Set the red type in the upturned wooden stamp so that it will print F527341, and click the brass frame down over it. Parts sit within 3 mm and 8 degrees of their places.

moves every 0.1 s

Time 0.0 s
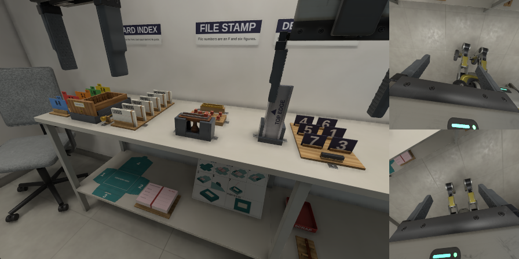C528 R546516310500600500587500451110e576475246 L464505317500600500587500451110e410475276 E529528

hold
R500497500 L500497500
R500490500e500491500 L500490500e500491500
R500482500e500482500 L500482500e500482500
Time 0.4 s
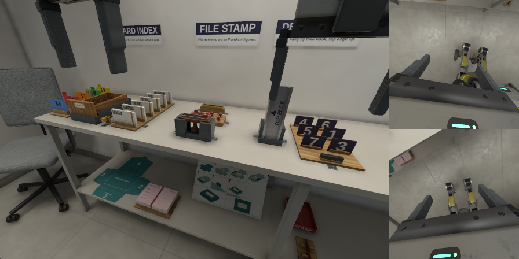C528 R546515310500600500587500451110e575474246 L464504317500600500587500451110e410475275 E529528

R500478500e500478500 L500479500e500478500
R500481500e500479500 L500481500e499479500
R500486500e501483500 L500486500e499484500
L500493500
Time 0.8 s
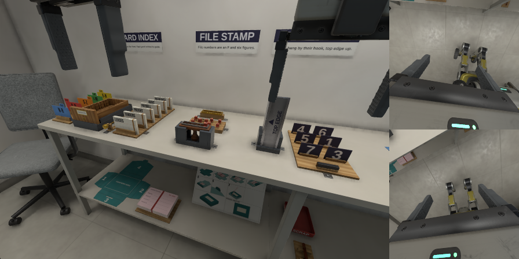C528 R546516310500600500587500451110e575475246 L464505317500600500587500451110e410475276 E529528

L500499500
hold
hold
hold
B500500506
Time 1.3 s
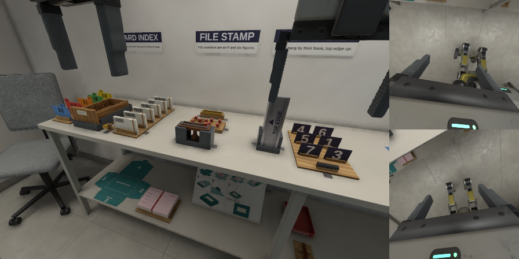C528 R546516310500600500587500451110e576475246 L464505317500600500587500451110e410475276 E529528

B500500520
L499500500 B500500538
R498500501 B500500552
B500500557
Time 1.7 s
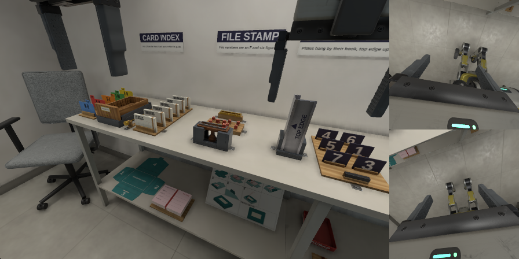C528 R545516310500600500587500451110e576475244 L464505317500600500587500451110e411475277 E529528

B500500554
B500500543
B500500525
R501500499 B502500508
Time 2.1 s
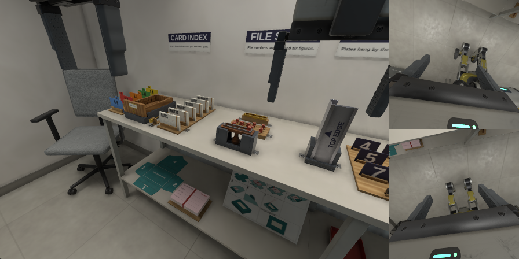C528 R545516310500600500587500451110e575475246 L464505317500600500587500451110e410475276 E529528

R502500499 B510500500
B522500499
B534500499
B545500500
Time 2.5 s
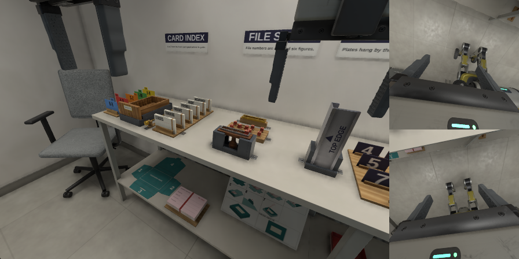C528 R546516310500600500587500451110e575475244 L464505317500600500587500451110e409475273 E529528

L501500501 B553500501
B559500501
R500500501 B563500500
B565500500
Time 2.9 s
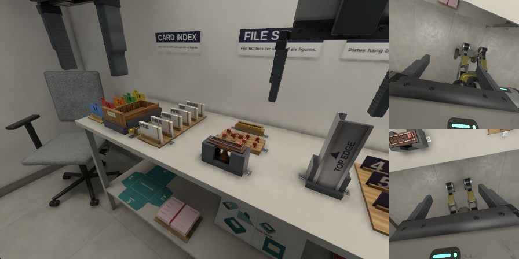C528 R546516310500600500587500451110e574475243 L464505317500600500587500451110e408475272 E529528

B563500501
B560500501
B555500500
B547500500
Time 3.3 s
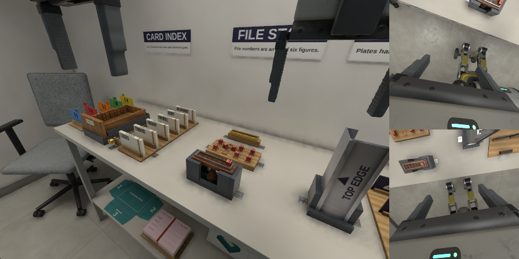C528 R546516310500600500587500451110e574475243 L464505317500600500587500451110e409475273 E529528

B537500500
B526500500
B514500500
B504500498
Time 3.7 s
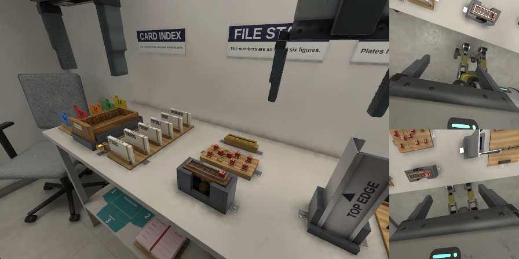C528 R546516310500600500587500451110e575475246 L464505317500600500587500451110e410475275 E529528

B500500488
B499500474
B500500460
R502500500 L501500500 B501500448
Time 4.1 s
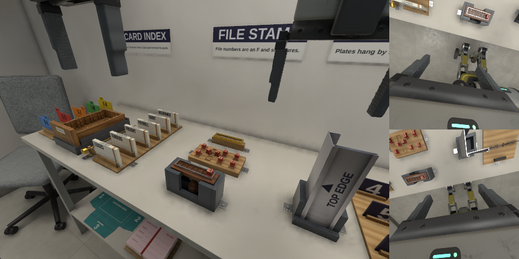C528 R546516310500600500587500451110e575475247 L464505317500600500587500451110e409475274 E529528

R501500499 L501500500 B501500438
B500500431
L501500500 B500500428
B500500428
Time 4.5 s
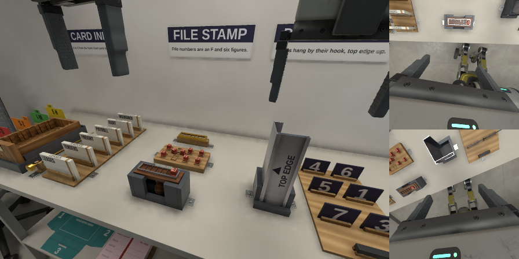C528 R546516310500600500587500451110e575475248 L464505317500600500587500451110e409475273 E529528

B500500430
B500500436
B500500445
R500500500 B500500456
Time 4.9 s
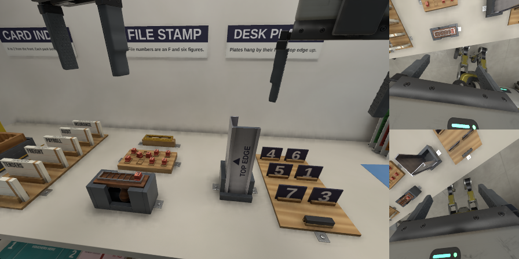C528 R546516310500600500587500451110e575475247 L464505317500600500587500451110e410475274 E529528

L499500500 B500500469
B500500484
R499500501 L498500500
hold
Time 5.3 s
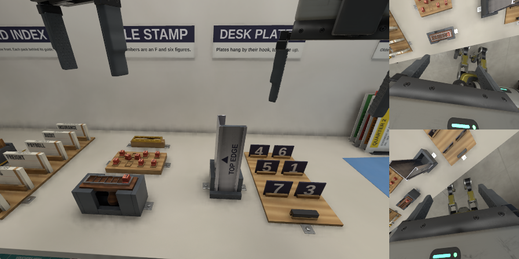C528 R546516310500600500587500451110e576475246 L464505317500600500587500451110e410475276 E529528

R499500500
hold
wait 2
E508502
E530506
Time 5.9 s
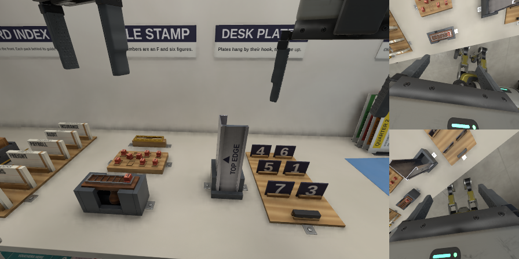C528 R547516309500600500587500450110e576474245 L465505318500600500587500450110e411475277 E530528

E555511
E568514
E558512
hold
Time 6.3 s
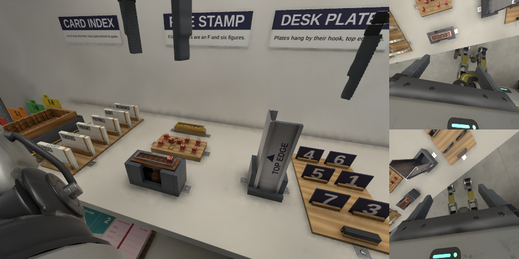C531 R565515296500600500571500430110e577473226 L488504325500600500571500430110e426474299 E545531

hold
hold
hold
hold
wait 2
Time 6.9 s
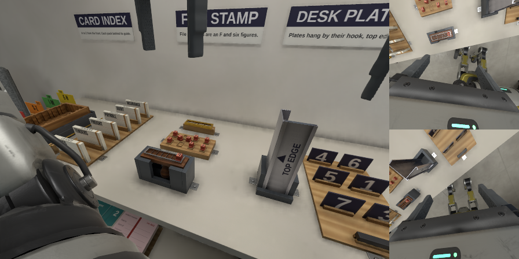C531 R567515294500600500569500428110e577473224 L491504325500600500569500427110e428474302 E547531

L501508508500493500500e500504507
L502516516500483500500e500507513
L504526526500471500500e501510519
L506533533500460500500e504507517
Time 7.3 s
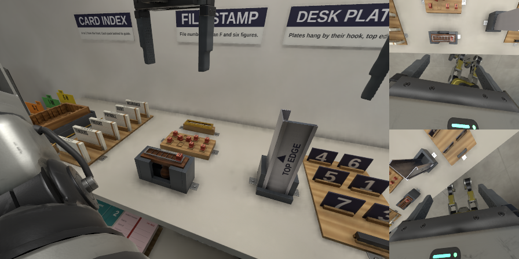C531 R567515294500600500569500428110e577473224 L493512334500600500588500453110e428476307 E547531

L506537537500454500500e507504513
L506537537500453500500e509505515
L506537537500452500500e509508519
L506537537500452500500e511507519
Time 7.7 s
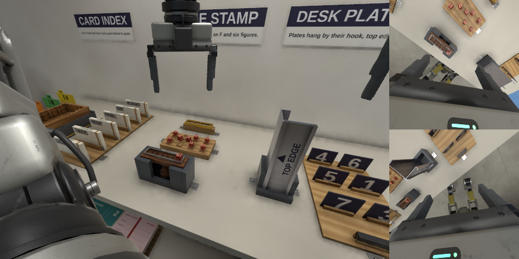C531 R567515294500600500569500428110e577473224 L495529350500600499597500523110e432479314 E547531

L506537537501452500500e513508519
L506536537501452500500e515508519
L506536537501453500500
L505534535501456500500e519507517
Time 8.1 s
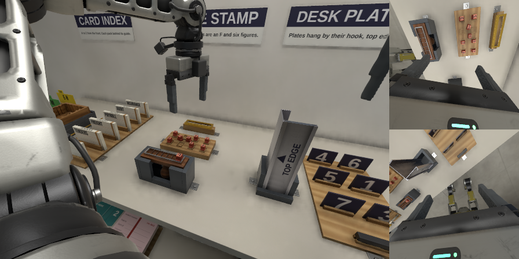C531 R567515294500600500569500428110e577473224 L498545366499600500559501581110e439482322 E547531

L504527527501467499500e513511516
L503519519500479499500e509509512
L502509510500490500500e505504506
L501502503501497500500
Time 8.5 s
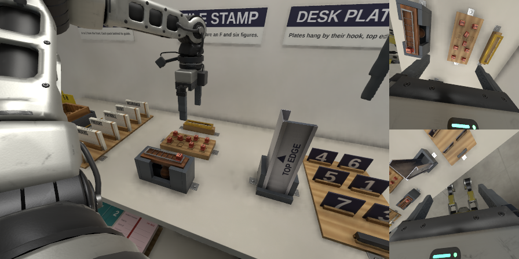C531 R567515294500600500569500428110e577473224 L499552373500600499534501594110e444485327 E547531

hold
hold
L504504502500493500460
L508509504500483500460
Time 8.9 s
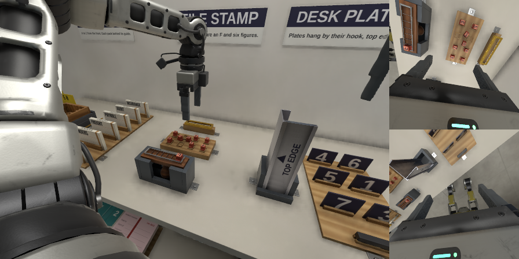C531 R567515294500600500569500428110e577473224 L500553373500600500527500596084e445485328 E547531

L509511505500470500460e511503506
L509511505500459500460e508507508
L509511505500454500460e509505507
L510510505500453500500e509505507
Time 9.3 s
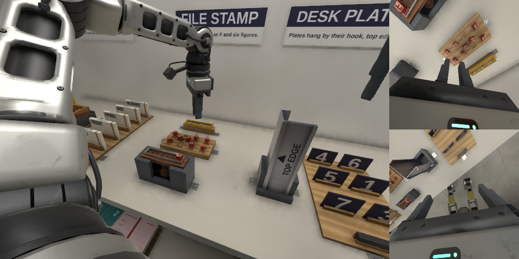C531 R567515294500600500569500428110e577473224 L504557376500600500467500594022e449486330 E547531

L510510505500452500500e508507507
L509511505500451500500e509506506
L509511506501452500500e509506506
L510510505501452500500e510505506
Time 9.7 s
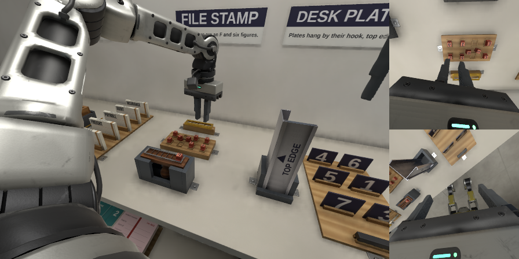C531 R567515294500600500569500428110e577473224 L508562378500600500413500549022e453489333 E547531

L509511505500451500500e509506506
L509512505500452499500e507509507
L508513505500452500500e508507505
L507513504500452500500e508507505
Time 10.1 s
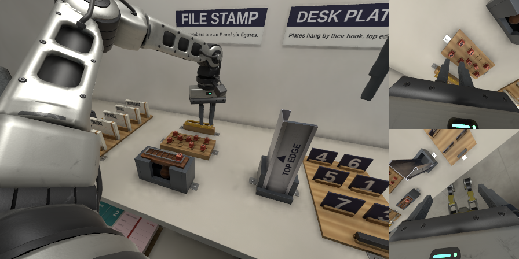C531 R567515294500600500569500428110e577473224 L512567380500600500402500479022e457492336 E547531

L506513503501452500500e508504503
L504514503501452500500e506506504
L504514502500452500500e506506504
L503515502500455500500e506506504
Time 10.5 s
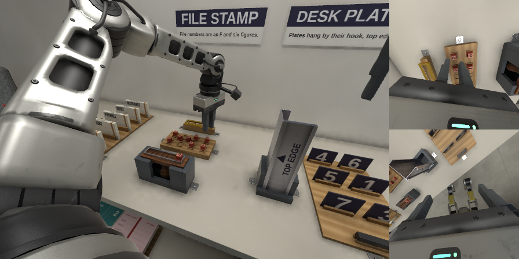C531 R567515294500600500569500428110e577473224 L514573381500600500440500420022e460495338 E547531

L502514501500466500500e503506504
L501512500500479500500e501505503
L500508500500490500500
L500503500500497500500
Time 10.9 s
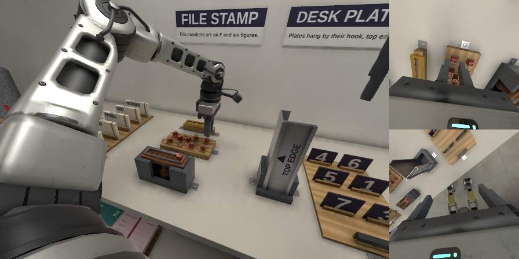C531 R567515294500600500569500428110e577473224 L514578381500600500464500407022e462497339 E547531

hold
hold
L500507500500499500500
L500514500
L499516499500499500500
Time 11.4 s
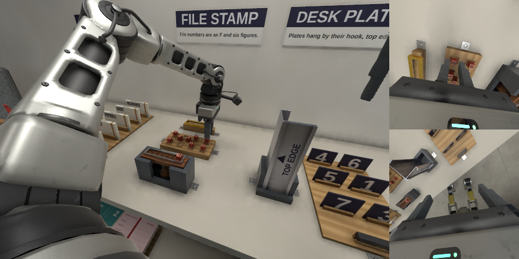C531 R567515294500600500569500428110e577473224 L514581381500600500465500406022e462498340 E547531

L499513499
L500508500
L500504501500500500487
hold
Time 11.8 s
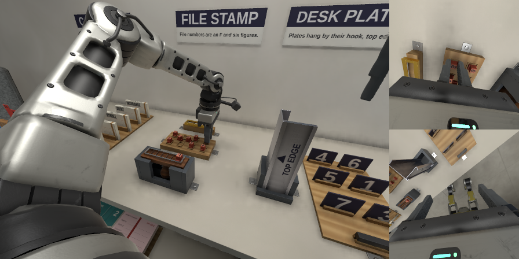C531 R567515294500600500569500428110e577473224 L514585381500600500466500406013e463499340 E547531

hold
hold
L500499500
L500490500
L500480500500501500500
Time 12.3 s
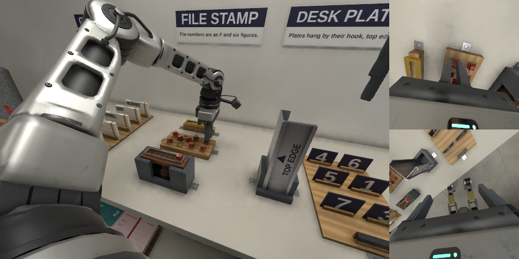C531 R567515294500600500569500428110e577473224 L514582381500600500466500406013e463499340 E547531

L500474499500507500500
L499472497500515500500
L496473493500529500500
L493476489500541500500
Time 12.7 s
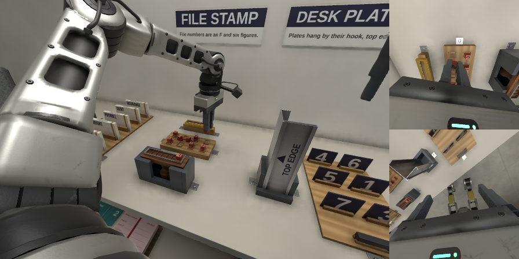C531 R567515294500600500569500428110e577473224 L513572380500600500444500417013e459495338 E547531

L489481484500548500500e474502497
L486486480500551500500
L485491478499552500500
L485494477499552501500
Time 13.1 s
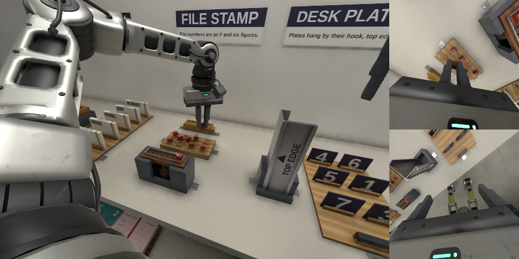C531 R567515294500600500569500428110e577473224 L507565370500600500401500487013e446496336 E547531

L484496476500551501500
L484496476500551500500e471515496
L484496476499551500500e472519497
L485496476499552500500
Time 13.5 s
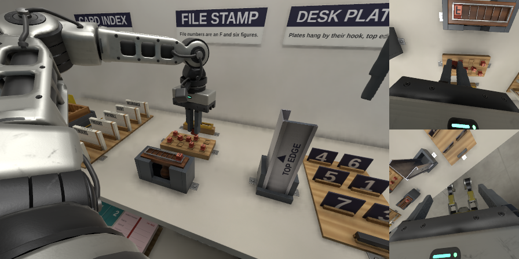C531 R567515294500600500569500428110e577473224 L500563360500600500420500560013e434502334 E547531

L485496476500552500500
L484496476500551500500
L484496476500551501500
L484496476500551501500
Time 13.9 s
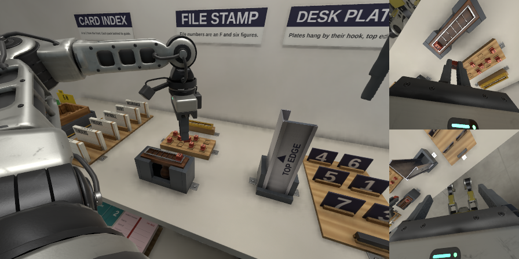C531 R567515294500600500569500428110e577473224 L494561351500600501475500597013e424511332 E547531

L484495476499546501500
L485497477499539500500
L488503482499525500500
L492508488500512501500
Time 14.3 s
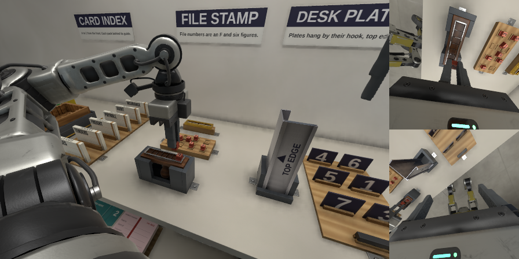C531 R567515294500600500569500428110e577473224 L487561341500600500533500594013e418523330 E547531

L496507494500504501500
hold
hold
hold
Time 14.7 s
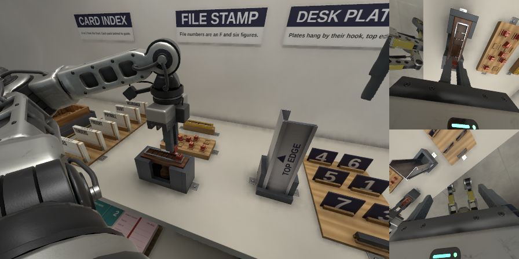C531 R567515294500600500569500428110e577473224 L487562340500600500535500594013e418526330 E547531

L500506500
L500512500
L499512500
L499509500
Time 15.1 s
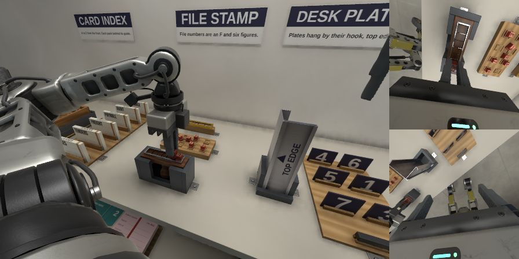C531 R567515294500600500569500428110e577473224 L486566340500600500535500594013e418529330 E547531

L500508500
L501506500
L500503500
L500501500
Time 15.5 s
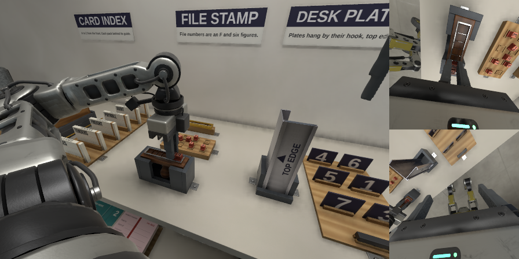C531 R567515294500600500569500428110e577473224 L487568340500600500535500594013e417531330 E547531

hold
hold
L500501500500500500510
L500501500500500500509
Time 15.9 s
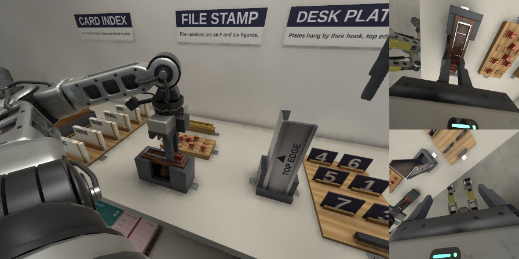C531 R567515294500600500569500428110e577473224 L487568340500600500535500594023e417531330 E547531

hold
hold
L500494500
L500483500
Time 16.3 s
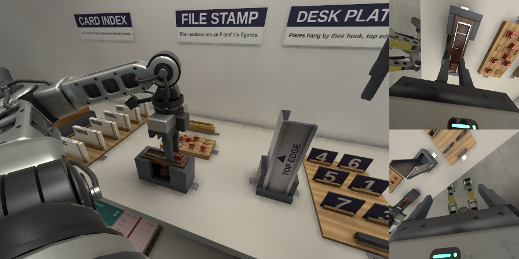C531 R567515294500600500569500428110e577473224 L487567340500600500535500594022e417531330 E547531

L499480510
L497485528
L496494543
L495503549e506488503
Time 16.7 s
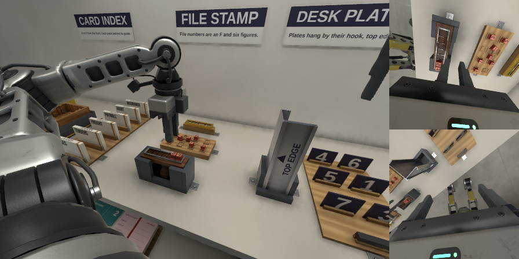C531 R567515294500600500569500428110e577473224 L485562353500600500534500594022e418524331 E547531

L495509551500499500500e508486504
L495512552
L495511552501499500500
L495511552
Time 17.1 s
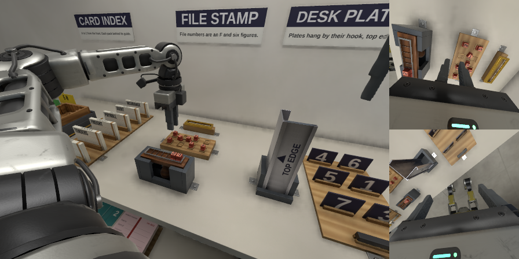C531 R567515294500600500569500428110e577473224 L483566375500600499533501594022e424516333 E547531

L495514551
L495519547501499500500
L497523536
L499524519
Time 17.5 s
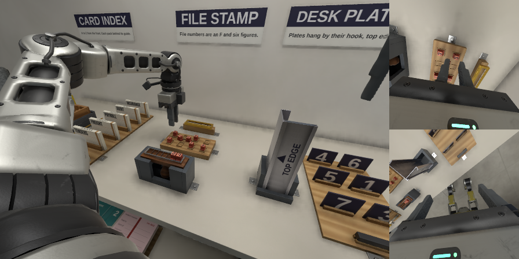C531 R567515294500600500569500428110e577473224 L481574393499600499532501595022e435510338 E547531

L500518507
L499509502
hold
hold
hold
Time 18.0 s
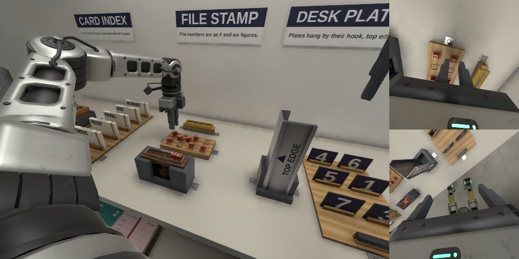C531 R567515294500600500569500428110e577473224 L481578394500600500532500595022e436511339 E547531

L500507499500501500500
L500514499500502500500
L500516500
L501513500500501500500
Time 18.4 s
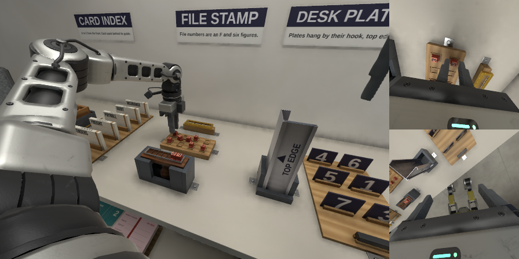C531 R567515294500600500569500428110e577473224 L481583393500600500534500594022e436512339 E547531

L501508500
L500504500
hold
hold
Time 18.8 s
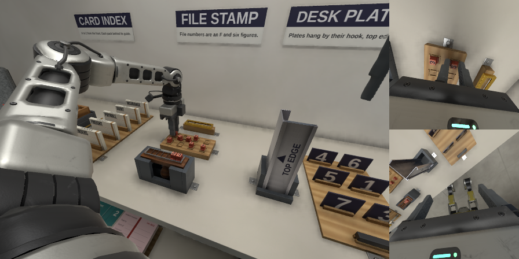C531 R567515294500600500569500428110e577473224 L481585393500600500534500594022e437513339 E547531

L500500500500500500487
hold
hold
hold
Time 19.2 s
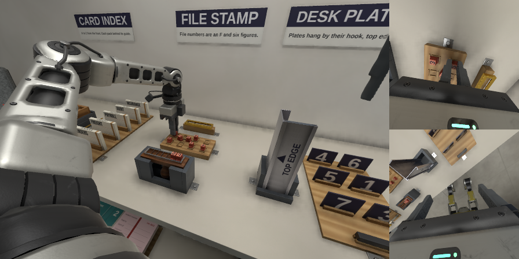C531 R567515294500600500569500428110e577473224 L481585393500600500534500594013e437513339 E547531

L500498500
L500489500
L500477499
L501464493e491495494
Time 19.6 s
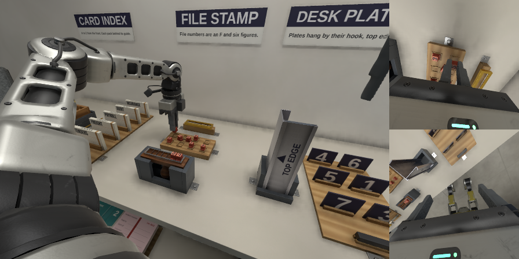C531 R567515294500600500569500428110e577473224 L481580393500600500534500594013e436511339 E547531

L501457485
L501465470
L501477456
L501487449499500500500
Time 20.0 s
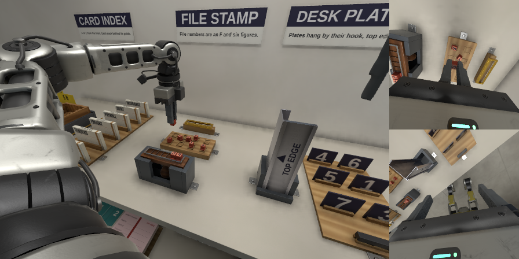C531 R567515294500600500569500428110e577473224 L482564378500600501534499594013e427512334 E547531

L502492447
L502494446
L502493446
L502493446
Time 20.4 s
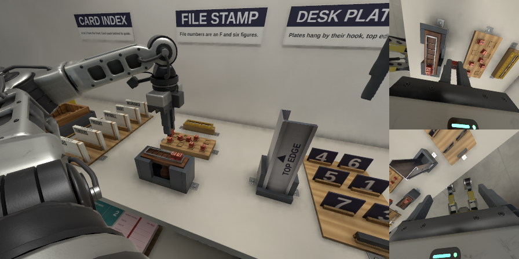C531 R567515294500600500569500428110e577473224 L483561355500600501534499594013e418525331 E547531

L502495449
L501502462
L501508476
L500507489
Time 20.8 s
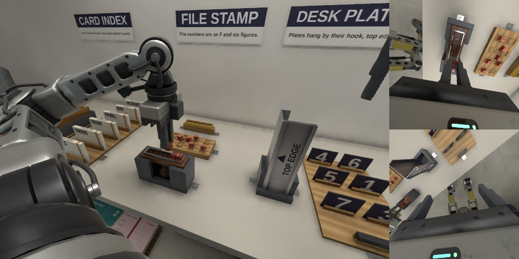C531 R567515294500600500569500428110e577473224 L483562341500600500534500594013e417533330 E547531

hold
hold
hold
L500507499
L500512499
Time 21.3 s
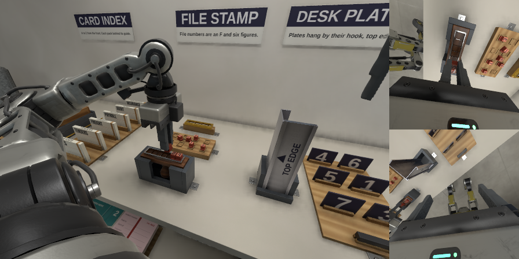C531 R567515294500600500569500428110e577473224 L483562341500600500534500594013e417535330 E547531

L500512500
L500510500e498505498
L500508500
L500506500
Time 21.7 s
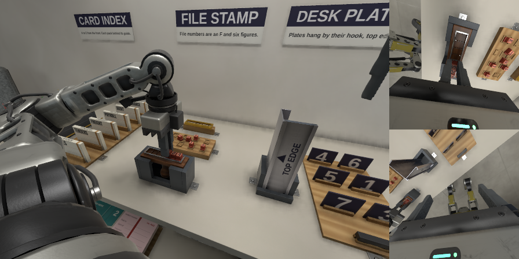C531 R567515294500600500569500428110e577473224 L483568341500600500534500594013e417538329 E547531

hold
hold
hold
L500500500500500500510
L500500500500500500509
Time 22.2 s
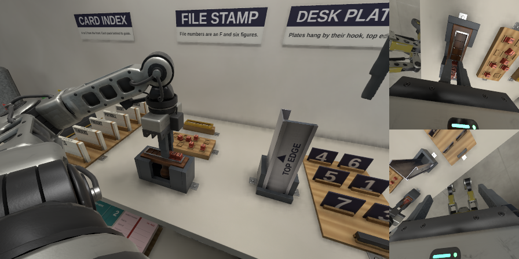C531 R567515294500600500569500428110e577473224 L483568341500600500534500594022e417539329 E547531

hold
hold
L500495500
L500486500
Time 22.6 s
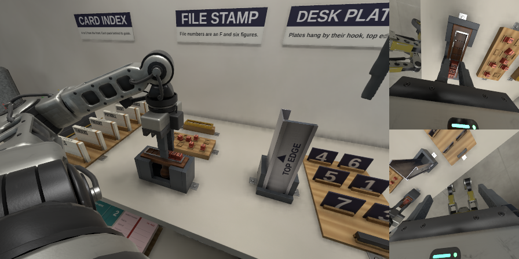C531 R567515294500600500569500428110e577473224 L483567341500600500534500594022e417538329 E547531

L501481507500504500500
L503482518500510500500
L504491527500522500500
L504501533500535500500
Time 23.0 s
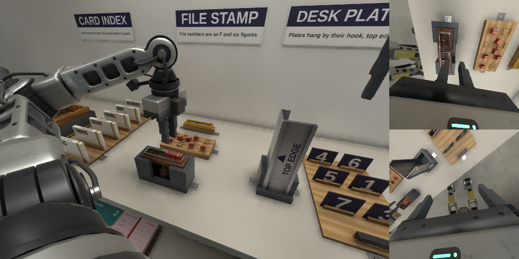C531 R567515294500600500569500428110e577473224 L484561350500600500556501583022e418528330 E547531

L503507537500544500496
L504509538500549499500
L504509537500550499500
L504509537501551500500
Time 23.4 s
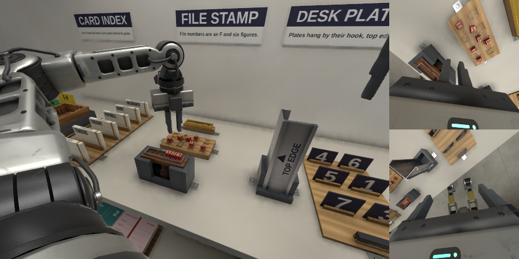C531 R567515294500600500569500428110e577473224 L486565366500600499597500526018e422517332 E547531

L504509537501551500500
L505509537501551500500
L505512535500548499500
L504518531500544499500
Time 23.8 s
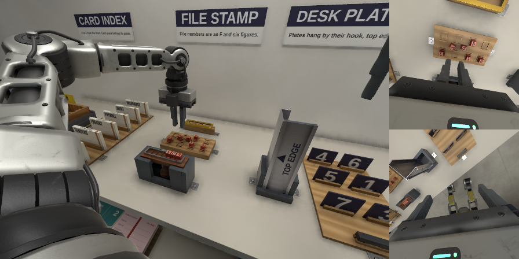C531 R567515294500600500569500428110e577473224 L488570381500600499589500455018e431509335 E547531

L502522523501534500500
L501522512501520500500
L501516505500509500500
L500507501
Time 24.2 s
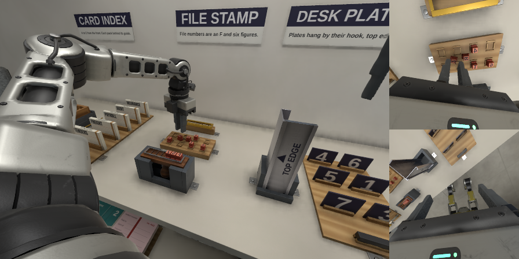C531 R567515294500600500569500428110e577473224 L488578386500600500574500433018e436510338 E547531

hold
hold
hold
L500508500e498506501
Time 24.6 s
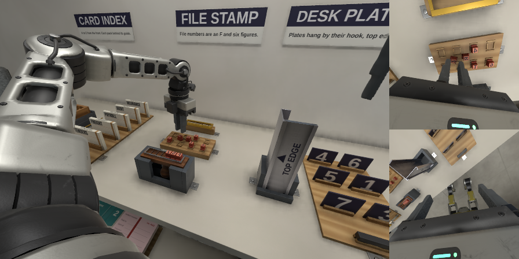C531 R567515294500600500569500428110e577473224 L488578386500600500574500433018e436510338 E547531

L500515500
L499516500
L500513500
L500508500
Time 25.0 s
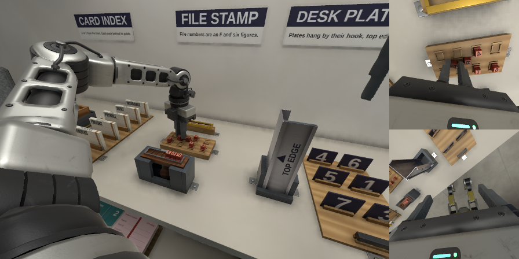C531 R567515294500600500569500428110e577473224 L488584386500600500574500433018e436513339 E547531

L500504500500500500491
hold
hold
hold
L500498500
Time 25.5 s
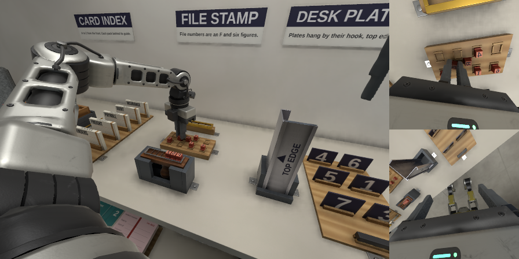C531 R567515294500600500569500428110e577473224 L488585386500600500574500433013e436513339 E547531

L500490500
L500481499500499500500
L500471498501493500500
L499465494500484500500
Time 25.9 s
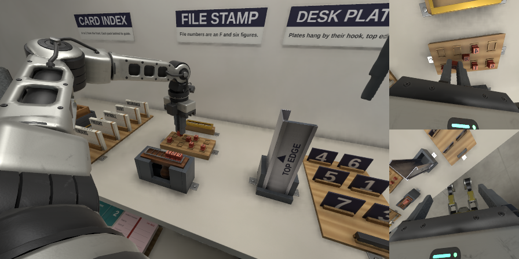C531 R567515294500600500569500428110e577473224 L488577386500600500577500436013e435511338 E547531

L497466484500470500500
L495473475500458500500
L493482468500453500500e477510490
L492489464499451500500e476519491
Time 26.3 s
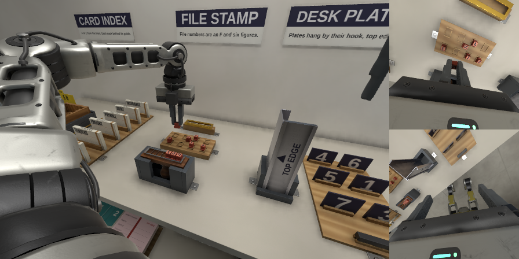C531 R567515294500600500569500428110e577473224 L486565376500600501599500487013e427511334 E547531

L492493462499450500500
L492494461499450500500
L493494461500450500500
L493494461500450500500
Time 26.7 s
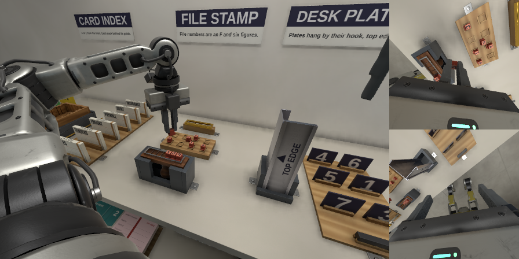C531 R567515294500600500569500428110e577473224 L483562359500600501582499557013e418524331 E547531

L492494461499454500500
L492495463499460500500e497529497
L494501473499473501500e496515496
L496508483499487501500e497509496
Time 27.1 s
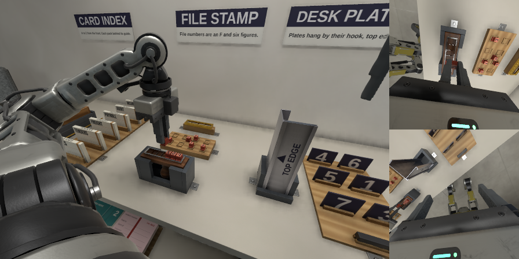C531 R567515294500600500569500428110e577473224 L480560344500600501538499592013e417537329 E547531

L498507492e497507497
L499503497499499500500
hold
hold
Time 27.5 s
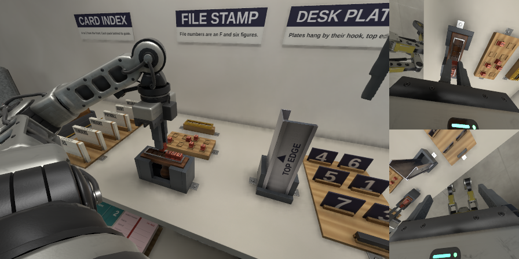C531 R567515294500600500569500428110e577473224 L479562342500600500534500594013e416538329 E547531

L500506501
L500512500
L500512500
L500509500
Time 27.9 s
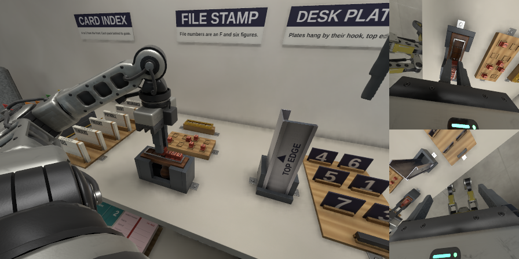C531 R567515294500600500569500428110e577473224 L479566342500600500535500594013e416541328 E547531

L500508500
L500507500
hold
hold
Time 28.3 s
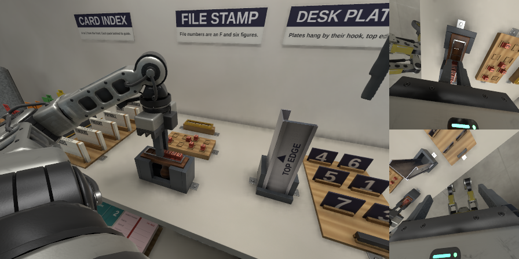C531 R567515294500600500569500428110e577473224 L479568342500600500535500594013e415543327 E547531

hold
L500501500500500500510
L500501500500500500509
hold
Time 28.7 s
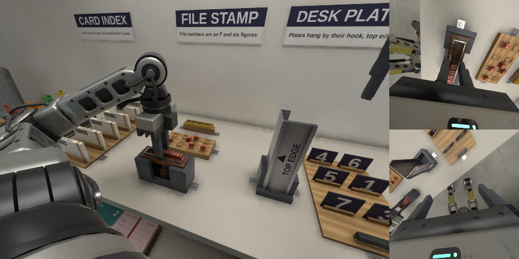C531 R567515294500600500569500428110e577473224 L479569342500600500535500594022e415543327 E547531

hold
L500494500
L500484500
L500481510
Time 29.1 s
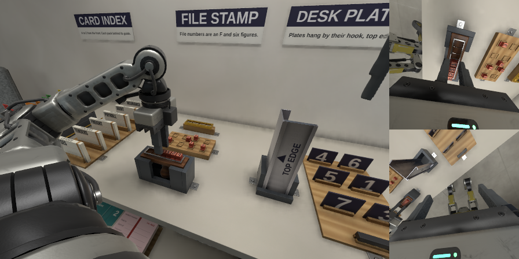C531 R567515294500600500569500428110e577473224 L479565342500600500535500594022e416541328 E547531

L499486526
L498495539
L497505546
L497512549
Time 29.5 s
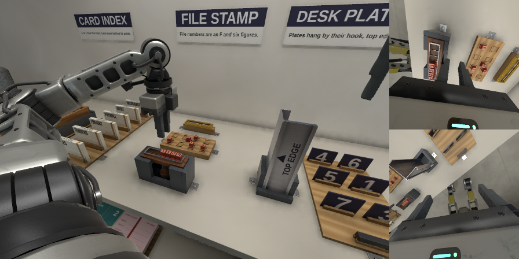C531 R567515294500600500569500428110e577473224 L478563360500600499535501594022e417533330 E547531

L497514550
L497517548
L497522544501501500500
L498525533
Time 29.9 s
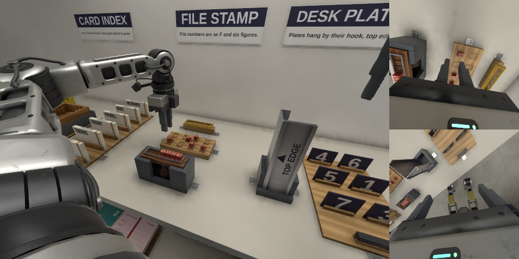C531 R567515294500600500569500428110e577473224 L477570378500600499535501594022e422521333 E547531

L499525517
L499518506
L500508502
L500502500
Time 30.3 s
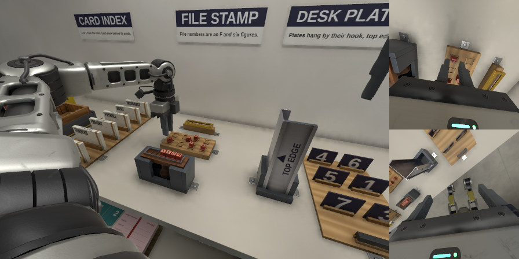C531 R567515294500600500569500428110e577473224 L477578382500600500535500594022e424519334 E547531

hold
hold
L501508500
L501515500500499500500
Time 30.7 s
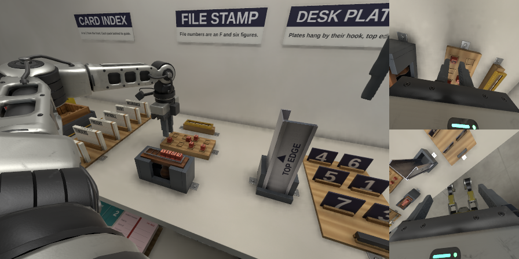C531 R567515294500600500569500428110e577473224 L477580382500600500535500594022e424520334 E547531

L500516500
L500513500
L500508500
L500504500
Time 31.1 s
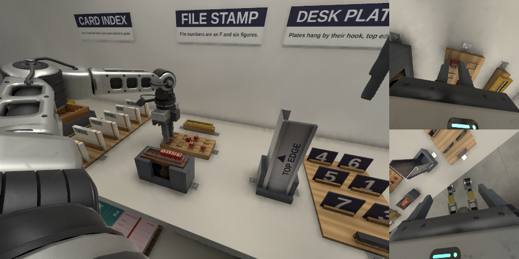C531 R567515294500600500569500428110e577473224 L477585382500600500535500594022e424520334 E547531

L500501500
hold
L500500500500500500487
hold
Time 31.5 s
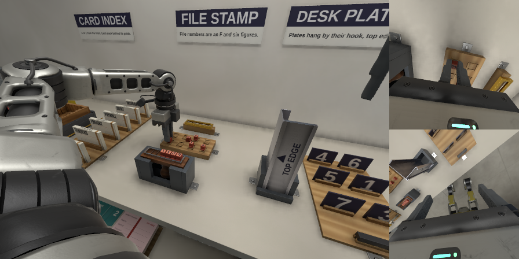C531 R567515294500600500569500428110e577473224 L477585382500600500535500594013e424520334 E547531

hold
hold
L500498500
L500489500
L500478499e497501498
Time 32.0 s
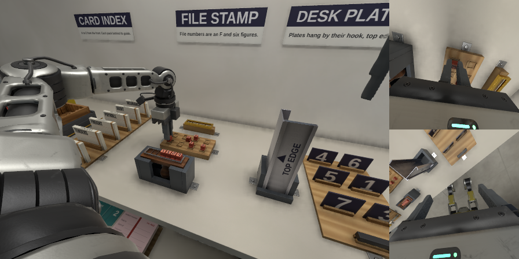C531 R567515294500600500569500428110e577473224 L477583382500600500535500594013e424520334 E547531

L500465494e495503497
L500458487e492504495
L499463473e488512493
L498475459
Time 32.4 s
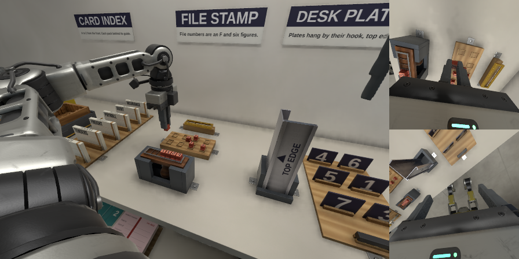C531 R567515294500600500569500428110e577473224 L477566374500600500535500594013e420523332 E547531

L498484452
L499489451
L499492457
L499494466e495510495
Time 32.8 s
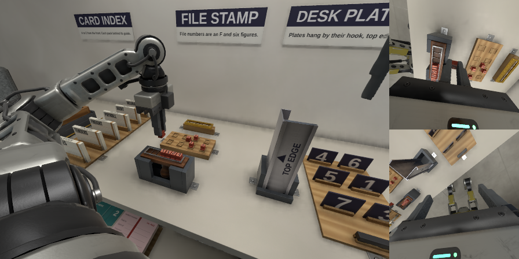C531 R567515294500600500569500428110e577473224 L476561356500600501535499594013e416536329 E547531

L499496470e493499494
L500500473e493498494
L500505479e495503495
L500506487e496505496
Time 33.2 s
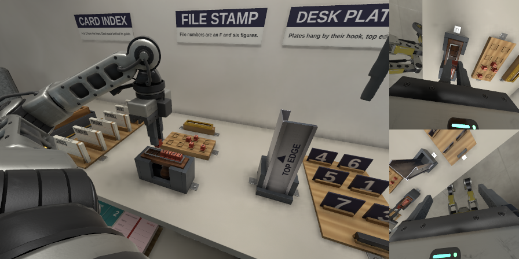C531 R567515294500600500569500427110e577473224 L476562344500600500534500594013e414537327 E547531

Le498502498
L500501499
hold
hold
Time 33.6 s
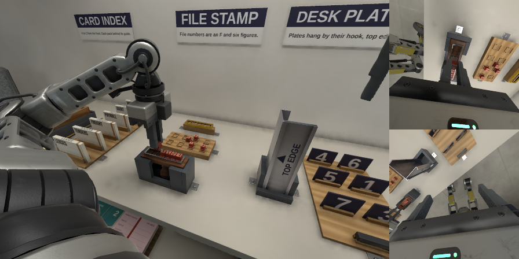C531 R567515294500600500569500428110e577473224 L476562343500600500534500594013e413538326 E547531

L500506500
L501512500
L501512500
L500510500
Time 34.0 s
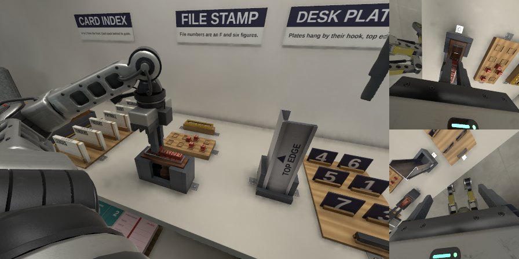C531 R567515294500600500569500428110e577473224 L476566344500600500535500594013e413539325 E547531

L500508500
L500506500
L500503500
L500501500
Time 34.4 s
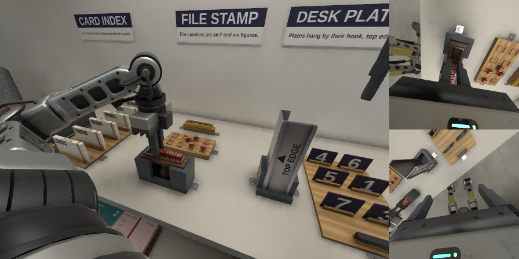C531 R567515294500600500569500428110e577473224 L476569344500600500535500594013e412540325 E547531

hold
hold
L500500500500500500510
L500500500500500500509
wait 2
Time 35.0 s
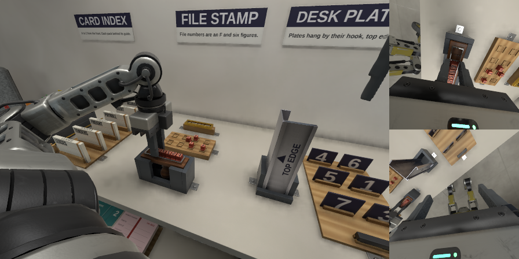C531 R567515294500600500569500428110e577473224 L476569343500600500535500594022e412540325 E547531

L500495500
L500486500
L505481508
L513484521
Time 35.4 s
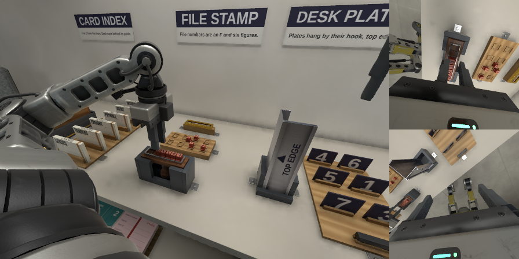C531 R567515294500600500569500428110e577473224 L477564345500600500534500594022e414537326 E547531

L520492532
L523503538
L525509541
L526511542
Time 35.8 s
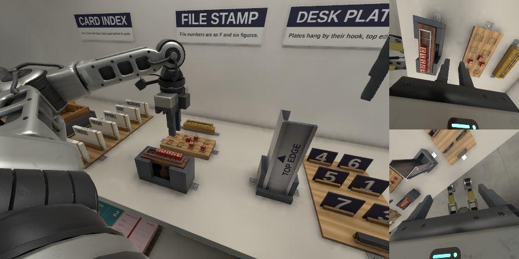C531 R567515294500600500569500428110e577473224 L488564363499600499534501594022e422524333 E547531

L526511542e530477515
L526512542
L525516540
L522520536e536485511
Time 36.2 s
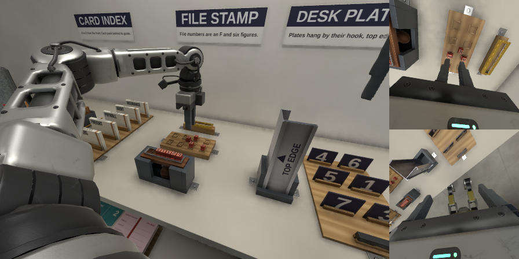C531 R567515294500600500569500428110e577473224 L498569380499600499534501594022e437514340 E547531

L516523527e529488507
L508523515e518493504
L502518505e507497501
hold
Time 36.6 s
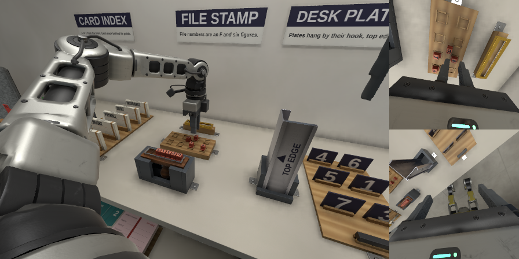C531 R567515294500600500569500428110e577473224 L502578386500600500534501594022e446510342 E547531

L501501500
hold
hold
L500508500
L500515500
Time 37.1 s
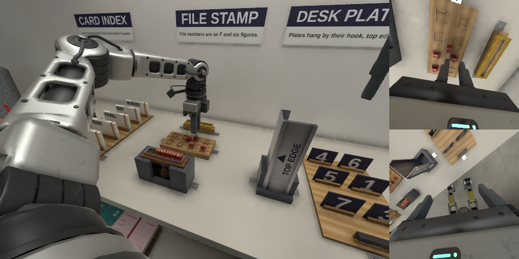C531 R567515294500600500569500428110e577473224 L502579386500600500535500594022e446511342 E547531

L500516500e503500501
L500513500e503498500
L500508500e502498500
hold
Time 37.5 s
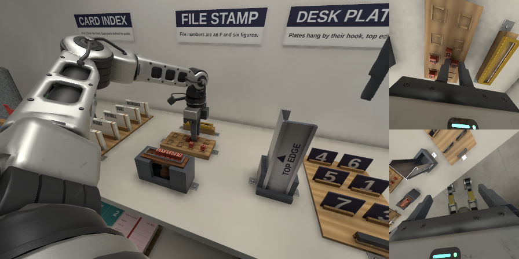C531 R567515294500600500569500428110e577473224 L502584386500600500534500594022e447511343 E547531

L500501500
hold
L500500500500500500487
hold
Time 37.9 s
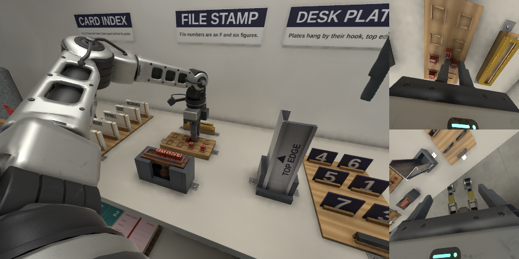C531 R567515294500600500569500428110e577473224 L502585386500600500535500594017e448511343 E547531

hold
hold
L500494500
L500484500
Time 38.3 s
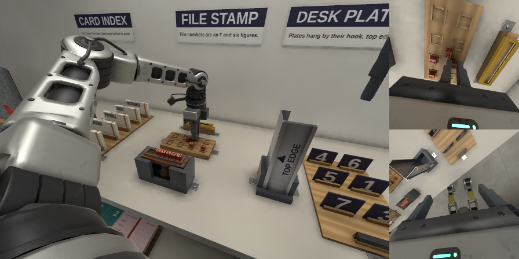C531 R567515294500600500569500428110e577473224 L502584386500600500535500594013e447511342 E547531

L498472498
L495460493
L488460483
L479470471
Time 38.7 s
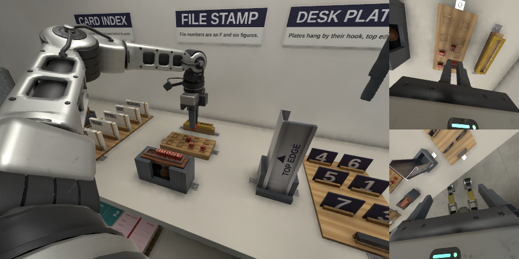C531 R567515294500600500569500428110e577473224 L499569382500600500535500594013e442506339 E547531

L472482463
L470489459e456529486
L470493458
L469493458
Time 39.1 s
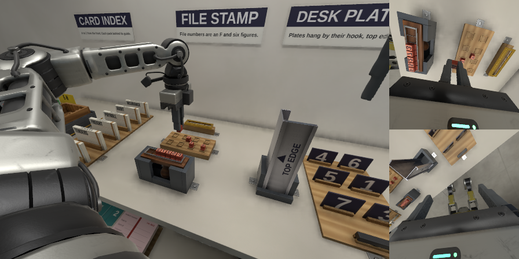C531 R567515294500600500569500428110e577473224 L487563365500600500535499594013e423518333 E547531

L474494464
L483497477
L489498485
L491498488
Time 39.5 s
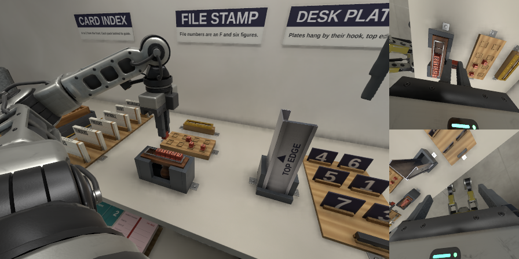C531 R567515294500600500569500428110e577473224 L479561354500600500535500594013e417534330 E547531

L491498488e494510495
L491498487e492503493
L491499487e490498492
L491502488e491502491
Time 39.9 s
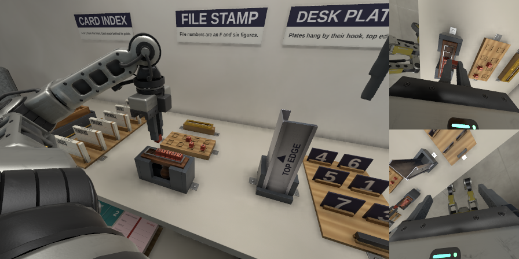C531 R567515294500600500569500428110e577473224 L475560348500600500534500594013e414536327 E547531

L491507488e490509490
L494507492e492508492
hold
hold
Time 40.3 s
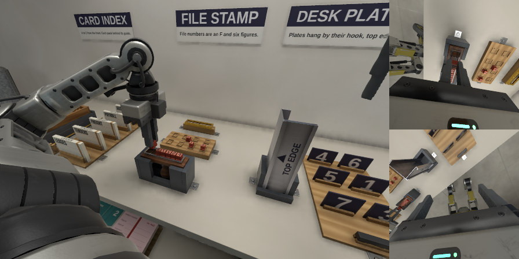C531 R567515294500600500569500428110e577473224 L472562345500600500535500594013e411538324 E547531

L500506500
L500512500
L500512500
L500509500
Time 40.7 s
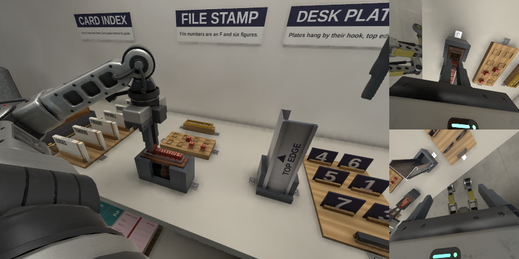C531 R567515294500600500569500428110e577473224 L472566345500600500534500594013e410540323 E547531

L500507500
L500506500
L500504500
hold
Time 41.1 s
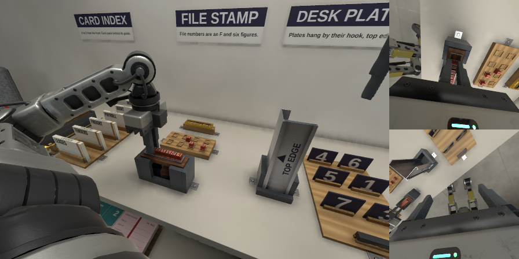C531 R567515294500600500569500428110e577473224 L472568345500600500535500594013e410541322 E547531

hold
L500500500500500500510
L500500500500500500509
hold
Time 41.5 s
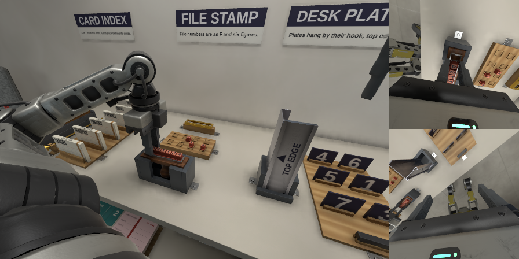C531 R567515294500600500569500428110e577473224 L472568345500600500535500594022e410541322 E547531

hold
L500495501
L501485501
L504480503500495500500
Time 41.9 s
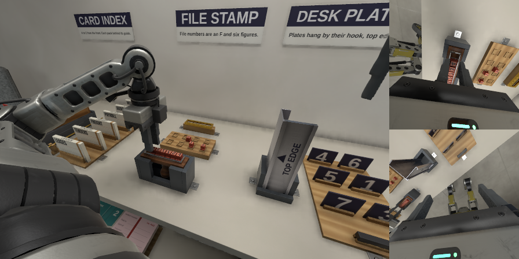C531 R567515294500600500569500428110e577473224 L473564345500600500534500594022e411540323 E547531

L508482508500485500500
L512490513500471500500
L515499516500457500500
L516505517500448500500
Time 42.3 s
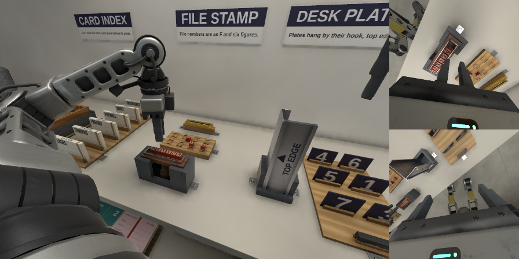C531 R567515294500600500569500428110e577473224 L478561351500600499484500599022e415533328 E547531

L516507518501445500500
L517507518501445500500
L517507518500444500500
L517506518500444500500
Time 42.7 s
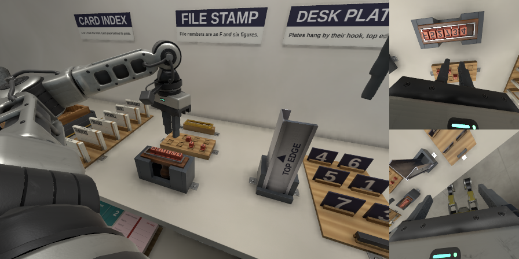C531 R567515294500600500569500428110e577473224 L485564359500600499416500554022e420527332 E547531

L516506517501445500500
L516507517501445500500
L517507518501444500500
L517507518500444500500
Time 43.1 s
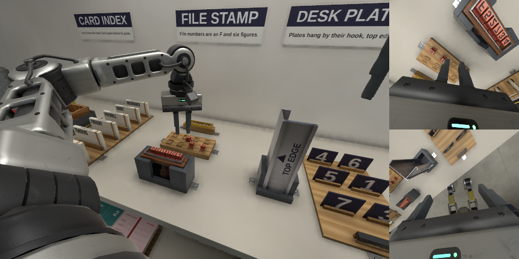C531 R567515294500600500569500428110e577473224 L493567367499600500403499475022e427520336 E547531

L516508517500445499500
L514511515501446500500
L512515513501448500500
L509518510501458500500
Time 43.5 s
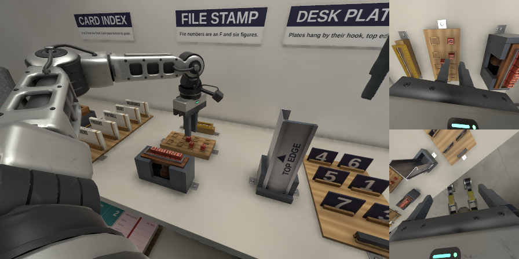C531 R567515294500600500569500428110e577473224 L498573373500600500449500414022e434515339 E547531

L505520506500474500500
L502515503500488499500
L501507501500496499500
hold
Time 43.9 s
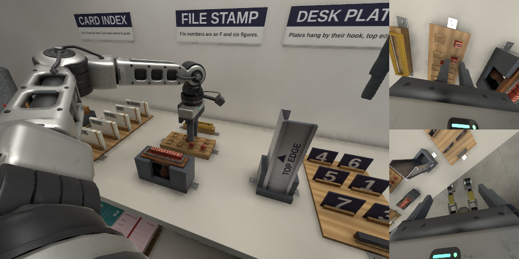C531 R567515294500600500569500428110e577473224 L499578374500600500465500406022e436516340 E547531

hold
L500507499500500500500e501497500
L499514499500499500500e502495500
L500515500
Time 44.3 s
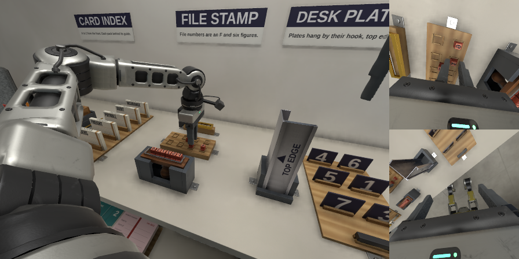C531 R567515294500600500569500428110e577473224 L499582374500600500466500406022e437515340 E547531

L500513500
L499508500
L499504500500500500487
L500501500
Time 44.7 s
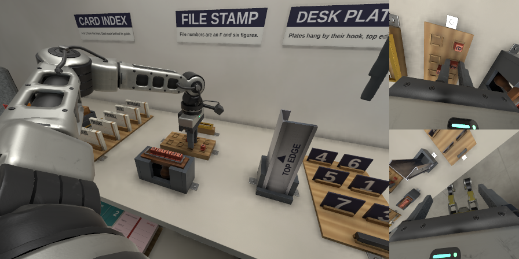C531 R567515294500600500569500428110e577473224 L499585374500600500466500406013e437515340 E547531

hold
hold
L500498500
L500490500
L500481500500501500500
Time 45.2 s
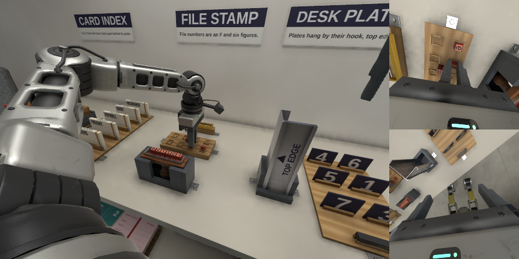C531 R567515294500600500569500428110e577473224 L499583374500600500466500406013e437515340 E547531

L500476499500506500500
L499475499500514500500
L496476497500528500500
L493478494500541500500
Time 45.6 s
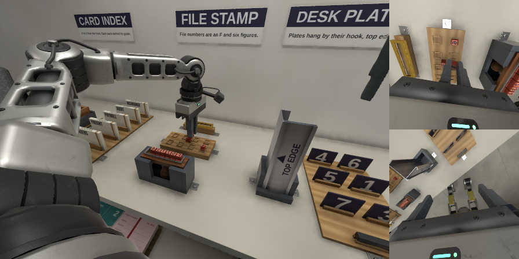C531 R567515294500600500569500428110e577473224 L498573373500600500445500416013e435513339 E547531

L489481490500549500500e487506495
L486484488500552501500e484512495
L484489486500552501500e483513494
L483493485500552500500
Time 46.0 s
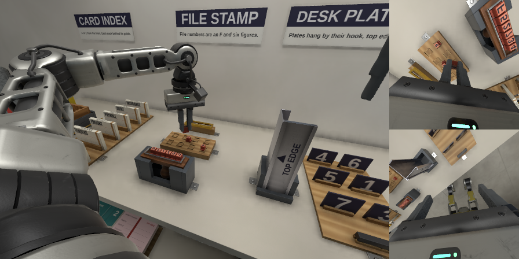C531 R567515294500600500569500428110e577473224 L493566368500600500403500477013e428516336 E547531

L482495484500552500500
L482495484500552500500
L482495483499552501500
L482496484499552501500
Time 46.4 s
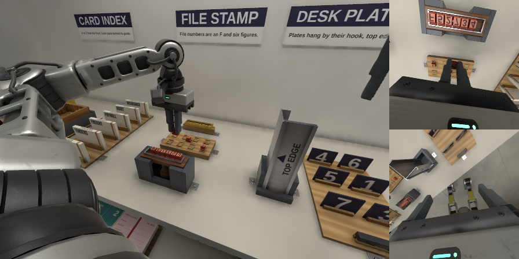C531 R567515294500600500569500428110e577473224 L485563361500600500415500552013e421524332 E547531

L482496484500551500500
L481496484500551500500
L481495484500552500500
L483495484499550500500e490517491
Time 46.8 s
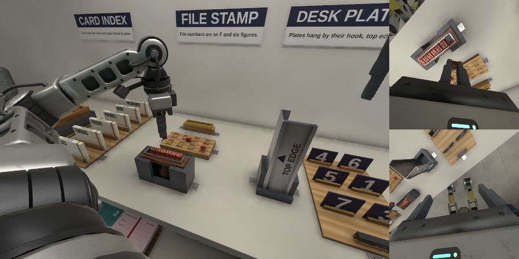C531 R567515294500600500569500428110e577473224 L477561354501600500475500597013e416535328 E547531

L486497486499540501500e490506491
L488498489500529501500e490499491
L489497491500523500500e489498490
L490500491500518500500e490500490
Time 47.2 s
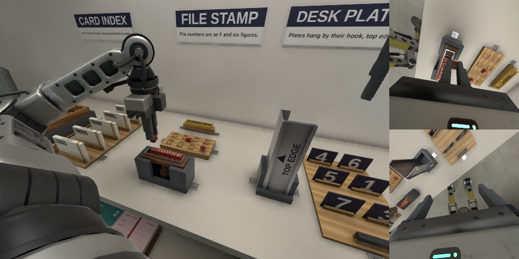C531 R567515294500600500569500428110e577473224 L472560349500600500520500598013e411536324 E547531

L491506492500512500500
L494508495500506500500
L497504498
L500501499
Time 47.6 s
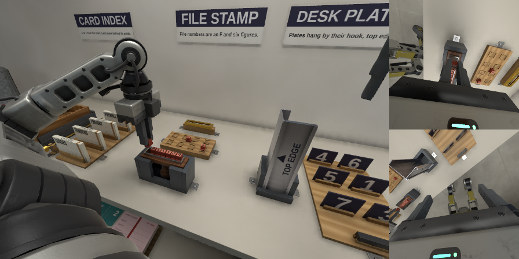C531 R567515294500600500569500428110e577473224 L469562346500600500535500594013e409538321 E547531

hold
hold
L500506500
L500512500e500508498
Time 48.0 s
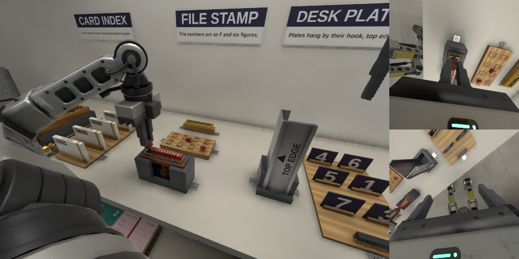C531 R567515294500600500569500428110e577473224 L469564346500600500535500594013e408538321 E547531

L500512500
L500509500
L500508500
L500506500
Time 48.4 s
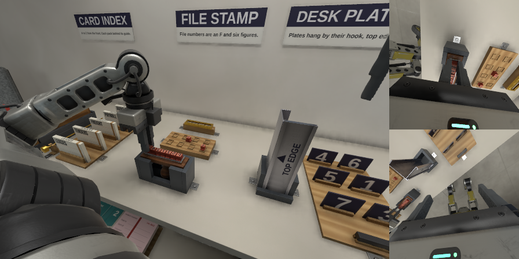C531 R567515294500600500569500428110e577473224 L469568346500600500535500594013e408541320 E547531

L500504500
hold
hold
L500501500500500500510
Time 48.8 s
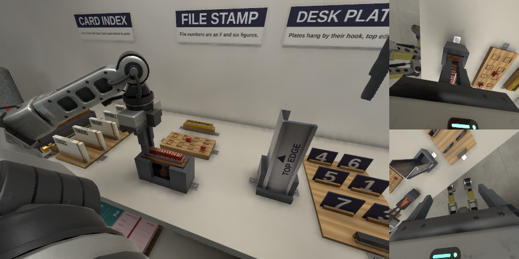C531 R567515294500600500569500428110e577473224 L469568346500600500535500594016e408541319 E547531

L500501500500500500509
hold
hold
L500498500
L500489500
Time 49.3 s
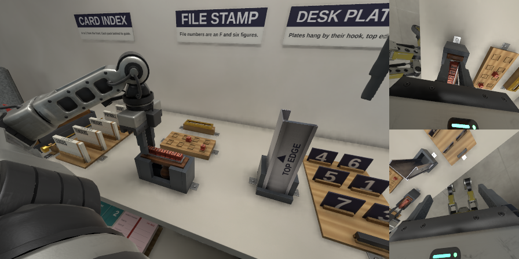C531 R567515294500600500569500428110e577473224 L469568346500600500535500594022e408541319 E547531

L501481503
L509480515
L517485528
L523494537
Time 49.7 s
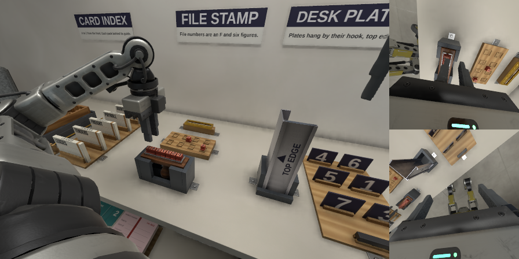C531 R567515294500600500569500428110e577473224 L472561352500600500535500594022e412536325 E547531

L525502542500500500523
L525506543
L525507544e527471517
L526507544e532467517
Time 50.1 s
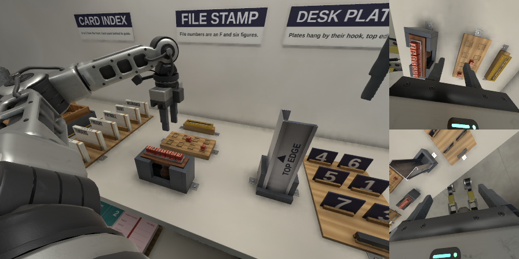C531 R567515294500600500569500428110e577473224 L483563371500600499535501594045e423524334 E547531

L526506544e537468516
L526507544e542473515
L525507544e548476514
L525507544e554481512
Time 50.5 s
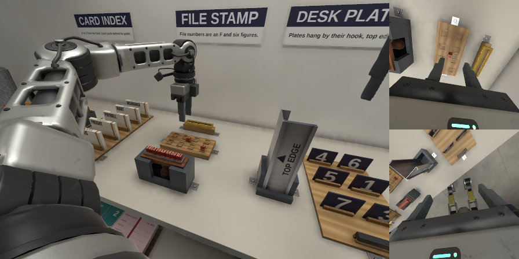C531 R567515294500600500569500428110e577473224 L494565390500600499535501594045e442511341 E547531

L525507542e558490511
L520509534e550500508
L514511525
L511513519500500500500
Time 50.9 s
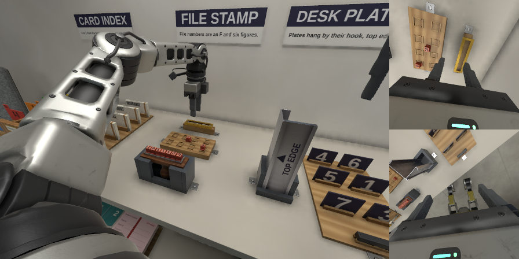C531 R567515294500600500569500428110e577473224 L503568405500600499535500594045e463510345 E547531

L510514516e538507501
L507515511e534500497
L504514507e524497495
L501510503501500500500e513498497
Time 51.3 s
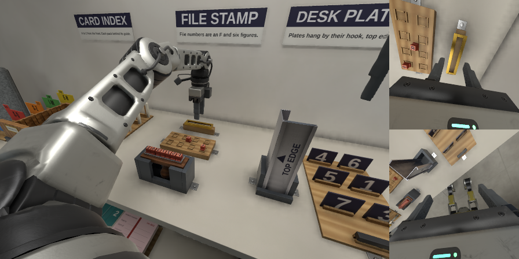C531 R567515294500600500569500428110e577473224 L506575410500600499535501594045e477512344 E547531

Le505498498
hold
L499500500
hold
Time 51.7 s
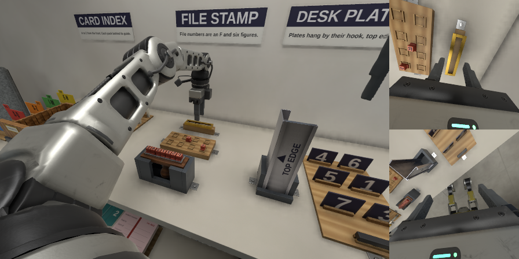C531 R567515294500600500569500428110e577473224 L506576410500600500535500594045e479512344 E547531

R500504500e500504500 L500505500e499503500
R500512500e500512500 L500512500e499510500
R500518500e500518500 L500518500e500517500
R500520500e500520500 L500519500e500519500
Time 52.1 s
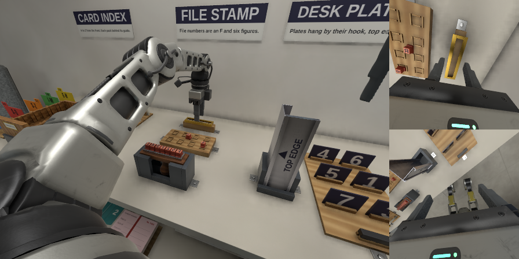C531 R567515294500600500569500428110e577473224 L506576410500600500535500594045e478512344 E547531

R500516500e499518500 L500516500e500516500
R500508500e499510500 L500508500e499509500
Le500503500
hold
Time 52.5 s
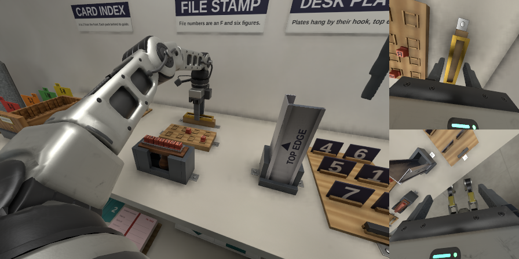C531 R567515294500600500569500428110e577473224 L506576410500600500535500594045e478512344 E547531

hold
hold
hold
L500501500500500499460
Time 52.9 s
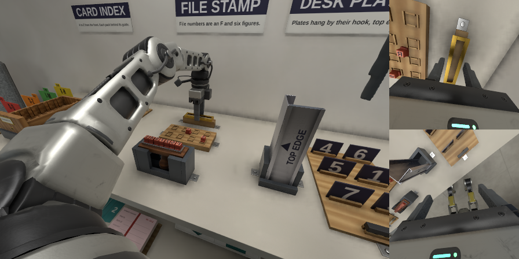C531 R567515294500600500569500428110e577473224 L506576410500600500535500594045e479512344 E547531

L500501500500500499460
L499500500500500500460
hold
L500498500
L500489500
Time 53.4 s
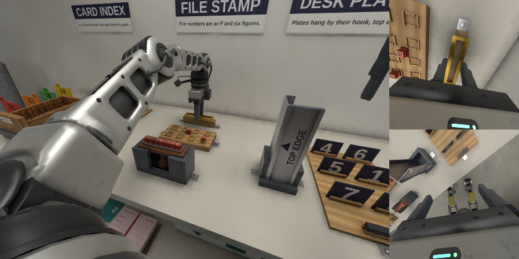C531 R567515294500600500569500428110e577473224 L506576410500600500535500594032e478512344 E547531

L500478499
L498465495
L495458488
L491466478e470465489
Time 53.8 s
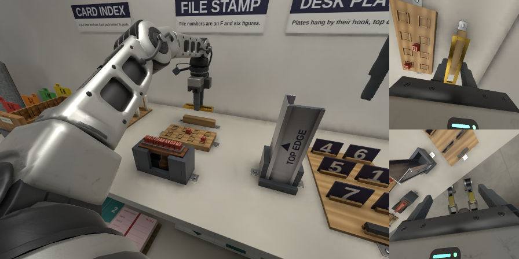C531 R567515294500600500569500428110e577473224 L505562407500600500535500594032e475503341 E547531

L488479470e456469488
L486487463e449476487
L485491457e448481484
L483495452
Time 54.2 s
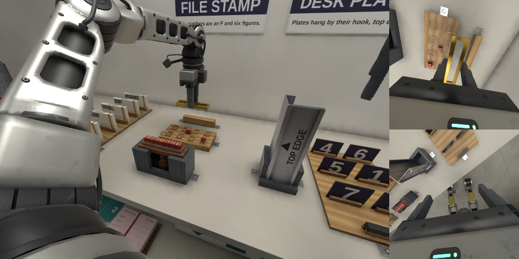C531 R567515294500600500569500428110e577473224 L499555392500600501535499594032e454492335 E547531

L482497450
L481497450
L481496450
L481496450
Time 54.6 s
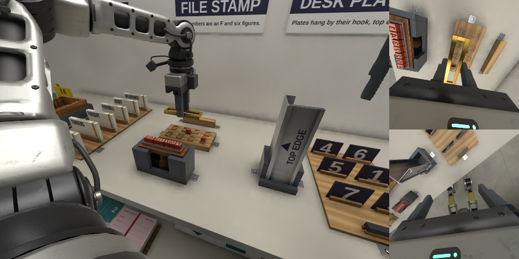C531 R567515294500600500569500428110e577473224 L491554371501600501535499594032e435488326 E547531

L481497451
L481497451
L481497451e471499471
L484500458
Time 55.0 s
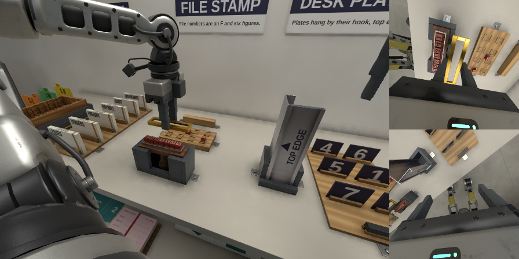C531 R567515294500600500569500428110e577473224 L483552349501600501535499594032e420489314 E547531

L489508473
L494512487
hold
L499501499
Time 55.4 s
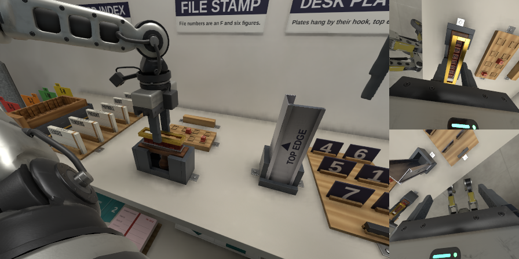C531 R567515294500600500569500428110e577473224 L480555342500600500535500594032e416489310 E547531

hold
L500500500
L500502500
L500507500
L500511500500499500500
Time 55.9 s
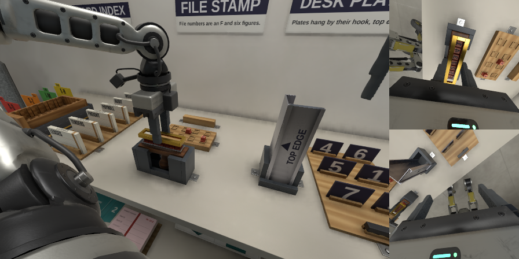C531 R567515294500600500569500428110e577473224 L480557342500600500535500594032e416489311 E547531

L501510500
L500508500
L500507500
L500505500
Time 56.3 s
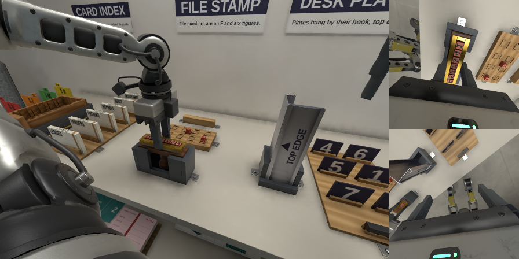C531 R567515294500600500569500428110e577473224 L481561342500600500534500594032e417490312 E547531

L500503500
hold
hold
hold
L500502500
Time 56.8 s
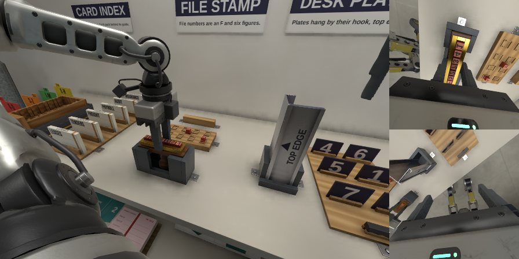C531 R567515294500600500569500428110e577473224 L481561342500600500534500594032e417491312 E547531

L500505500
L500507500
L500511500
L500514500
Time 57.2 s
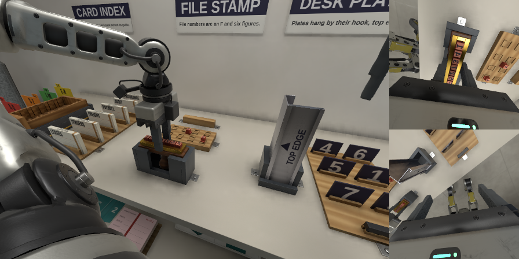C531 R567515294500600500569500428110e577473224 L481562342500600500534499594032e417491313 E547531

L500516500
hold
hold
L500511500
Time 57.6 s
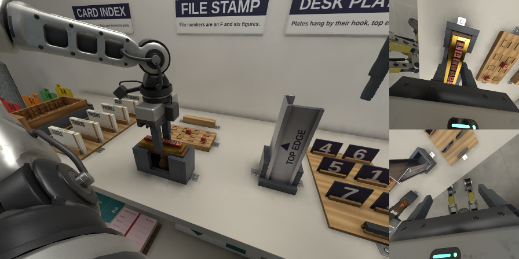C531 R567515294500600500569500428110e577473224 L481562343500600501534499594032e417491313 E547531

L500506500
L500501500
L500497500
L500496500
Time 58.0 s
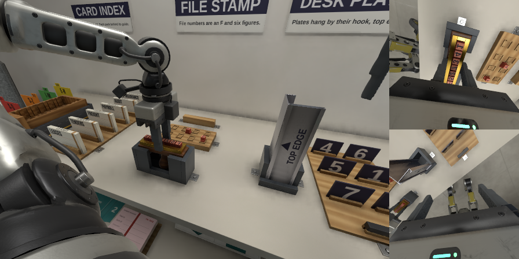C531 R567515294500600500569500428110e577473224 L481561342500600500534500594032e417491312 E547531

hold
hold
hold
L500502500
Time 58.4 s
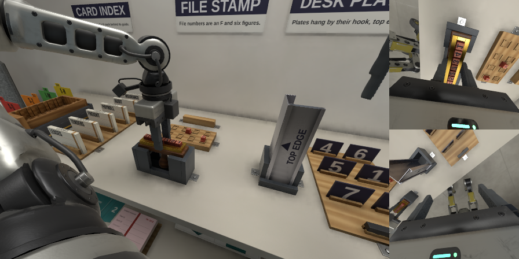C531 R567515294500600500569500428110e577473224 L481561342500600500534500594032e417491312 E547531

L500504500500500500513
hold
hold
hold
L500499500
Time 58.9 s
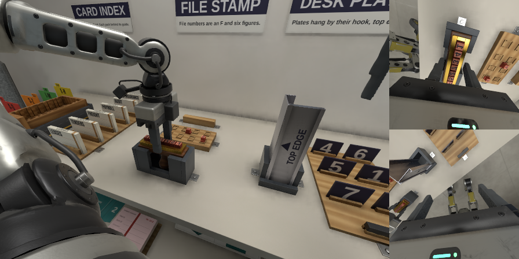C531 R567515294500600500569500428110e577473224 L481562342500600500534500594045e417491312 E547531

L500490500
L500480500500500499500
L500473499499500497500
L499469498498500494540
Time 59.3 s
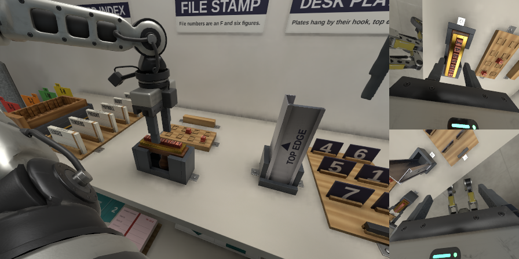C531 R567515294500600500569500428110e577473224 L480553342503600499534500594048e415490310 E547531

L496468496496500490540e484506484
L492469494495500486540e479512481
L488471493494500484525e477517479
L486474492494501484500e479518480
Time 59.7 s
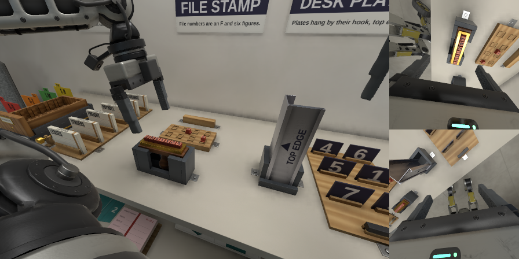C531 R567515294500600500569500428110e577473224 L477540339525597492534499594110e407495302 E547531

L486478492495501488500
L489483494496500492500
L494491497
L498497499
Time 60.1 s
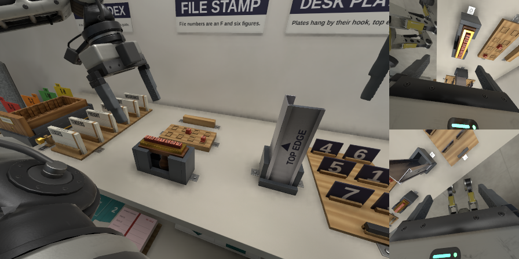C531 R567515294500600500569500428110e577473224 L473534337535593487535500594110e402500296 E547531

hold
hold
hold
hold
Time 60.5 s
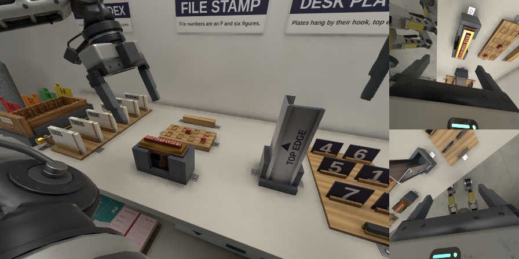C531 R567515294500600500569500428110e577473224 L473534337534593487535500594110e402499296 E547531

hold
hold
hold
hold
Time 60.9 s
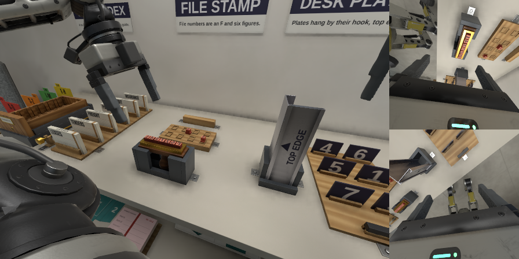C531 R567515294500600500569500428110e577473224 L473534337534593487535500594110e402499296 E547531

done
